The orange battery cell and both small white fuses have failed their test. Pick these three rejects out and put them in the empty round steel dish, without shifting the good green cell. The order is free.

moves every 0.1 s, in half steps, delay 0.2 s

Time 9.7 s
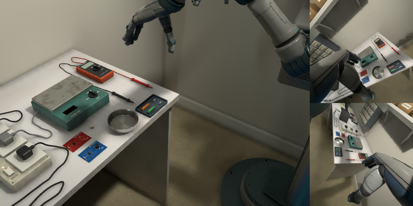C539 R551608530499600500402499480093t515490622i521603619m504605623r487605619l472601598e642572591 L498603440500600499587499450093t515510622i521397619m504395623r487394619l472398598e568581488

hold
Lm500501500
Li498500500m500515501r500508502l500502501
Li496500500m500539494r500536501l501519507
Li495500500m501557477r501558485l504543503
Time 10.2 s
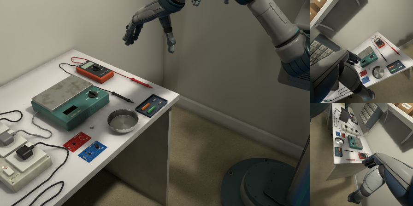C539 R551608530499600500402499480093t515490622i521603619m504605623r487605619l472601598e642572591 L498603440500600499587499450093t515510622i521397619m504396623r487395619l472399598e568581488

Lm502550466r503559464l508560482
Lm502528471r504537463l509547467
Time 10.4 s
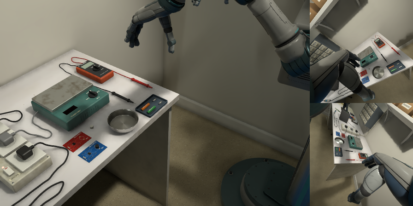C539 R551608530499600500402499480093t515490622i521603619m504605623r487605619l472601598e642572591 L498603440500600499587499450085t515510622i518397619m504424621r487419622l472411604e568581488

Lr503515473l506524471
Lm501503494r501502490
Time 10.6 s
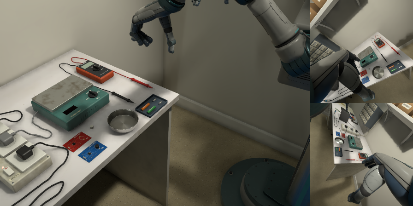C539 R551608530499600500402499480093t515490622i521603619m504605623r487605619l472601598e642572591 L498603440500600499587499450070t515510622i516397619m505453603r489454606l476443601e568581488

Lm500501498r500501495l502501495
Le511488496
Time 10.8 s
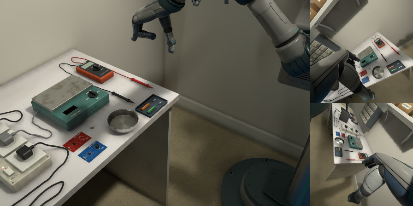C539 R551608530499600500402499480093t515490622i521603619m504605623r487605619l472601598e642572591 L498603440500600499587499450065t515510622i516397619m506463589r491468584l480466576e568581488

Lr500501497e528470487
Ll500500499e540460481
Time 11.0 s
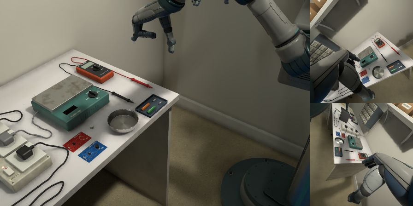C539 R551608530499600500402499480093t515490622i521603619m504605623r487605619l472601598e642572591 L498603440500600499587499450065t515510622i516397619m506464587r491468580l482467572e568581488

Le544460476
Le544462472
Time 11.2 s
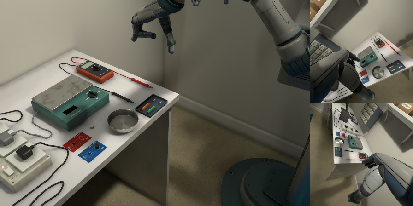C539 R551608530499600500402499480093t515490622i521603619m504605623r487605619l472601598e642572591 L498603440501600499587499450065t515510622i516397619m506464587r491468579l482467571e571578487

Lt500499500i500501500e544466468
L501510507t500488500i499511503e537474478
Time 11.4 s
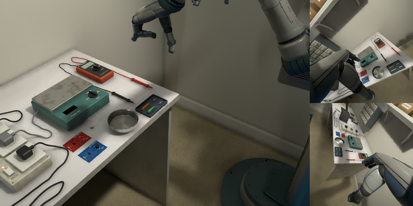C539 R551608530499600500402499480093t515490622i521603619m504605623r487605619l472601598e642572591 L498603440500600499587499450065t515510622i516397619m506464587r491468578l481467570e575573484

L500528518498502499500t500488500i499510503e523488498
L500550533497504496500t500489500
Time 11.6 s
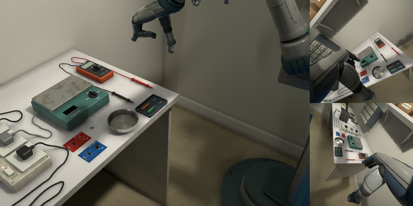C539 R551608530499600500402499480093t515490622i521603619m504605623r487605619l472601598e642572591 L498603440500600499587499450063t515509622i516398619m506464587r491468578l481467570e580569481

L499572546497504496500t500491495i500507499
L497586554497504496500t500489487i500511489
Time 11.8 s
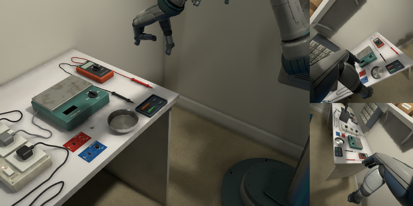C539 R552608530499600500402499480093t515490622i521603619m504605623r487605619l472601598e642572591 L498607443501600499586499449049t515499622i515406621m506464587r491468578l481467570e583568480

L498590556496506494500t500491487i501513484
L501588555496506494500t501490489i501510486
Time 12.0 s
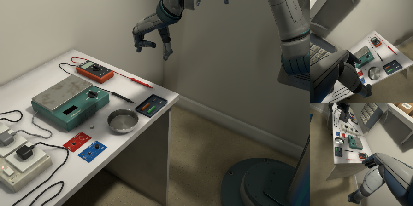C539 R551608530499600500402499480093t515490622i521603619m504605623r487605619l472601598e642572591 L498616448502600498585497448041t515493619i515411621m506464587r491468578l481467570e583569484

L501590555498506495500t502489493i502510493
L499590555498506495500t502488496i502510498e495520535
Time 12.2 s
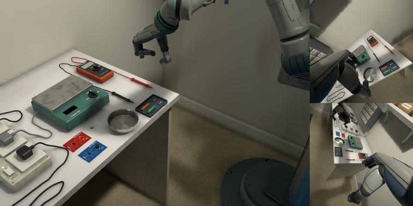C539 R551608530499600500402499480093t515490622i521603619m504605623r487605619l472601598e642572591 L498626454505600496584494446030t515487610i515420609m506464587r491468578l481467570e582571490

L499590555498506495500t501489498i502512499e499512522
L501590554497506496500t500489499i501511499e499506511
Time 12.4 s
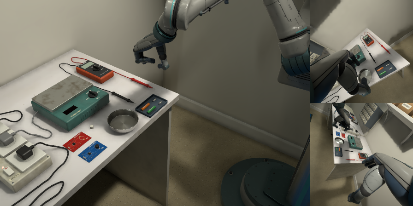C539 R551608530499600500402499480093t515490622i521603619m504605623r487605619l472601598e642572591 L498633459506600495583492445022t516481606i516424606m506464587r491468578l481467570e581574495

L501590554495506496500i500505499e496502503
L499588548495504496500i500503499e491500491
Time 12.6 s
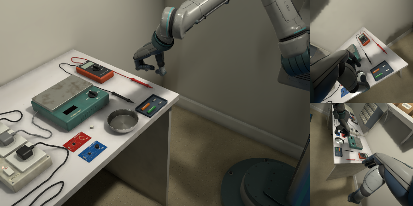C539 R551608530499600500402499480093t515490622i521603619m504605623r487605619l472601598e642572591 L498643465508600494582490443011t517474605i518431606m506464587r491468578l481467570e581575497

L499586539499502497500t500504499i501504498m500500499l501500500e485504489
L499576526501502498500t501497496i503512494m500501496r500501496l501501497e480512495
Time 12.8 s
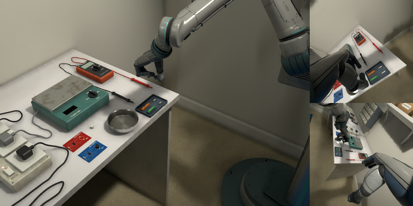C539 R551608530499600500402499480093t515490622i521603619m504605623r487605619l472601598e642572591 L498656472510599492580487441002t517467604i518436605m506464587r491468578l481467570e580575498

L499564511t500500499i500501500m500499500r500500499l501500500e478514496
L501542503t501491497i501506497m500501499r500501498l501500499e484508497
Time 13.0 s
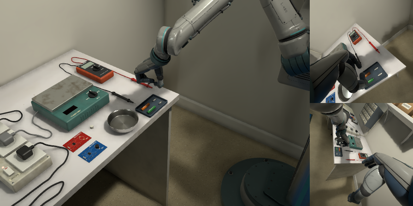C539 R551608530499600500402499480093t515490622i521603619m504605623r487605619l472601598e642572591 L498665476511599492579486441002t517469604i519439604m506464586r491469578l482467570e579576497

Lt500500501i498494503m500500502r500500502l500500502e494502499
L500502500t500501502r500500501l500500502
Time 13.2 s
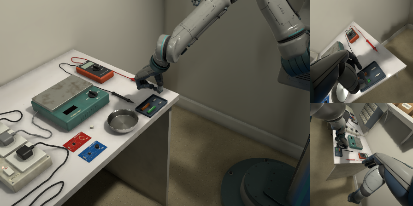C539 R551608530499600500402499480093t515490622i521603619m504605623r487605619l472601598e642572591 L498672477512599492579486440000t518466602i520443602m506464585r491469577l482468569e576578496

hold
hold
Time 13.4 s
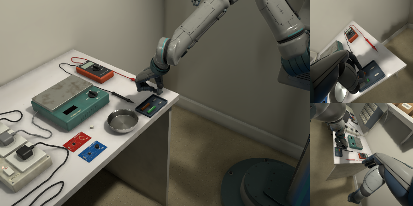C539 R551608530499600500402499480093t515490622i521603619m504605623r487605619l472601598e642572591 L498673477511599492579486440000t518464602i519442603m506464586r491469578l482468570e575578496

L504510506
L508528517t500501500
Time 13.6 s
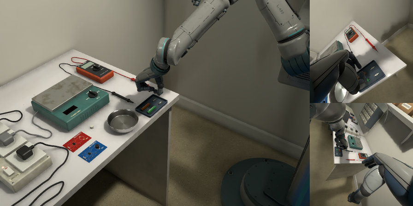C539 R551608530499600500402499480093t515490622i521603619m504605623r487605619l472601598e642572591 L498673477511599492579486440000t518465604i518439604m506464587r491469578l482468570e575578496

L510542522499502502500
L510546525
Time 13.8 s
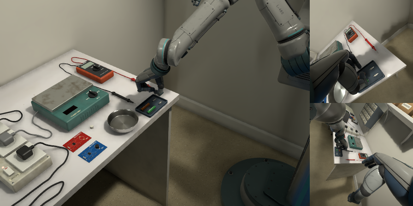C539 R551608530499600500402499480093t515490622i521603619m504605623r487605619l472601598e642572591 L498675478511599492579486440000t518466604i518438604m506464587r491469578l482468570e575578496

L509542519
L506534511502500501500
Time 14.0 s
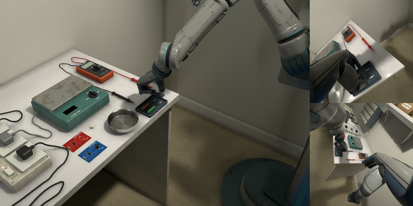C539 R551608530499600500402499480093t515490622i521603619m504605623r487605619l472601598e642572591 L499680480511599492578486440000t518466604i518438604m506464587r491469578l482468570e574579497

L504524502
L504516497
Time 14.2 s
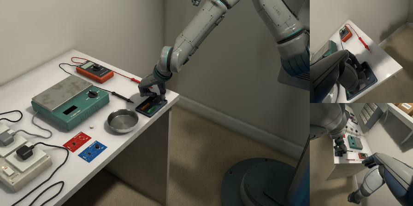C539 R551608530499600500402499480093t515490622i521603619m504605623r487605619l472601598e642572591 L500684482510599492578487439000t518466604i518438604m506464587r491469578l482468570e573581498

L503510499
hold
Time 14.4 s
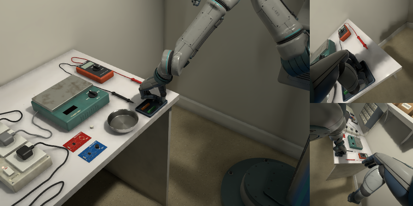C539 R551608530499600500402499480093t515490622i521603619m504605623r487605619l472601598e642572591 L500686482510599492579487439000t518466604i518439604m506464587r491469578l482468570e572581498

hold
Lt500499500i500500501
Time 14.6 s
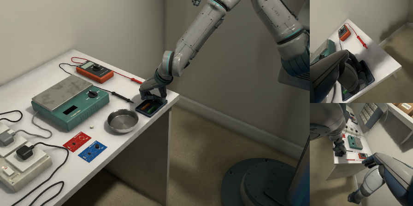C539 R552608530499600500402499480093t515490622i521603619m504605623r487605619l472601598e642572591 L501686482510599493579488439000t518466604i519439604m506464587r491469578l482468570e572581498

L503504499t500495500i501504500
L503502499
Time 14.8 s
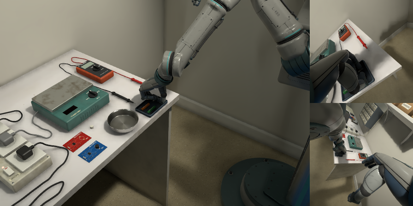C539 R552608530499600500402499480093t515490622i521603619m504605623r487605619l472601598e642572591 L501686482510599493579488439000t518466604i519439603m506464587r491469578l482468570e572581498

hold
L500504500t500498500i500504499
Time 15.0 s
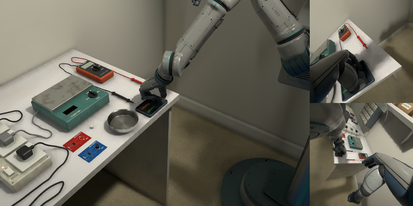C539 R552608530499600500402499480093t515490622i521603619m504605623r487605619l472601598e642572591 L501686482510599493579488439000t518464604i519441604m506464587r491469578l482468570e572581497

Li500504499
Lt500502501i500501500
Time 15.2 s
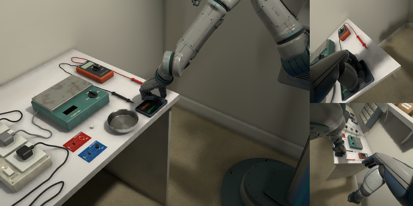C539 R551608530499600500402499480093t515490622i521603619m504605623r487605619l472601598e642572591 L501687482510599493579487439000t518462603i520443603m506464587r491469578l482468570e572581498

Lt500499499i500502499m500500498r500500498l501500499
Lt500497498i501503498m500502496r500501496l502501496
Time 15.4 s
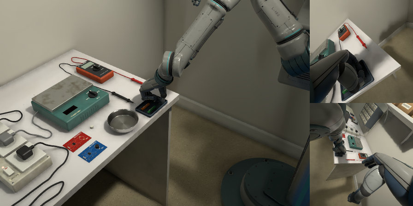C539 R552608530499600500402499480093t515490622i521603619m504605623r487605619l472601598e642572591 L501687482510599492579487439000t518460603i519445603m506464587r491469578l482468570e572582498

L500502500t500497499m500502496r500501496
Lm500502496r500501496l502501496
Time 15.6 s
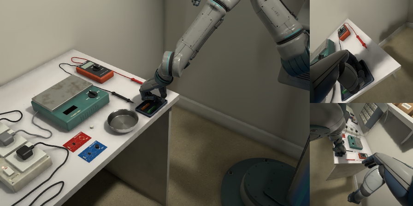C539 R551608530499600500402499480093t515490622i521603619m504605623r487605619l472601598e642572591 L501687482510599492578487439000t518460603i520446602m506464585r491469577l482468570e572582498

Li500503499m500502496r500501496l501501496
L500500500m500501496r500501496l501501496
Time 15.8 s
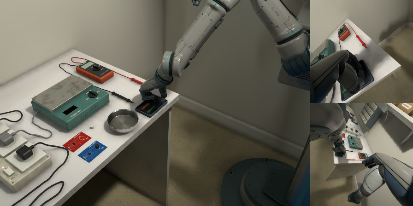C539 R551608530499600500402499480093t515490622i521603619m504605623r487605619l472601598e642572591 L501687482510599492578487439000t518460603i520446602m506466583r492470575l483469567e572582498

L500494500t500497499m500501496r500501496l501500497e503494493
L500488500m500501496r500501496l501500498
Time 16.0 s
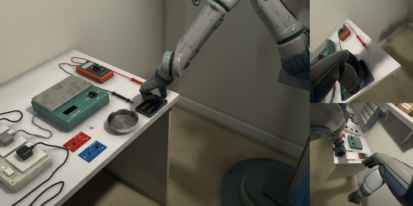C539 R551608530499600500402499480093t515490622i521603619m504605623r487605619l472601598e642572591 L501687482510599492578487439000t518460603i520446602m506467580r492470573l483470564e572582498

L498482499t501496498i501503498m500501496r500501496l501499498
L498474499
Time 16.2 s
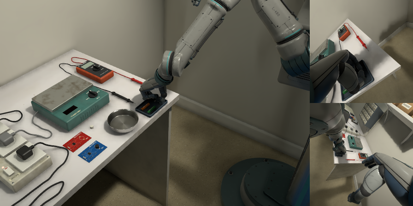C539 R551608530499600500402499480093t515490622i521603619m504605623r487605619l472601598e642572591 L501686482510599492578487439000t517460604i520447602m506467578r492471571l483470562e572581497

L497462496
L493454490m500499498r500500497l500500499
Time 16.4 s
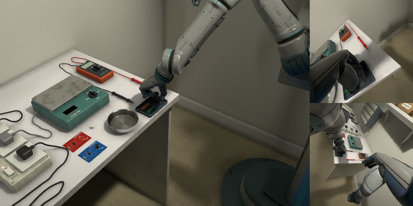C539 R551608530499600500402499480093t515490622i521603619m504605623r487605619l472601598e642572591 L501685482510599492578487439000t518460604i520447602m507468576r492471569l483470561e573580497

L482462476498500499500
L477476469
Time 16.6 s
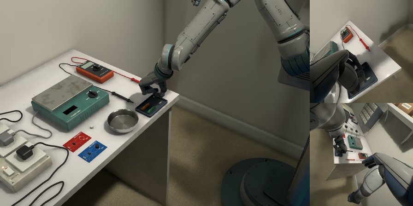C539 R551608530499600500402499480093t515490622i521603619m504605623r487605619l472601598e642572591 L501681482510599492578487439000t518460604i520447602m507468575r492472568l484469560e575579498

L485490480499500497500
L494498493
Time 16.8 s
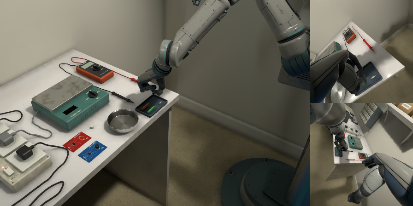C539 R552608530499600500402499480093t515490622i521603619m504605623r487605619l472601598e642572591 L498675479510599491578487439000t518460604i520447602m507467573r492472567l483470559e575578497

hold
hold
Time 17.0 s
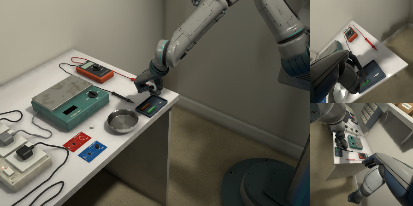C539 R551608530499600500402499480093t515490622i521603619m504605623r487605619l472601598e642572591 L497675477511599492578486439000t518460604i520447602m507467573r492472567l483470559e574579496

L483502483501500503500
L463502465503500504500
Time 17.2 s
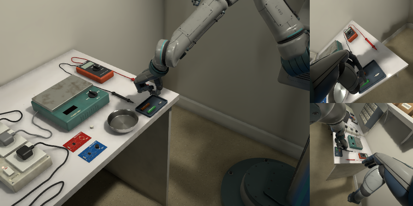C539 R551608530499600500402499480093t515490622i521603619m504605623r487605619l472601598e642572591 L497675477511599491578486439000t518460604i520447602m507467573r492472567l483470559e574579496

L443502447505500504500
L433500436504500506500e449522439
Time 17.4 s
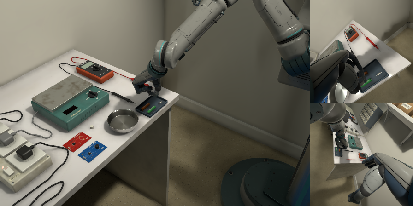C539 R552608530499600500402499480093t515490622i521603619m504605623r487605619l472601598e642572591 L494675474510599492578487439000t518460604i520447602m507467573r492472567l483470559e573579495

L429500429506498507500e450528432
L432500433506498507500e454534439
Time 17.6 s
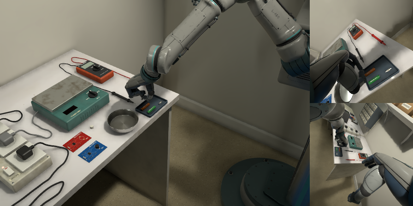C539 R551608530499600500402499480093t515490622i521603619m504605623r487605619l472601598e642572591 L488675468509599493579489439000t518460604i520447602m507467573r492472567l483470559e568581490

L446500446t501495497i500502499r500499498e465532453
L462500463502500505500
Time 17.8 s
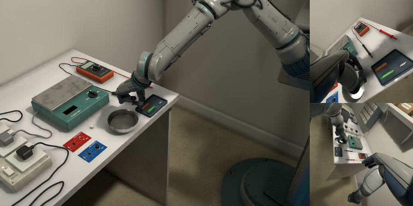C539 R551608530499600500402499480093t515490622i521603619m504605623r487605619l472601598e642572591 L480675461507600496579492440000t518460604i520447602m507467573r492472567l483470559e562584482

L482498483
L495498496
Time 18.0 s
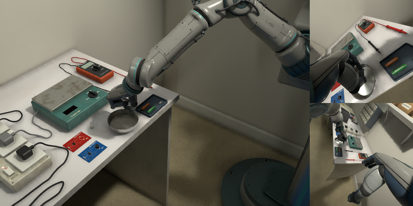C539 R551608530499600500402499480093t515490622i521603619m504605623r487605619l472601598e642572591 L475675455506600496579493439000t518460604i520447602m507467573r492471566l483470558e558588477

hold
hold
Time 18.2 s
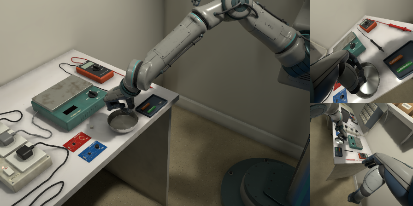C539 R551608530499600500402499480093t515490622i521603619m504605623r487605619l472601598e642572591 L473675454504600497579495439000t518460604i520447602m507467573r492471566l483469558e556590475

L498516499
L497532496
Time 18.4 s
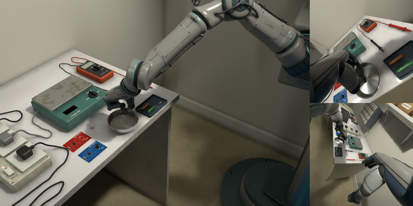C539 R551608530499600500402499480093t515490622i521603619m504605623r487605619l472601598e642572591 L473675454504600497579495439000t518460604i520447602m507467573r492471566l483470558e556590475

L498536495
L498532495
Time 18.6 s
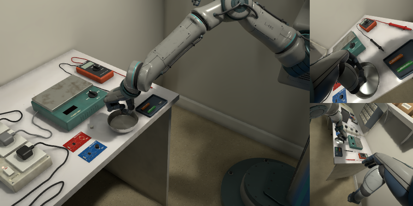C539 R552608530499600500402499480093t515490622i521603619m504605623r487605619l472601598e642572591 L473677454504600497579495439000t518460604i520447602m507467573r492471566l483470558e556590474

L499526497
L500518500
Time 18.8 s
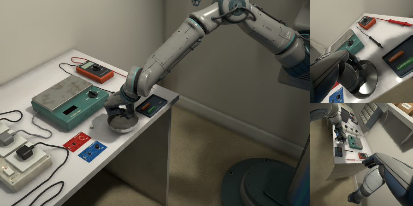C539 R551608530499600500402499480093t515490622i521603619m504605623r487605619l472601598e642572591 L473680453504600497579495439000t518460604i520447602m507467573r492471566l483469558e555592474

L500512500
L500508500
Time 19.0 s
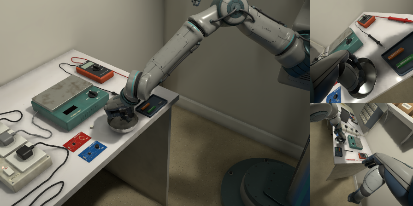C539 R551608530499600500402499480093t515490622i521603619m504605623r487605619l472601598e642572591 L473683453504600497579495439000t518460604i520447602m507467573r492471566l483470558e554594473

hold
hold
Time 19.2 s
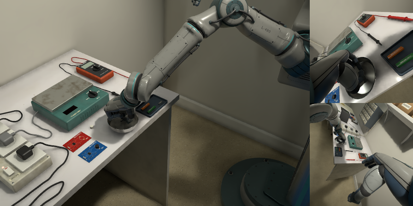C539 R551608530499600500402499480093t515490622i521603619m504605623r487605619l472601598e642572591 L473685453504600497579495439000t518460604i520447602m507467573r492471566l483469558e553594473

hold
L500498500t500497498i500501500
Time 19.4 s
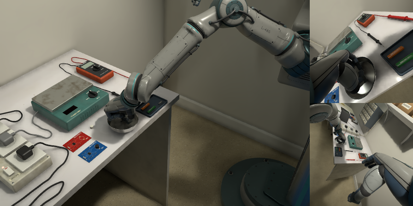C539 R551608530499600500402499480093t515490622i521603619m504605623r487605619l472601598e642572591 L473685453504600497579495439000t518460604i520447602m507467573r492471566l483470558e553594473

L500496500t500501500i500501500r500500501
L500490500t500502500i500498500r500499500
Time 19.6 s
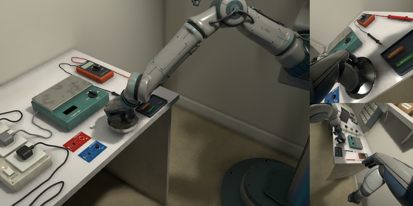C539 R551608530499600500402499480093t515490622i521603619m504605623r487605619l472601598e642572591 L473685453504600497579495439000t518460604i520447602m507467573r492471566l483470558e553594473

L500482500t500505501i500496501r500500499
L500470500t499513500i498486502m500500505r500500503l500500504
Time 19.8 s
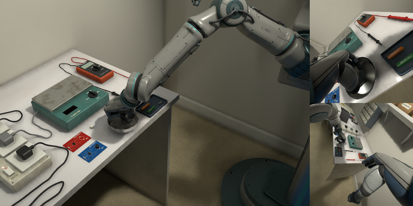C539 R551608530499600500402499480093t515490622i521603619m504605623r487605619l472601598e642572591 L473684453504600497579495439000t518460604i520447603m507467573r492471567l483470558e553594473

L504462502t497522504i496475503m500498508r499499505l499499508
L518460508499500497500t498516504i497479503m500497510r499498506
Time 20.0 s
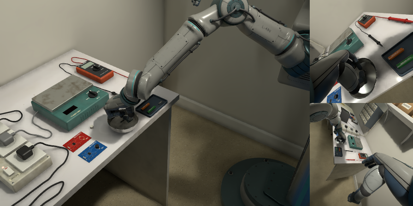C539 R551608530499600500402499480093t515490622i521603619m504605623r487605619l472601598e642572591 L473682453504600497579495439000t518463604i520443603m507467573r492471567l483470559e554593473

L537464515497500496500t499511502i498488501m500497508r499498505l500499504
L560478528496500494500m500498505l500499502e542454533
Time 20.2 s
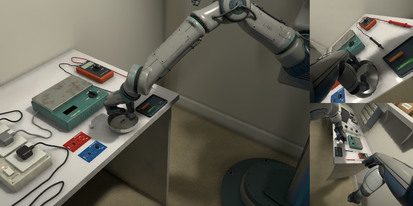C539 R551608530499600500402499480093t515490622i521603619m504605623r487605619l472601598e642572591 L473677453504600497579495439016t516478606i517427606m507466579r492470571l482469564e555592474

L578494536494500493500m500499503r500500502l500499502
L585502540493500490500r500500502l500499502
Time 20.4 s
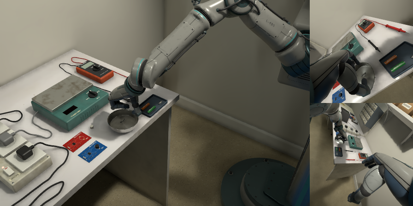C539 R551608530499600500402499480093t515490622i521603619m504605623r487605619l472601598e642572591 L478674455505600495579493440025t516483608i516420607m507464584r491469574l482469566e558588477

L585504540493500490500l500499502
L585504540495500491500r500500502
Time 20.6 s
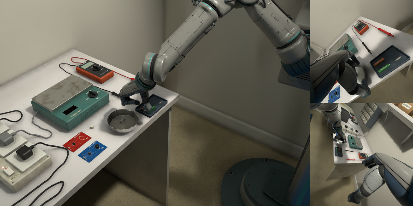C539 R551608530499600500402499480093t515490622i521603619m504605623r487605619l472601598e642572591 L488674459508599493579490440027t516484607i516420606m507464586r491469575l482468567e564582481

L581504535495500491500l500500502
L561502526496500494500l501500503e539484529
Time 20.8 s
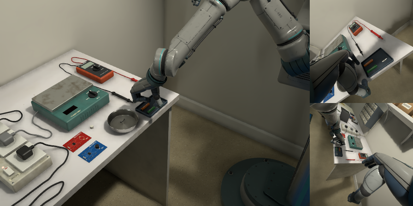C539 R551608530499600500402499480093t515490622i521603619m504605623r487605619l472601598e642572591 L497674464511599491579486440027t516484607i516420606m507464586r491469576l481468568e569579487

L540502519498502495500l501500502e527490517
L518502508e512496508
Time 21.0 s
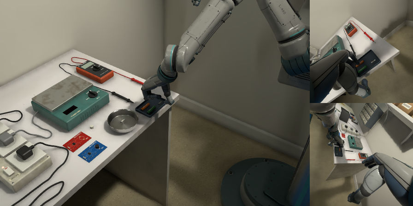C539 R552608530499600500402499480093t515490622i521603619m504605623r487605619l472601598e642572591 L505674467513599489579483441027t516484607i516420606m507464586r491469577l481468569e575576492

L505502503499500497500e503500504
hold
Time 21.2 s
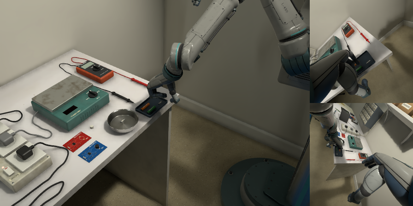C539 R552608530499600500402499480093t515490622i521603619m504605623r487605619l472601598e642572591 L509674469514598489578482440027t516484607i516420606m507464586r491468578l482468570e579575494

hold
L507512510
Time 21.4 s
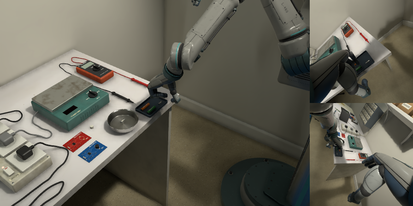C539 R551608530499600500402499480093t515490622i521603619m504605623r487605619l472601598e642572591 L509674469515598488578481441027t516484607i516420606m507464586r491468578l482468570e579575495

L515526520
L518532522
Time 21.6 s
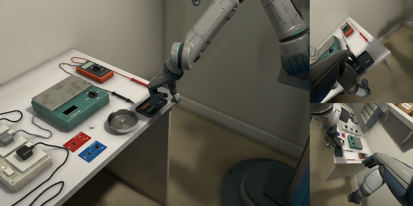C539 R551608530499600500402499480093t515490622i521603619m504605623r487605619l472601598e642572591 L509675469515598488578481441027t516484607i516420606m507464586r491468578l482468570e579575495

L517530517
L508526511
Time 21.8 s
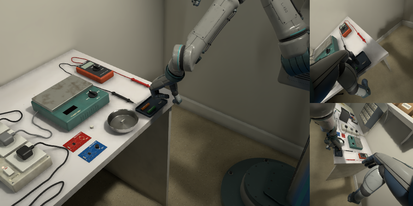C539 R551608530499600500402499480093t515490622i521603619m504605623r487605619l472601598e642572591 L511678472515598488578481441027t516484607i516420606m507464586r491468578l482468570e579575496

L503524504
L499518502
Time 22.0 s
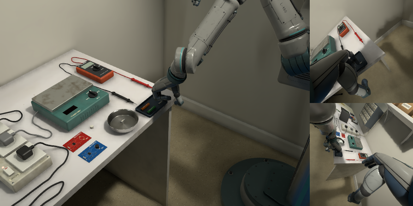C539 R551608530499600500402499480093t515490622i521603619m504605623r487605619l472601598e642572591 L513681473515598488578481441027t516484607i516420606m507464586r491468578l482468570e579576497

L496512503
L493504506
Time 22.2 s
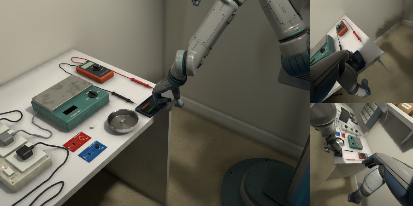C539 R551608530499600500402499480093t515490622i521603619m504605623r487605619l472601598e642572591 L513684474515598488578481441027t516484607i516420606m507464586r491468578l482468570e578577497

L493502506
L492502507
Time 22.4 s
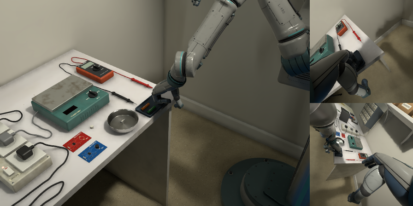C539 R551608530499600500402499480093t515490622i521603619m504605623r487605619l472601598e642572591 L513684474515598488578481441027t516484607i516421606m507464586r491468578l482468570e577577497

L492502507i499498501
L490504507i499497502
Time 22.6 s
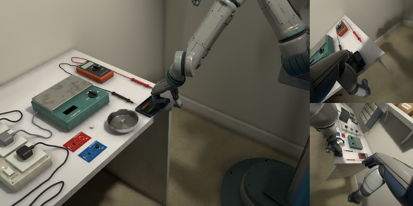C539 R552608530499600500402499480093t515490622i521603619m504605623r487605619l472601598e642572591 L512684475515598489578481441026t516484607i516422606m507464586r491468578l482468570e577577497

L490502507
L493502506i499496501
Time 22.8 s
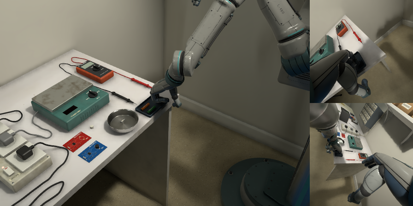C539 R552608530499600500402499480093t515490622i521603619m504605623r487605619l472601598e642572591 L511684475515598489578481441026t516484607i516422606m507464586r491468578l482468570e577578498

L494500504i500498500
L497496501
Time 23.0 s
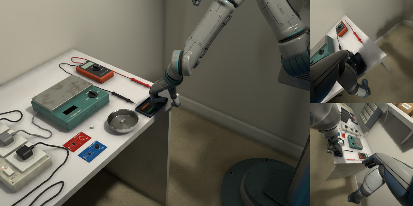C539 R552608530499600500402499480093t515490622i521603619m504605623r487605619l472601598e642572591 L510684476515598489578481441027t516484607i516421607m507464586r491468578l482468570e576578498

L501490498
L500484500
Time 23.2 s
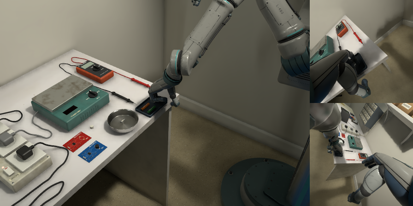C539 R551608530499600500402499480093t515490622i521603619m504605623r487605619l472601598e642572591 L509684476515598488578481441027t516484607i516420607m507464586r491468578l482468570e576579498

L499482502i500501500
L500488500
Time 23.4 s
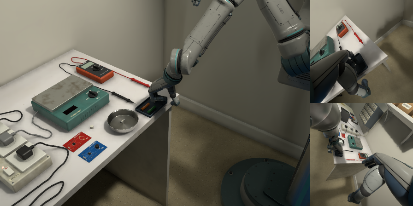C539 R551608530499600500402499480093t515490622i521603619m504605623r487605619l472601598e642572591 L510683476515598488578481441028t516484607i516419607m507464586r491468578l482468570e577578498

L500496500
hold
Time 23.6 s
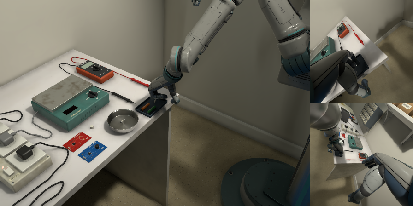C539 R551608530499600500402499480093t515490622i521603619m504605623r487605619l472601598e642572591 L510681477515598488578481441028t516484607i516420607m507464586r491468578l482468570e578578499

hold
L485498504502500501500t502489497i502511499
L472496507
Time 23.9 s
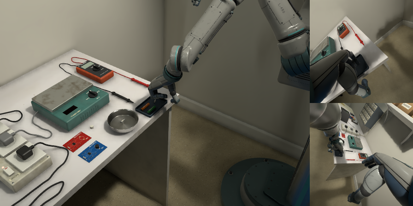C539 R551608530499600500402499480093t515490622i521603619m504605623r487605619l472601598e642572591 L510681476515598488578481441027t516484607i516420607m507464586r491468578l482468570e578578499

L467496509501500503500t501490497i501509498e486506493
L467496509503500504500t500492499i500506499
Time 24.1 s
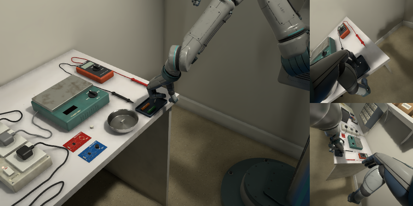C539 R552608530499600500402499480093t515490622i521603619m504605623r487605619l472601598e642572591 L507681477515598489578482441019t517479606i517426607m507464586r491468578l482468570e577578499

L468496507t500493500i500506499
L471496506501500503500t500494500
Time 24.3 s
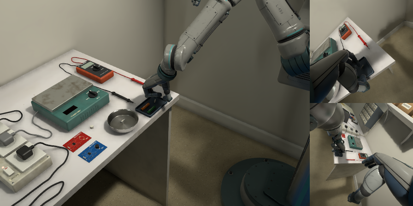C539 R551608530499600500402499480093t515490622i521603619m504605623r487605619l472601598e642572591 L504680478514598490578483440011t517473604i517431605m507464586r491468578l482468570e576579498

L482498505t500501499i501504499
Lt500501499
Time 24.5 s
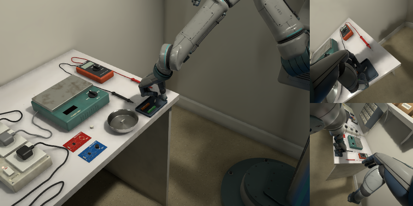C539 R551608530499600500402499480093t515490622i521603619m504605623r487605619l472601598e642572591 L501680479514599490578483440005t517469604i518434605m507464586r491468578l482468570e574580498

Lt500499500
Lt500500499i500502499
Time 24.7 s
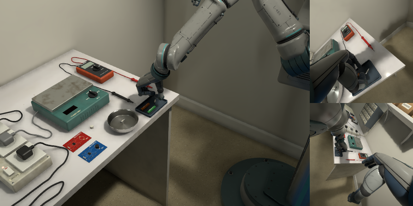C539 R551608530499600500402499480093t515490622i521603619m504605623r487605619l472601598e642572591 L499680479513599490579484440003t517468604i518437605m507464586r491468578l482468570e573580498

Lt500498500i500501500
Lt501495498i501505498m500501499r500501498l500500499e501486474
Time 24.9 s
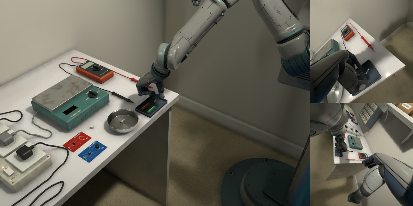C539 R551608530499600500402499480093t515490622i521603619m504605623r487605619l472601598e642572591 L499680479513599490579484440002t517467604i519438604m507464586r491468578l482468570e573580498

Lt500500501i500500501m500500501r500500499l500500501e503474451
Lt500501501r499500500l500500501e503472442
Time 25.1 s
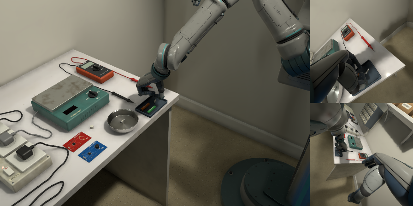C539 R551608530499600500402499480093t515490622i521603619m504605623r487605619l472601598e642572591 L499680479513599490579484440001t517467603i519439604m507464586r491468578l482468570e573580498

L500500500500496500500r500500501e504478453
L501504503500484500500e506490487
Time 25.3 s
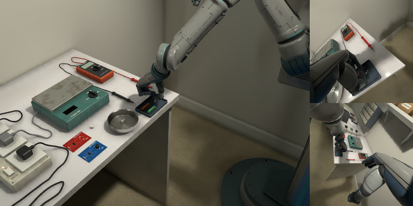C539 R551608530499600500402499480093t515490622i521603619m504605623r487605619l472601598e642572591 L499680479513599490579484440000t518465603i519440604m507464586r491469578l482468570e574578492

L502510505500474500500i500499500
L503512508500470500500r500500499
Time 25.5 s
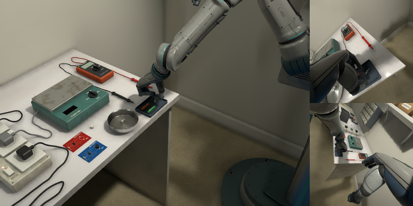C539 R551608530499600500402499480093t515490622i521603619m504605623r487605619l472601598e642572591 L499680479513599491580484443000t518466604i519439605m507464587r491469579l481468571e574575487

L502510505499470502500
L501510503501470503500e510506527
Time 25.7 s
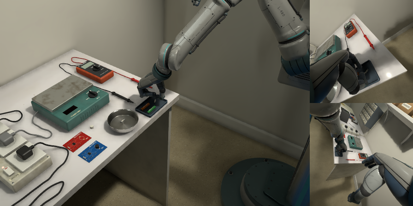C539 R551608530499600500402499480093t515490622i521603619m504605623r487605619l472601598e642572591 L499681480514599492585484449000t518467604i519439605m507464587r491469579l482468571e575575489

L501512503502474501500e505502513
L501518503500484500500e497502501
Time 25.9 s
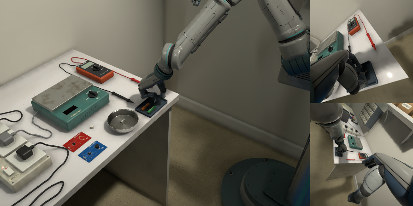C539 R551608530499600500402499480093t515490622i521603619m504605623r487605619l472601598e642572591 L499682481514599494591485462001t518467604i519438605m507464587r491469578l482468571e576576493

L501520503
L502516501
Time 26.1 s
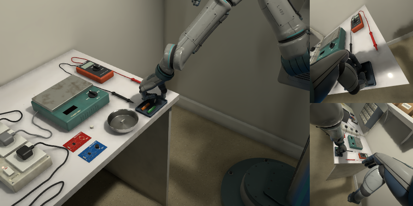C539 R551608530499600500402499480093t515490622i521603619m504605623r487605619l472601598e642572591 L499684481514599496594485470001t518467604i519438605m507464587r491469578l482468571e576577494

L503508499
hold
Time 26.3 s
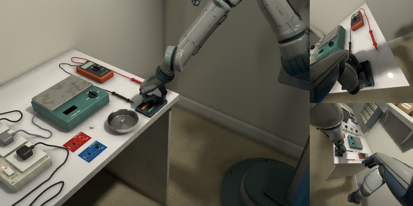C539 R551608530499600500402499480093t515490622i521603619m504605623r487605619l472601598e642572591 L499686481514599496595485471001t518467604i519438604m507464587r491469578l482468571e575577494

L500504500
hold
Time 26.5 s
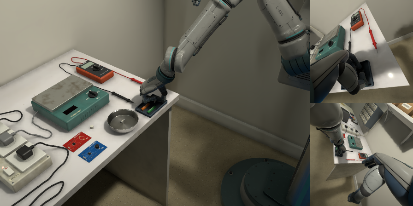C539 R552608530499600500402499480093t515490622i521603619m504605623r487605619l472601598e642572591 L500686481514599496595486471001t518467604i519438604m507464587r491469578l482468571e575577493

Li499499501
Lt500495500i500504500
hold
Li501504499
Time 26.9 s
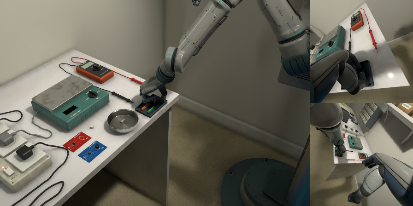C539 R552608530499600500402499480093t515490622i521603619m504605623r487605619l472601598e642572591 L500686481514599496595486471000t518467604i519439604m507464587r491469578l482468571e575577493

L503504499t500497500i501505499
Li501504499
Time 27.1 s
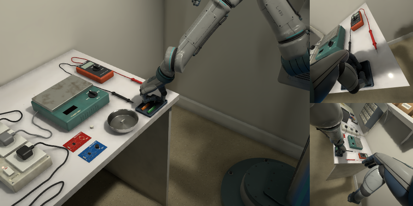C539 R551608530499600500402499480093t515490622i521603619m504605623r487605619l472601598e642572591 L499686481514599496595486471000t518463604i519441604m507464587r491469578l482468571e575577493

L500502500i500504499
Li499500500
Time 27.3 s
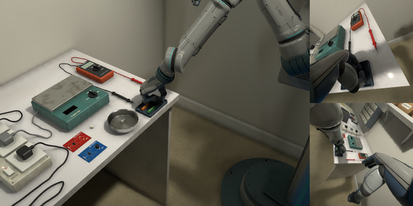C539 R551608530499600500402499480093t515490622i521603619m504605623r487605619l472601598e642572591 L500687481514599496595486471000t518461604i519444603m507464587r491469578l482468571e575577493

Lt500500498i500502499m500500498r500500498l501500499
L500502500t501498497i501503498m500502496r500501496l502501496
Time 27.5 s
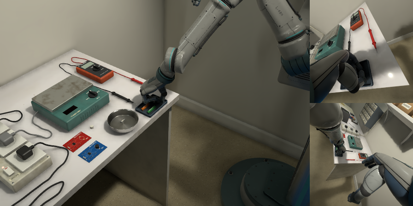C539 R551608530499600500402499480093t515490622i521603619m504605623r487605619l472601598e642572591 L500687481514599496595485471000t517461604i520446603m507464587r491469578l482468571e575577493

Lm500502496r500501496
L500502500t500497498i500504498m500502496r500501496l502501496
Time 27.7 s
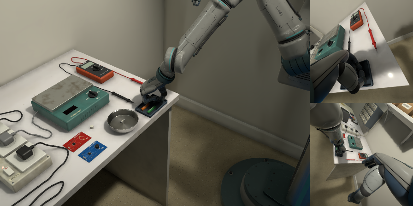C539 R551608530499600500402499480093t515490622i521603619m504605623r487605619l472601598e642572591 L500687481514599496595485471000t517461604i520446603m507464587r491469578l482468570e575577493

Lm500502496r500501496l501501496
Li501503499m500502496r500501496l501501496
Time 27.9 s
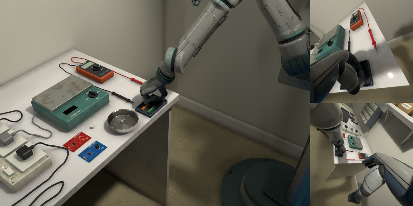C539 R551608530499600500402499480093t515490622i521603619m504605623r487605619l472601598e642572591 L500687481514599496595485471000t518461603i520447602m507465584r492469575l483469567e575577493

Lm500501496r500501496l501500497
Lm500501496r500501496l501500498
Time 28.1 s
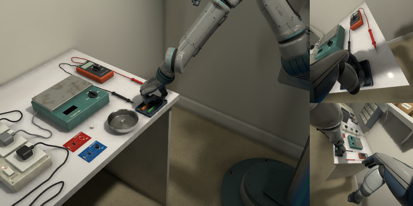C539 R551608530499600500402499480093t515490622i521603619m504605623r487605619l472601598e642572591 L500687481514599496595485471000t518461603i520447602m507466581r492470574l483469565e575577493

L500500500m500501496r500501496l501499498
L500494500
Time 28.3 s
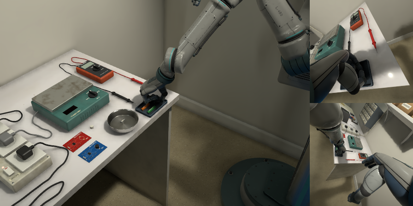C539 R551608530499600500402499480093t515490622i521603619m504605623r487605619l472601598e642572591 L500687481514599496595485471000t518461603i520448602m507467579r492470571l483470562e575577493

L500486500t500496498i500503498m500500497r500500496l500499499
L500480500
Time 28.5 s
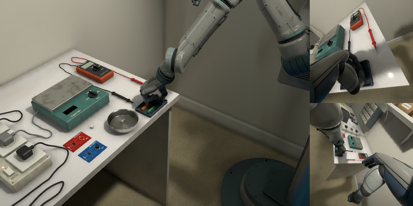C539 R551608530499600500402499480093t515490622i521603619m504605623r487605619l472601598e642572591 L500687481514599496595485471000t518461603i521448602m507468576r492471570l483470561e575577493

L500474500
L498462495
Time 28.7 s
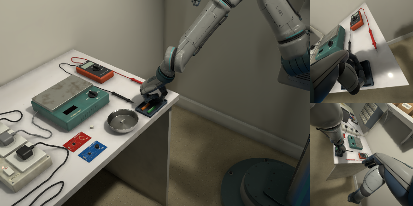C539 R551608530499600500402499480093t515490622i521603619m504605623r487605619l472601598e642572591 L500686481514599496595485471000t518461603i520448602m507468575r492471568l483469560e575577494

L492456489
L482464476m500499499r500500497l501500500
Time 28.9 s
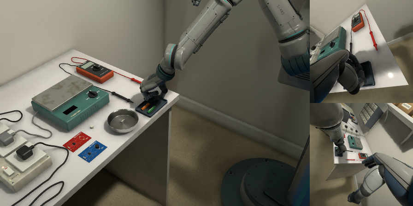C539 R551608530499600500402499480093t515490622i521603619m504605623r487605619l472601598e642572591 L500683481514599496595485471000t518461603i520448602m507468574r492471567l483469559e577576495

L477478469
L485492480500500500500
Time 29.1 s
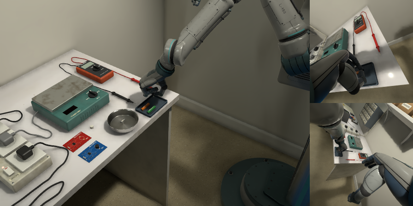C539 R551608530499600500402499480093t515490622i521603619m504605623r487605619l472601598e642572591 L499678480514599496595485471000t518461603i520448602m507468573r492471567l483469559e579575496

hold
hold
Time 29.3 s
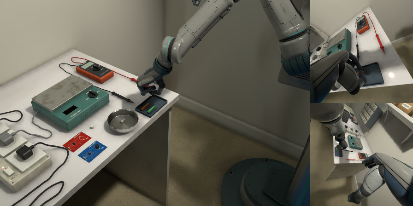C539 R552608530499600500402499480093t515490622i521603619m504605623r487605619l472601598e642572591 L497675477514599496595485471000t518461603i520448602m507467573r492471566l483469558e578576495

hold
L500500500
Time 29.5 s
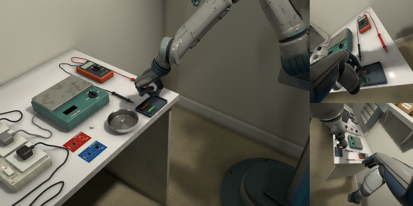C539 R551608530499600500402499480093t515490622i521603619m504605623r487605619l472601598e642572591 L496675476514599496595485471000t518461603i520448602m507467572r492471566l483469558e577576495

L494500495502502501500e497496483
L479498479501508503500e482498463
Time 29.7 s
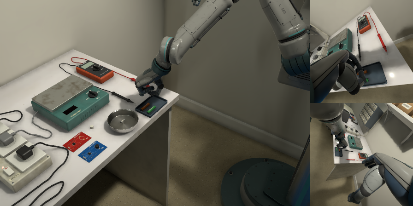C539 R552608530499600500402499480093t515490622i521603619m504605623r487605619l472601598e642572591 L496675476514599496595486471000t518461603i520448602m507467572r492471566l483469558e578576495

L461498460502514505500
L443500442502522505500
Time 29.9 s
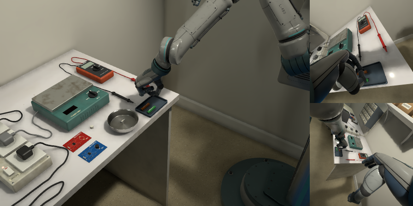C539 R551608530499600500402499480093t515490622i521603619m504605623r487605619l472601598e642572591 L496675475514599496595486471000t518461603i520448602m507467572r492471566l483469558e577575493

L431500430504526506500
L427500424504528506500e442534411
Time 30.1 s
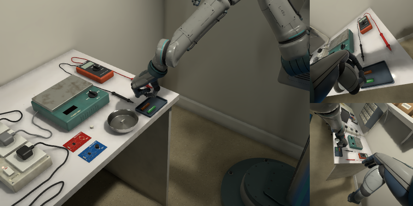C539 R552608530499600500402499480093t515490622i521603619m504605623r487605619l472601598e642572591 L491674471512599496593488466000t518461603i520448602m507467572r492471566l483469558e574576488

L431500426504526506500e448544414
L438506434503524508500e453550425
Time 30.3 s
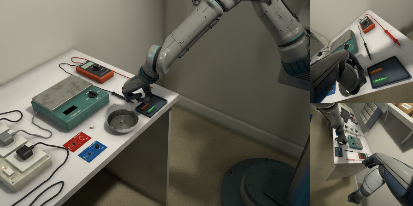C539 R552608530499600500402499480093t515490622i521603619m504605623r487605619l472601598e642572591 L486675466510599496590489459000t518461603i520448602m507467572r492471566l483469558e567579479

L451518448502518505500e462550440
L473534472501510503500e473538463
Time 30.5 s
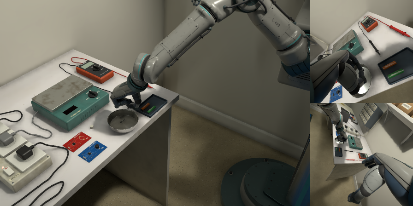C539 R551608530499600500402499480093t515490622i521603619m504605623r487605619l472601598e642572591 L476675456507600496584492447000t518461603i520448602m507467572r492471566l483469558e561584470

L491542491501502503500
L498534499
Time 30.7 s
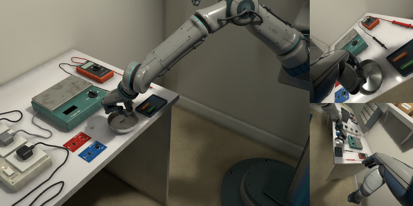C539 R551608530499600500402499480093t515490622i521603619m504605623r487605619l472601598e642572591 L470676450505600497580494441000t518461603i520448602m507467572r492471566l483469558e557589463

L500524500
L500514500
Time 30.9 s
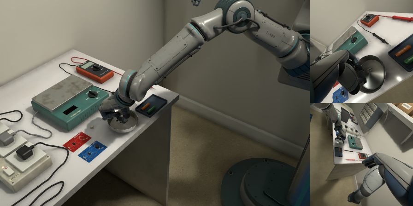C539 R551608530499600500402499480093t515490622i521603619m504605623r487605619l472601598e642572591 L469681448505600497579494440000t518461603i520448602m507467572r492471566l483469558e555592461

L500506500
hold
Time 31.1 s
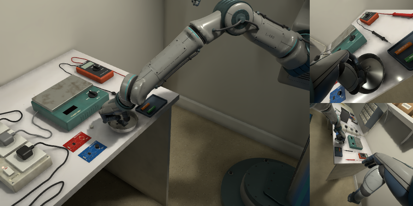C539 R551608530499600500402499480093t515490622i521603619m504605623r487605619l472601598e642572591 L469684448504600497580495440000t518461603i520448602m507467572r492471566l483469558e554594461

hold
hold
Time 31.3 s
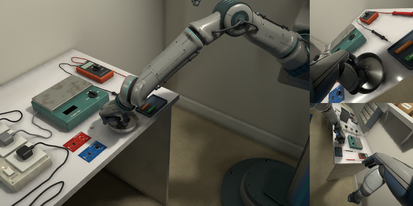C539 R551608530499600500402499480093t515490622i521603619m504605623r487605619l472601598e642572591 L469685448504600497580495440000t518461603i520448602m507467572r492471566l483469558e554594460

Lt500498499i500502499r500500499
L500498500t500499500i500501500r500500499
L500490500t500502500i500499500r499500500l499500500
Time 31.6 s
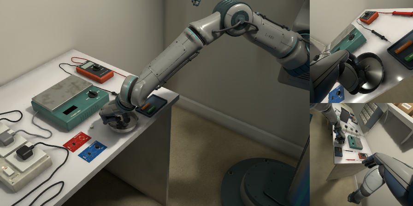C539 R551608530499600500402499480093t515490622i521603619m504605623r487605619l472601598e642572591 L469685448504600497580495440000t518461603i520448602m507467572r492471566l483469558e554594460

L500480500t500504500i500497500r499500500l499500500
L500470500t500507500i499491502m500500502r500500501l500500502
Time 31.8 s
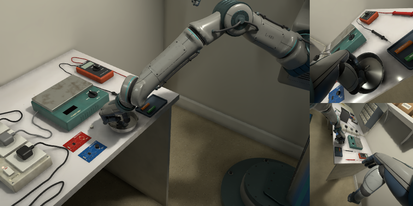C539 R551608530499600500402499480093t515490622i521603619m504605623r487605619l472601598e642572591 L469685448504600497580495440000t517461604i520448603m507467572r492471566l483469558e554594460

L503464504t499516503i497480503m500498505r500500503l501500506
L514462509496502498500t498521505i497476504m500498509l500499505
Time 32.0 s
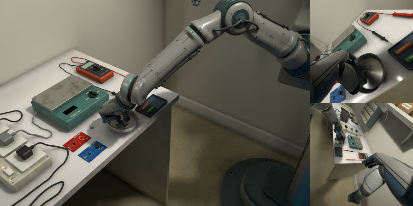C539 R551608530499600500402499480093t515490622i521603619m504605623r487605619l472601598e642572591 L469683448504600497580495440000t517463603i520447602m507467573r492471566l482469558e554593461

L529464518492502498500t498515503i497483502m500498506r500500503l500499507
L550480530487500499500m499498507r500499503e539450538
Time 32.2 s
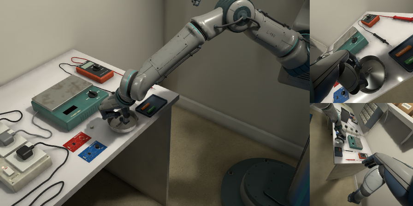C539 R551608530499600500402499480093t515490622i521603619m504605623r487605619l472601598e642572591 L469679448504600497580495440003t517470604i519437605m507466575r492471568l483469560e555591462

L567498540484500497500m499499506r500499503l500499504e547448546
L573506543482502496500i500499500r499499503
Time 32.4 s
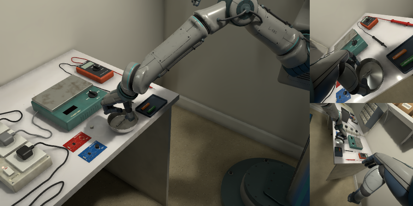C539 R551608530499600500402499480093t515490622i521603619m504605623r487605619l472601598e642572591 L471676449504600495579493439021t516481607i517425607m507465579r492471570l482469562e558587465

L567506540484502497500r499499503l500499502
L552506531486500498500r499499503l500499502
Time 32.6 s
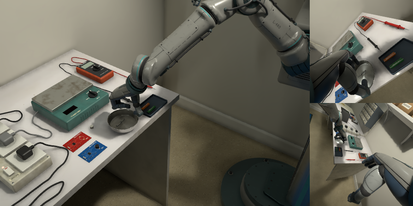C539 R551608530499600500402499480093t515490622i521603619m504605623r487605619l472601598e642572591 L478674453505599490579490440027t515484608i516421607m506464583r492470572l482468566e563581470

L535506519490500498500r500499503
L517504510
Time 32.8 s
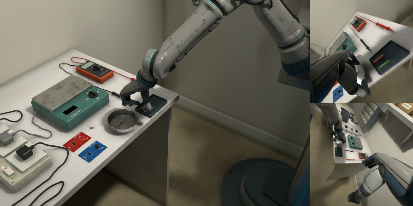C539 R551608530499600500402499480093t515490622i521603619m504605623r487605619l472601598e642572591 L487675459506598482579485440027t515484607i516420607m506464586r491470575l482468567e568577476

hold
L500500500l500500502
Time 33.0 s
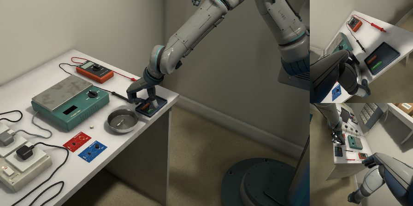C539 R552608530499600500402499480093t515490622i521603619m504605623r487605619l472601598e642572591 L491675461506597478579482441027t515484607i516420607m506464586r491469577l482467568e571575480

hold
L502502501
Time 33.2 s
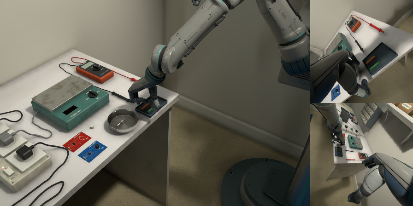C539 R551608530499600500402499480093t515490622i521603619m504605623r487605619l472601598e642572591 L492675461506597478579481441027t515484607i516420607m506464586r491469578l482467568e572575481

L505516504
L507530508
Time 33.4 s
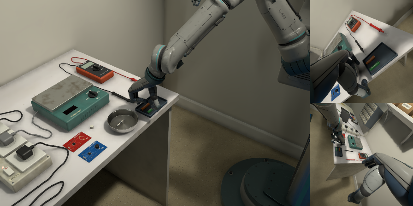C539 R551608530499600500402499480093t515490622i521603619m504605623r487605619l472601598e642572591 L492675461506597478579481441027t515484607i516420607m506464586r491469578l482467570e572575481

L506532507
L503526504e492506489
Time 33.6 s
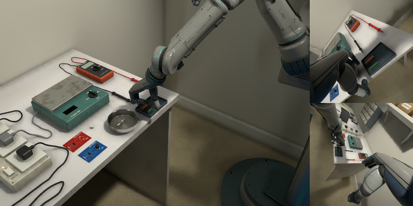C539 R552608530499600500402499480093t515490622i521603619m504605623r487605619l472601598e642572591 L493678462507597478579481441027t515484607i516420607m506464586r491469578l482467570e571575481

L501516503e494504489
L502508501
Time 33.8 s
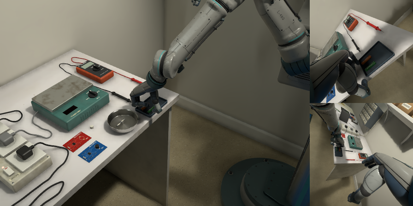C539 R551608530499600500402499480093t515490622i521603619m504605623r487605619l472601598e642572591 L493681462507597478579481441027t515484607i516420607m506464586r491469578l482467570e570576480

L503504504
L504504506
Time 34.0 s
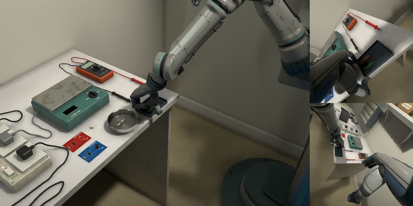C539 R551608530499600500402499480093t515490622i521603619m504605623r487605619l472601598e642572591 L493683463507597478579481441027t515484607i516420607m506464586r491469578l482467570e570576479

L506504507
L506506507
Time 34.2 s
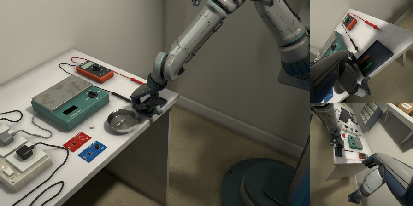C539 R551608530499600500402499480093t515490622i521603619m504605623r487605619l472601598e642572591 L494683463506597478579481441027t515484607i516420607m506464586r491469578l482467570e570576479

L506508507
L507508508
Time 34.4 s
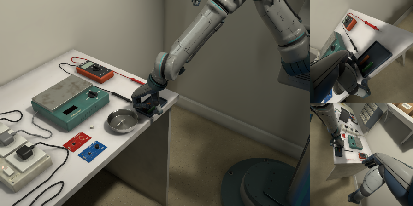C539 R551608530499600500402499480093t515490622i521603619m504605623r487605619l472601598e642572591 L494683464506597478579482441027t515484607i516420606m506464586r491469578l482467570e570576479

L507504510
L507500512
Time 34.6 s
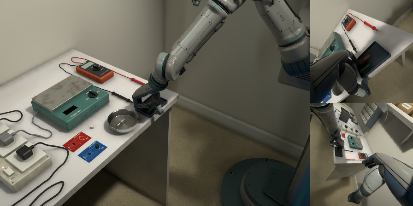C539 R551608530499600500402499480093t515490622i521603619m504605623r487605619l472601598e642572591 L495684464506597478579481441027t515484607i516420607m506464586r491469578l482467570e570576479

L509498513
L510498511
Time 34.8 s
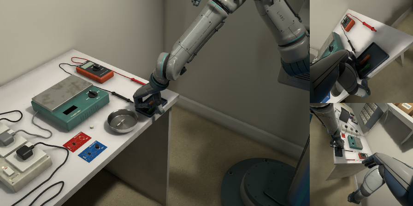C539 R551608530499600500402499480093t515490622i521603619m504605623r487605619l472601598e642572591 L496684466507597478579481441027t515484607i516420607m506464586r491469578l482467570e570576480

L510500511
L508500511
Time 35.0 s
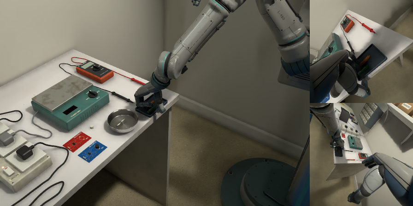C539 R551608530499600500402499480093t515490622i521603619m504605623r487605619l472601598e642572591 L497684467506597478579481441027t515484607i516420607m506464586r491469578l482467570e571575480

L504494506
L500488500
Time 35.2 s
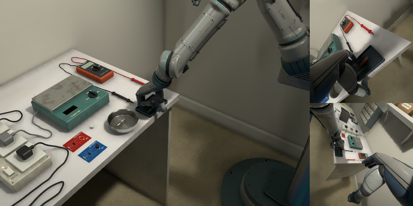C539 R551608530499600500402499480093t515490622i521603619m504605623r487605619l472601598e642572591 L498684468506597478579481441027t515484607i516420607m506464586r491469578l482467570e572575481

L500482500
L500480500
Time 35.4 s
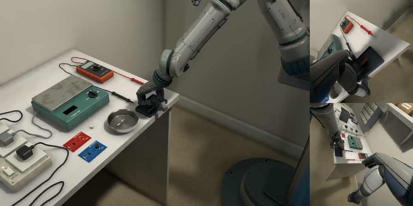C539 R551608530499600500402499480093t515490622i521603619m504605623r487605619l472601598e642572591 L498683469507597478579481441027t515484607i516420607m506464586r491469578l482467570e573575482

L502488501
hold
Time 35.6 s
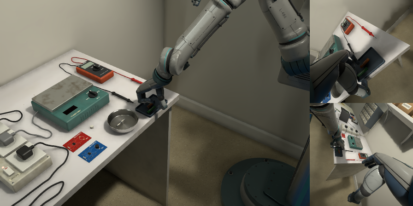C539 R551608530499600500402499480093t515490622i521603619m504605623r487605619l472601598e642572591 L498681469506597478579481441027t515484607i516420607m506464586r491469578l482467570e574574483

hold
hold
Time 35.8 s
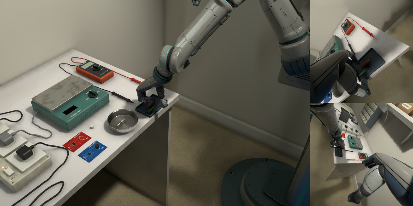C539 R551608530499600500402499480093t515490622i521603619m504605623r487605619l472601598e642572591 L498680469506597478579481441027t515484607i516420607m506464586r491469578l482467570e575574483

L493498510506500496500t502489497i501512499e493502492
L486496520514498493500
L485498524517498492500t502490497
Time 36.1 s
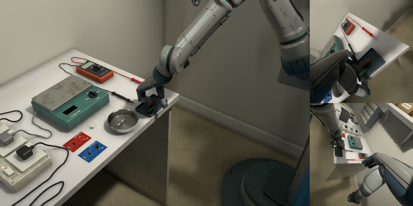C539 R551608530499600500402499480093t515490622i521603619m504605623r487605619l472601598e642572591 L498680469507597478579481441027t515484607i516420607m506464586r491469578l482467570e575574484

L485500522517496492500t501492499i501506499
L491498514511498496500t500493500i501506499
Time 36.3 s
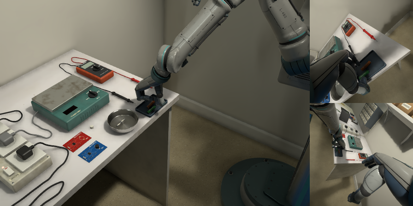C539 R552608530499600500402499480093t515490622i521603619m504605623r487605619l472601598e642572591 L497680471509598483579482441015t517477605i517428606m506464586r491469578l482467570e573574482

Lt500494500i501506499
Lt500501499i500503498
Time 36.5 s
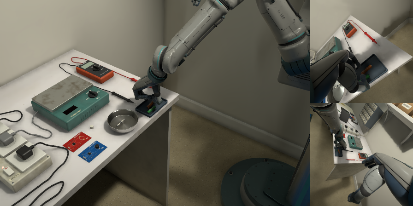C539 R551608530499600500402499480093t515490622i521603619m504605623r487605619l472601598e642572591 L495680474512599489579484441009t517472604i517432606m506464586r491469578l482467570e571575482

Lt501496496i502510495m500501498r500501497l501501498
Lt500499500i500502500m500499501r500500499l501500501
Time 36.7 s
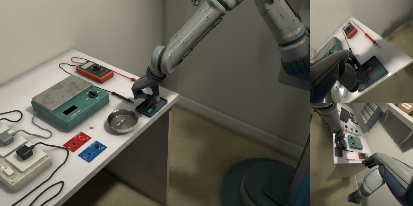C539 R551608530499600500402499480093t515490622i521603619m504605623r487605619l472601598e642572591 L495680474512599490579484440003t517468605i518436605m506464586r491469578l482467570e571576481

Lt500499500i500501500m500499501
Lt499507502i498490503r500500501
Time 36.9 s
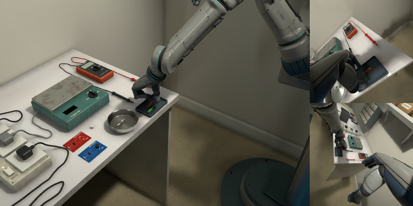C539 R551608530499600500402499480093t515490622i521603619m504605623r487605619l472601598e642572591 L495679474512599491579484440001t518468603i519439603m506464586r491469578l482467570e571576481

L503500495497500501500t499517504i497480502l500500501
L503498488495500502500i497482503
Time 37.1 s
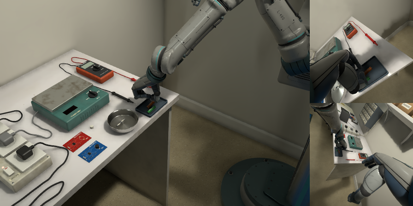C539 R551608530499600500402499480093t515490622i521603619m504605623r487605619l472601598e642572591 L495680474512599491579484440000t518466603i519440604m506464586r491469578l482468570e571576481

L504496486495502502500t499511502
L504496486495502502500
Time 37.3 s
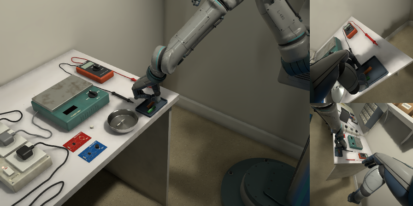C539 R551608530499600500402499480093t515490622i521603619m504605623r487605619l472601598e642572591 L495680474512599490579484441011t517473605i517431605m506463587r491469578l482468570e571575481

L505496485495500502500i500499500
L504496486494500504500
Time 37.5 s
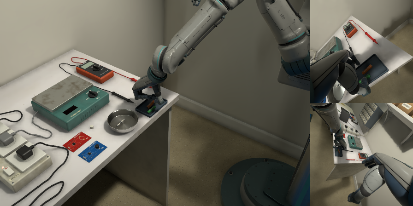C539 R551608530499600500402499480093t515490622i521603619m504605623r487605619l472601598e642572591 L496679472511599488579484440025t517482607i516421607m506463587r492469579l482468570e572575481

L506498487494502504500
L506498487495502502500
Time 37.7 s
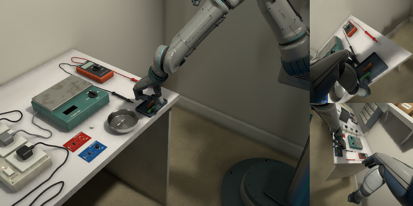C539 R551608530499600500402499480093t515490622i521603619m504605623r487605619l472601598e642572591 L496679471511598486579483441027t516484607i516420607m506463587r492469579l482468570e573575482

L504496486495502502500
L504496486493500501500
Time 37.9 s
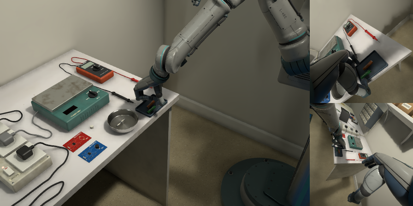C539 R551608530499600500402499480093t515490622i521603619m504605623r487605619l472601598e642572591 L497678469509598483579483441027t516484607i516420607m506463587r492469579l482468570e573574482

L504498486493500501500
L504498486495502502500
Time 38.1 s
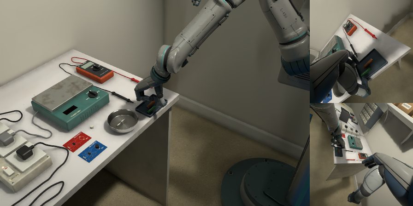C539 R551608530499600500402499480093t515490622i521603619m504605623r487605619l472601598e642572591 L497678468508598482578482440027t516484607i516420607m506463587r492469579l482468570e574573482

hold
L502500496
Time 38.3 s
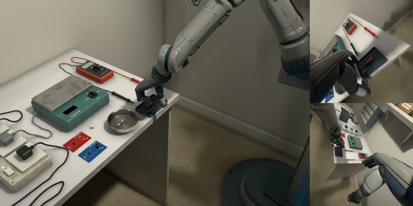C539 R551608530499600500402499480093t515490622i521603619m504605623r487605619l472601598e642572591 L498678466508597479578481441027t516484607i516420607m506463587r492469579l482468570e575573482

hold
hold
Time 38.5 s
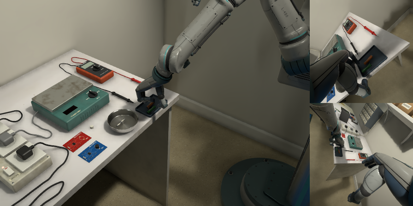C539 R551608530499600500402499480093t515490622i521603619m504605623r487605619l472601598e642572591 L498677465507597478578481441027t516484607i516420607m506463587r492469579l482468570e575573482

L498510499
L498520499e491504487
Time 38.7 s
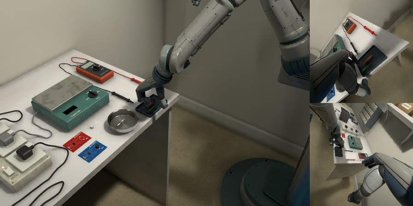C539 R551608530499600500402499480093t515490622i521603619m504605623r487605619l472601598e642572591 L498678465507597478578481441027t516484607i516420607m506463587r492469579l482468570e575573482

L498522499e492504485
L500520500e492504489
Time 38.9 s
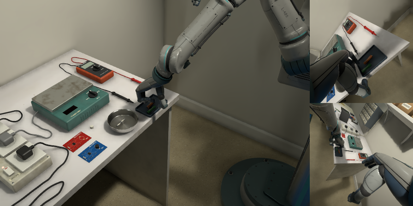C539 R552608530499600500402499480093t515490622i521603619m504605623r487605619l472601598e642572591 L498678465507597478578481441027t516484607i516420607m506463587r492469579l482468570e574573482

L502518501e493504492
L503516504e494502495
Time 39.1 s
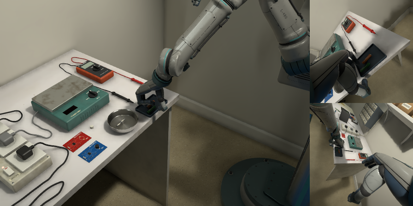C539 R551608530499600500402499480093t515490622i521603619m504605623r487605619l472601598e642572591 L498681465507597478578481441027t516484607i516420607m506463587r492469579l482468570e573574480

L504510506e498500499
L505504509e504498502
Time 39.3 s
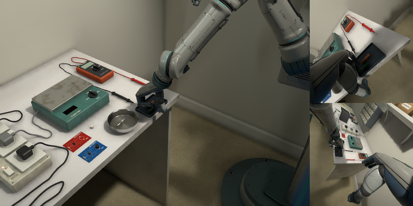C539 R551608530499600500402499480093t515490622i521603619m504605623r487605619l472601598e642572591 L498683465507597478578481441027t516484607i516420607m506463587r492469579l482468570e572574479

L507500510
L507498510
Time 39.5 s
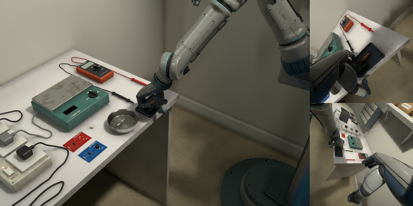C539 R551608530499600500402499480093t515490622i521603619m504605623r487605619l472601598e642572591 L498684465507597478578481441027t516484607i516420607m506463587r492469579l482468570e572574479

L504494506
L500488500
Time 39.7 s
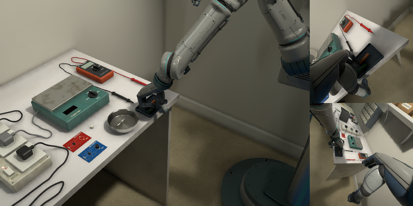C539 R551608530499600500402499480093t515490622i521603619m504605623r487605619l472601598e642572591 L499684466507597478578481441027t516484607i516420607m506463587r492469579l482468570e573574479

L498482499
L500480500
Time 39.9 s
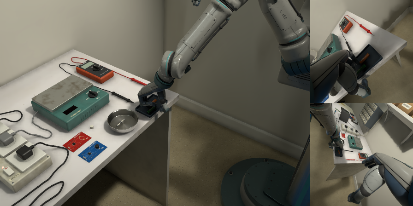C539 R551608530499600500402499480093t515490622i521603619m504605623r487605619l472601598e642572591 L499684467507597478578481441027t516484607i516420607m506463587r492469579l482468570e573574480

hold
L500496500
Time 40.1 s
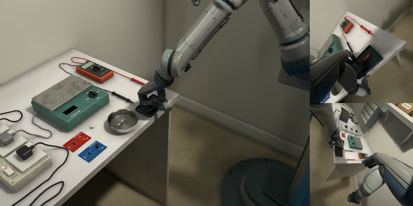C539 R551608530499600500402499480093t515490622i521603619m504605623r487605619l472601598e642572591 L499682467507597478578481440027t516484607i516420607m506463587r492469579l482468570e574573481

hold
hold
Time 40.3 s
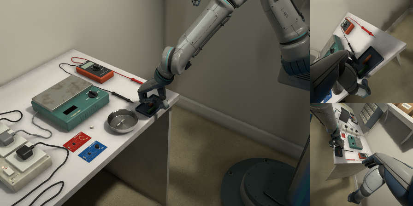C539 R551608530499600500402499480093t515490622i521603619m504605623r487605619l472601598e642572591 L499680467507597478578481441027t516484607i516420607m506463587r492469579l482468570e575573482

L494500508505498498500t501494497i501506498
L488498516509498495500t501489497i501512498
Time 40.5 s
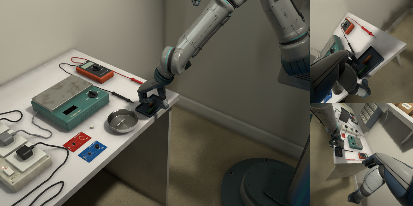C539 R551608530499600500402499480093t515490622i521603619m504605623r487605619l472601598e642572591 L499680467507597478578481441027t516484607i516420607m506463587r492469579l482468570e575573482

L484498521511498494500t501489498
L484498521511498496500t501489499i502512499
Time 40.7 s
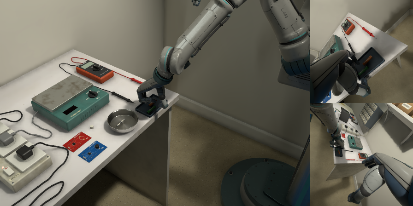C539 R552608530499600500402499480093t515490622i521603619m504605623r487605619l472601598e642572591 L499680468508598480578482441022t517481606i516423606m506463587r492469578l482468570e575573482

L486500520511498496500i501505500
L487498518511498496500t500495499i500505499
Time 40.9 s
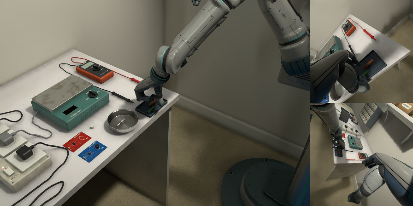C539 R551608530499600500402499480093t515490622i521603619m504605623r487605619l472601598e642572591 L497680471510598484578482440011t517473605i517431605m506464586r492469579l482468570e573574482

L490498511508498497500t500502500i500503499
Lt500498497i502511495m500501497r500501497l501500498
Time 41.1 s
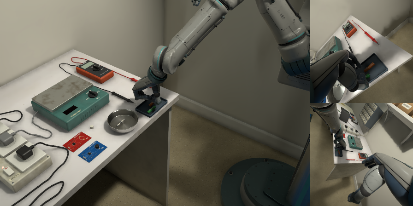C539 R551608530499600500402499480093t515490622i521603619m504605623r487605619l472601598e642572591 L495680473512599488579484440004t518468604i518435605m506464586r492469579l482468570e572575482

Lt500499500i500502500m500500501r500500499l500500501
Lt500498499i500502499m500500501l500500501
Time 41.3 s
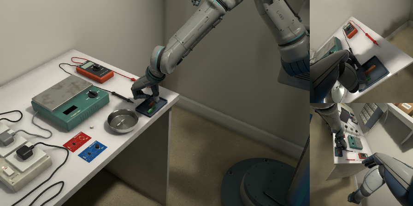C539 R551608530499600500402499480093t515490622i521603619m504605623r487605619l472601598e642572591 L495680474513599491579484441003t518469604i518437604m506464586r492469578l482468570e571576482

L503502504t500499501i499496502
L509512518501496503500t500500501e505494498
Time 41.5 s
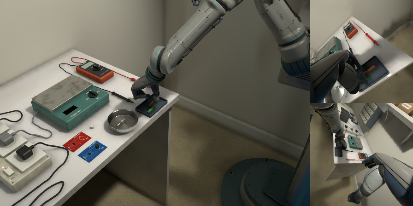C539 R551608530499600500402499480093t515490622i521603619m504605623r487605619l472601598e642572591 L495680474513599491579484441000t518467603i519441603m506464586r492469578l482468570e571576482

L517522530503490504500e509492500
L515528525e503498499
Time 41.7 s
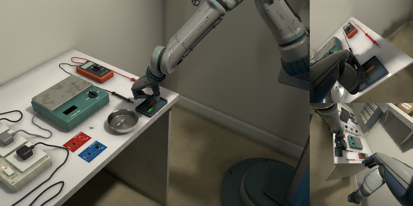C539 R551608530499600500402499480093t515490622i521603619m504605623r487605619l472601598e642572591 L495680475512599491579485441000t518466603i519440604m506464587r492469578l482468570e571576482

L509528513499496502500
L505520504
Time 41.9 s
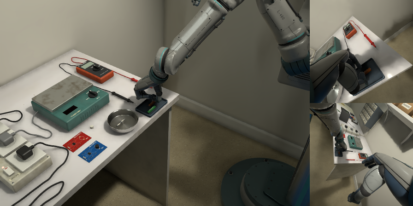C539 R551608530499600500402499480093t515490622i521603619m504605623r487605619l472601598e642572591 L497683478512599493582486444000t518466604i518439604m506464587r492469578l482468570e572575482

L502512501
hold
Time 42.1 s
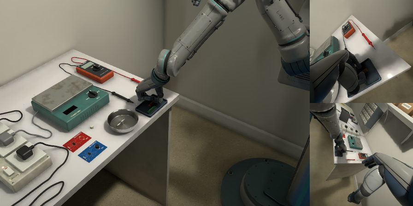C539 R551608530499600500402499480093t515490622i521603619m504605623r487605619l472601598e642572591 L498686479511599492582486445000t517466604i518439604m506464587r492469578l482468570e571576481

hold
L500504500501500498500
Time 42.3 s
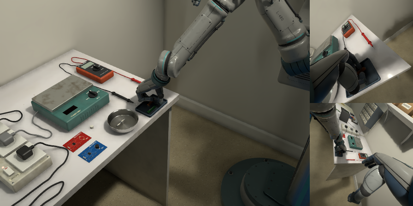C539 R552608530499600500402499480093t515490622i521603619m504605623r487605619l472601598e642572591 L498686479511599492582487445000t517466604i519439604m506464587r492469578l482468570e571576481

Li500498502
hold
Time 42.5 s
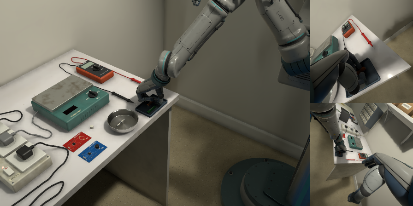C539 R552608530499600500402499480093t515490622i521603619m504605623r487605619l472601598e642572591 L498686479511599492582487445000t517466604i519439603m506464587r492469578l482468570e571576481

Lt500495500i500503501
Li500504500
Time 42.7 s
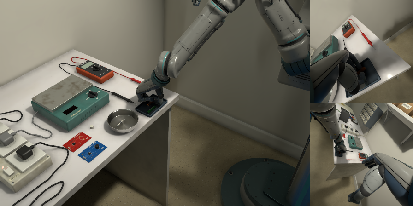C539 R552608530499600500402499480093t515490622i521603619m504605623r487605619l472601598e642572591 L498686479511599493583487445000t518466604i519439604m506464587r492469578l482468570e571576481

Li500504499
Lt500500499i500501499
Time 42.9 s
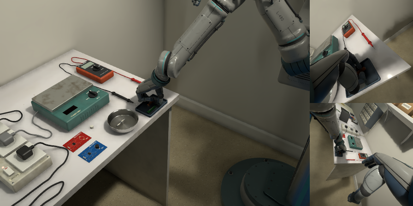C539 R552608530499600500402499480093t515490622i521603619m504605623r487605619l472601598e642572591 L498686479511599493583487445000t517464604i519441604m506464587r492469578l482468570e571576481

Lt500499498i500503498m500501498r500500498l501500499
Lt501498498i501504498m500502496r500501496l502501496
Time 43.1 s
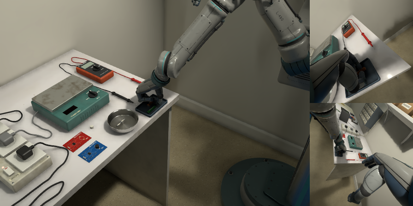C539 R551608530499600500402499480093t515490622i521603619m504605623r487605619l472601598e642572591 L498686479511599493582487445000t517463604i519442604m506464587r492469578l482468570e571576481

Lt501497498m500502496
Lt500497499m500502496r500501496l502501496
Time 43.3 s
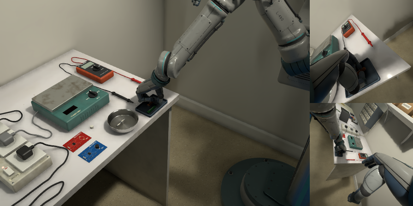C539 R551608530499600500402499480093t515490622i521603619m504605623r487605619l472601598e642572591 L498686479511599493582487445000t517463603i519443603m506464586r492469577l482468570e571576481

Lt500496499m501502496r500501496l501501496
L500502500i500503499m501501496r500501496l501501496
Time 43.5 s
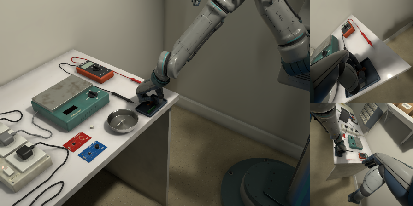C539 R551608530499600500402499480093t515490622i521603619m504605623r487605619l472601598e642572591 L498686479511599493582487445000t518463603i519443603m506466583r492470575l483469567e571576481

L500504500t500496498m500501496r500501496l501500497
Lm500501496r500501496l501500498
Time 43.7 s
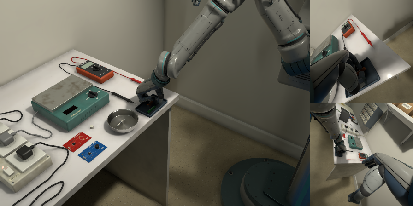C539 R552608530499600500402499480093t515490622i521603619m504605623r487605619l472601598e642572591 L498686479511599493582486445000t518463604i519444603m507467580r492470573l483470564e571576481

hold
Lm500500497r500500496l500499498
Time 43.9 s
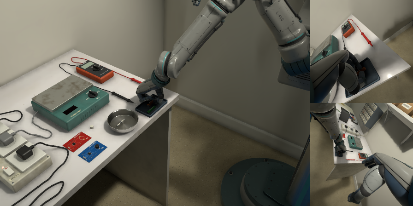C539 R552608530499600500402499480093t515490622i521603619m504605623r487605619l472601598e642572591 L498686479511599493582487445000t518463604i519444603m507467578r492471571l483470562e570576481

hold
L500502500
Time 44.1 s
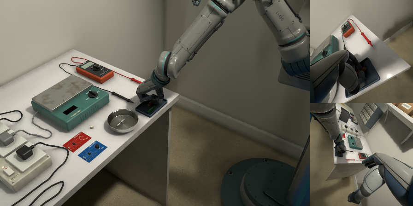C539 R552608530499600500402499480093t515490622i521603619m504605623r487605619l472601598e642572591 L498687479511599493582487445000t518463604i519444603m507468576r492471569l483470561e570576481

L500498500m500500498r500500497
L500492500
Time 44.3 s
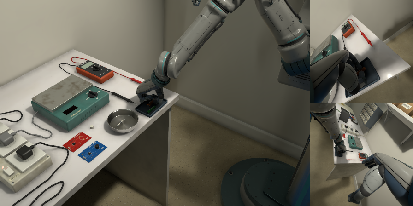C539 R552608530499600500402499480093t515490622i521603619m504605623r487605619l472601598e642572591 L498686479511599493582487445000t518463604i519444603m507468575r492471567l483469559e570576481

L500484500
L500476500
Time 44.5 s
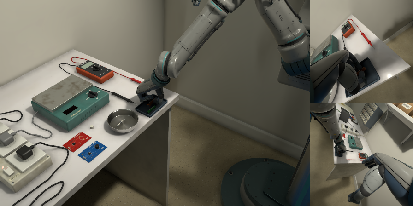C539 R551608530499600500402499480093t515490622i521603619m504605623r487605619l472601598e642572591 L498686479511599493582486445000t518463604i519444603m507468574r492471567l483469559e571576481

L497462496
L493454490
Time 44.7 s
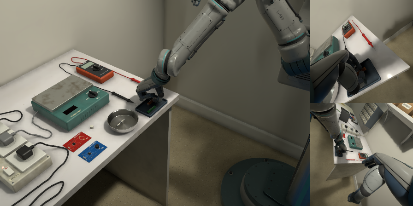C539 R551608530499600500402499480093t515490622i521603619m504605623r487605619l472601598e642572591 L498685479511599493582486445000t518462604i519443603m507468573r492471566l483469559e572575482

L483460479
L477474469e493502488
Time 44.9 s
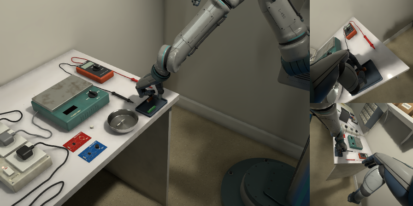C539 R551608530499600500402499480093t515490622i521603619m504605623r487605619l472601598e642572591 L497679479511599493582487445000t517462604i519443603m507468573r492471566l483469559e573574483

L484490477e491502487
L493498490e496500494
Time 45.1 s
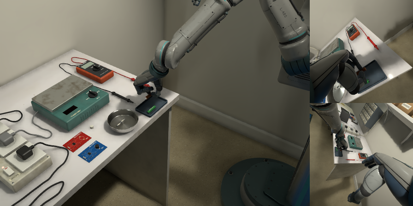C539 R552608530499600500402499480093t515490622i521603619m504605623r487605619l472601598e642572591 L495675476511599493582487445000t517462604i519443603m507468573r492471566l483469559e575574484

hold
hold
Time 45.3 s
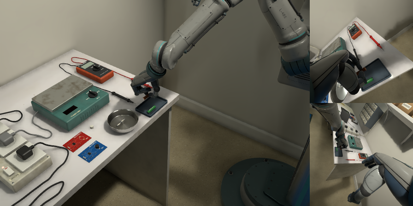C539 R551608530499600500402499480093t515490622i521603619m504605623r487605619l472601598e642572591 L494675474512599493582486445000t517462604i519443603m507468573r492471566l483469559e574574482

L487500485
L470498466501502503500
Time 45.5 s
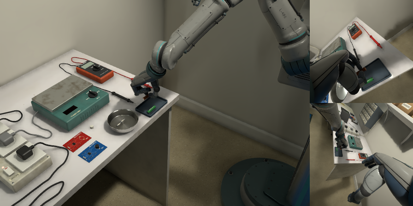C539 R551608530499600500402499480093t515490622i521603619m504605623r487605619l472601598e642572591 L494675474511599493582486445000t517462604i519443603m507468573r492471566l483469559e573574482

L453498449504504506500t501495497i501504498
L442498435504506506500e459526441
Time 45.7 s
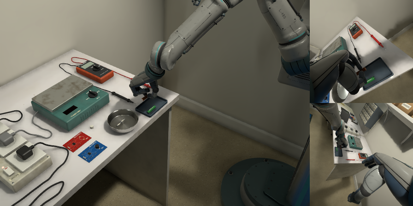C539 R552608530499600500402499480093t515490622i521603619m504605623r487605619l472601598e642572591 L492675472511599493582487445000t517462604i519443603m507468573r492471566l483469559e572575482

L437498431504506506500e458534438
L439500432504504506500e460538444
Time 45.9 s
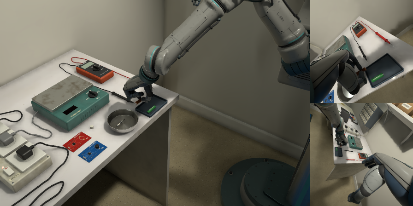C539 R551608530499600500402499480093t515490622i521603619m504605623r487605619l472601598e642572591 L486674466509599494581489443000t517462604i519443603m507468573r492471566l483469559e569577477

L452510447504504506500
L467520462
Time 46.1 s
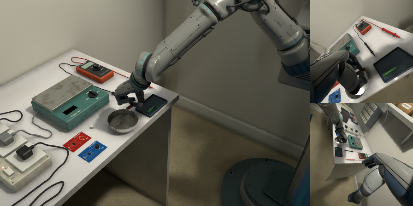C539 R551608530499600500402499480093t515490622i521603619m504605623r487605619l472601598e642572591 L479674458507600495580492441000t518462604i520444603m507468573r492471566l483469559e564580471

L481532480501500503500
L494538495501500503500
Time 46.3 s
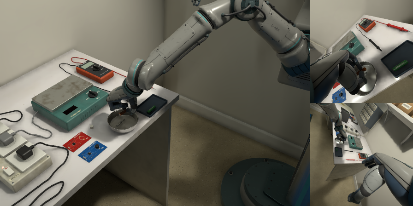C539 R551608530499600500402499480093t515490622i521603619m504605623r487605619l472601598e642572591 L474676452505600496580494440000t518462604i520444603m507468573r492471566l483469559e560585465

L500532500
L500522500
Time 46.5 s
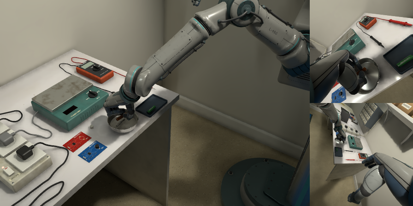C539 R551608530499600500402499480093t515490622i521603619m504605623r487605619l472601598e642572591 L473680451505600497580494440000t518462604i520444603m507468573r492471566l483469559e557588463

L499514502
L500508500
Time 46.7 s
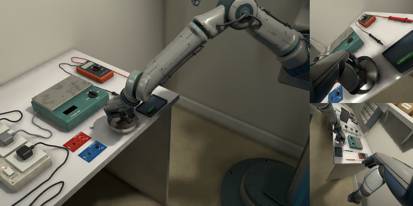C539 R551608530499600500402499480093t515490622i521603619m504605623r487605619l472601598e642572591 L473683451504600497579495440000t518462604i520444603m507468573r492471566l483469559e557590462

hold
hold
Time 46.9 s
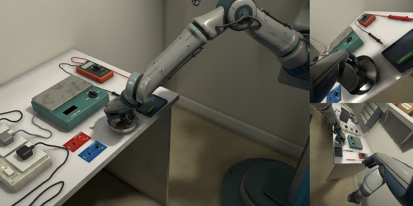C539 R551608530499600500402499480093t515490622i521603619m504605623r487605619l472601598e642572591 L473684451504600497580495440000t518462604i520444603m507468573r492471566l483469559e556590462

hold
hold
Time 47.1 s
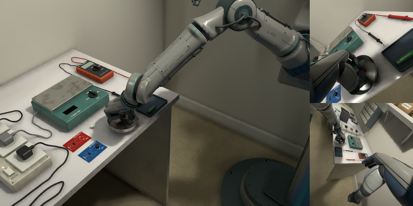C539 R551608530499600500402499480093t515490622i521603619m504605623r487605619l472601598e642572591 L473684451504600497580495440000t518462604i520444603m507468573r492471566l483469559e556590462

Lt501496497i500503499
L500498500t500498499i500501500r500500499
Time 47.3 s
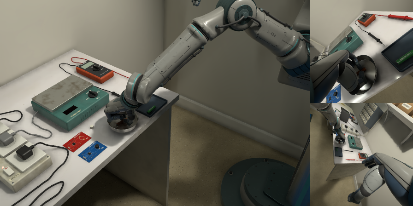C539 R551608530499600500402499480093t515490622i521603619m504605623r487605619l472601598e642572591 L473684451504600497580495440000t518462604i520444603m507468573r492471566l483469559e556590462

L500490500t500501500i500499500r500500499l500500499
L500482500t500503501i500497500r499500500l500500499
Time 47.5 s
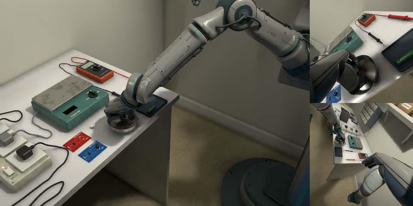C539 R551608530499600500402499480093t515490622i521603619m504605623r487605619l472601598e642572591 L473684451504600497580495440000t518462604i519444603m507468573r492471566l483469559e556590462

L500470500t500505501i499495501m500500501r500500501l500500501e509488500
L503460499t500503500m500499503r500499504l500499504e513482500
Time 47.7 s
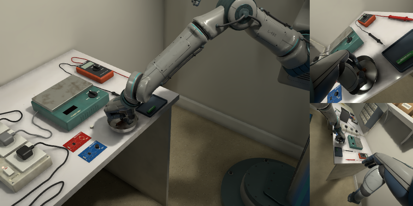C539 R551608530499600500402499480093t515490622i521603619m504605623r487605619l472601598e642572591 L473683451504600497580495440000t518463604i519443603m507468573r492471566l483469558e556590462

L513446491m500499505r500499506l500500508
L528436478r499499506
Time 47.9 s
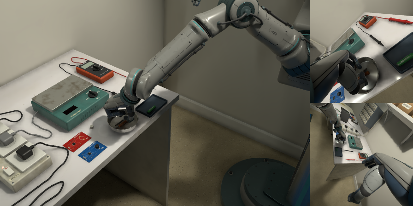C539 R551608530499600500402499480093t515490622i521603619m504605623r487605619l472601598e642572591 L473679451504600497580495440000t518466605i519440604m507468573r492471567l482469559e557589462

L547436465m500500507r499498505l500499507
L564440453m500500506r500499503l500499506e543456507
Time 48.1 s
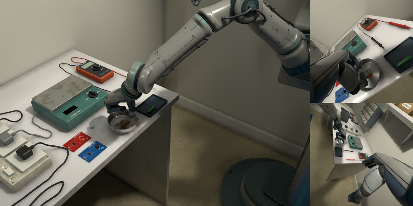C539 R551608530499600500402499480093t515490622i521603619m504605623r487605619l472601598e642572591 L475673449504600497580495440000t518466604i518438605m507467577r492470571l482469563e560586463

L569442446m499499505r500499503l500499504e537464520
L565444451m499499503r500500502e531472523
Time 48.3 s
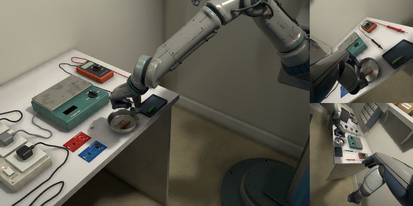C539 R551608530499600500402499480093t515490622i521603619m504605623r487605619l472601598e642572591 L481666445504600497580495440000t518466604i518438605m507467580r491469575l482469567e564581462

L551456462m500499502l500499502e518484522
L535470472m500499502r500500501e509494519
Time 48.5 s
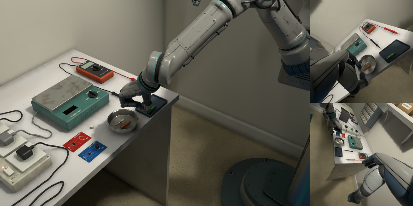C539 R551608530499600500402499480093t515490622i521603619m504605623r487605619l472601598e642572591 L487661440503600497580495440000t518466604i518438605m507467583r492469576l482468569e569576464

L518488486e501500512
L504498495m500498501
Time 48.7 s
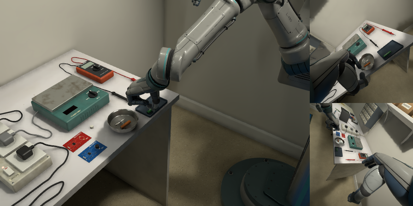C539 R552608530499600500402499480093t515490622i521603619m504605623r487605619l472601598e642572591 L493655435503600497580495440000t518466604i518438605m507466584r492469578l482468570e571574467

Lm500498501
Lm500498501
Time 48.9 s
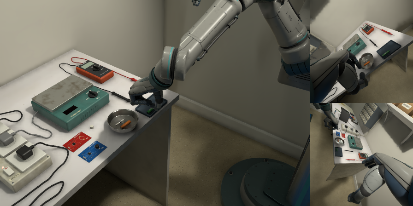C539 R552608530499600500402499480093t515490622i521603619m504605623r487605619l472601598e642572591 L495654434504600497580495440000t518466604i518438605m506466585r492469578l482468570e572574468

Lm500499501
hold
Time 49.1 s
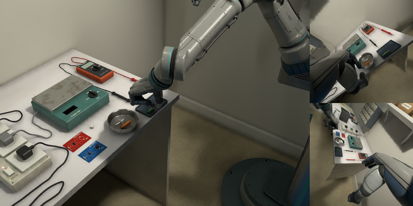C539 R551608530499600500402499480093t515490622i521603619m504605623r487605619l472601598e642572591 L495654434504600497580495440000t518466604i518438605m507464586r492469578l482468571e572574468

hold
hold
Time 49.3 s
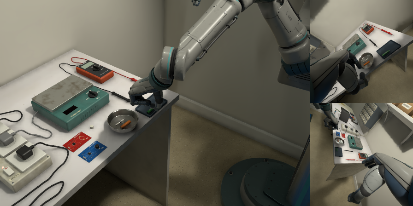C539 R551608530499600500402499480093t515490622i521603619m504605623r487605619l472601598e642572591 L495654434504600497580495440001t518466604i518438605m507464586r492469578l482468571e572574468

hold
hold
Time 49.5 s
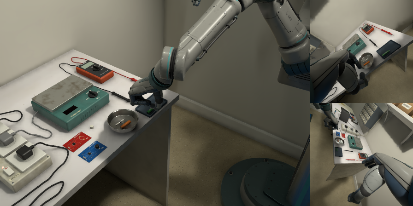C539 R551608530499600500402499480093t515490622i521603619m504605623r487605619l472601598e642572591 L495654434504600497580495440001t518466604i518438605m507464586r492469578l482468571e572574468

hold
hold
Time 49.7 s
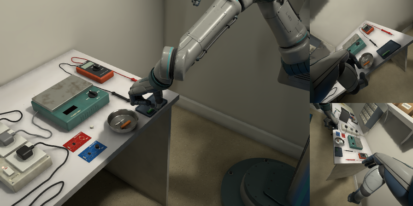C539 R551608530499600500402499480093t515490622i521603619m504605623r487605619l472601598e642572591 L495654434504600497580495440001t518466604i518438605m507464586r492469578l482468571e572574468

done
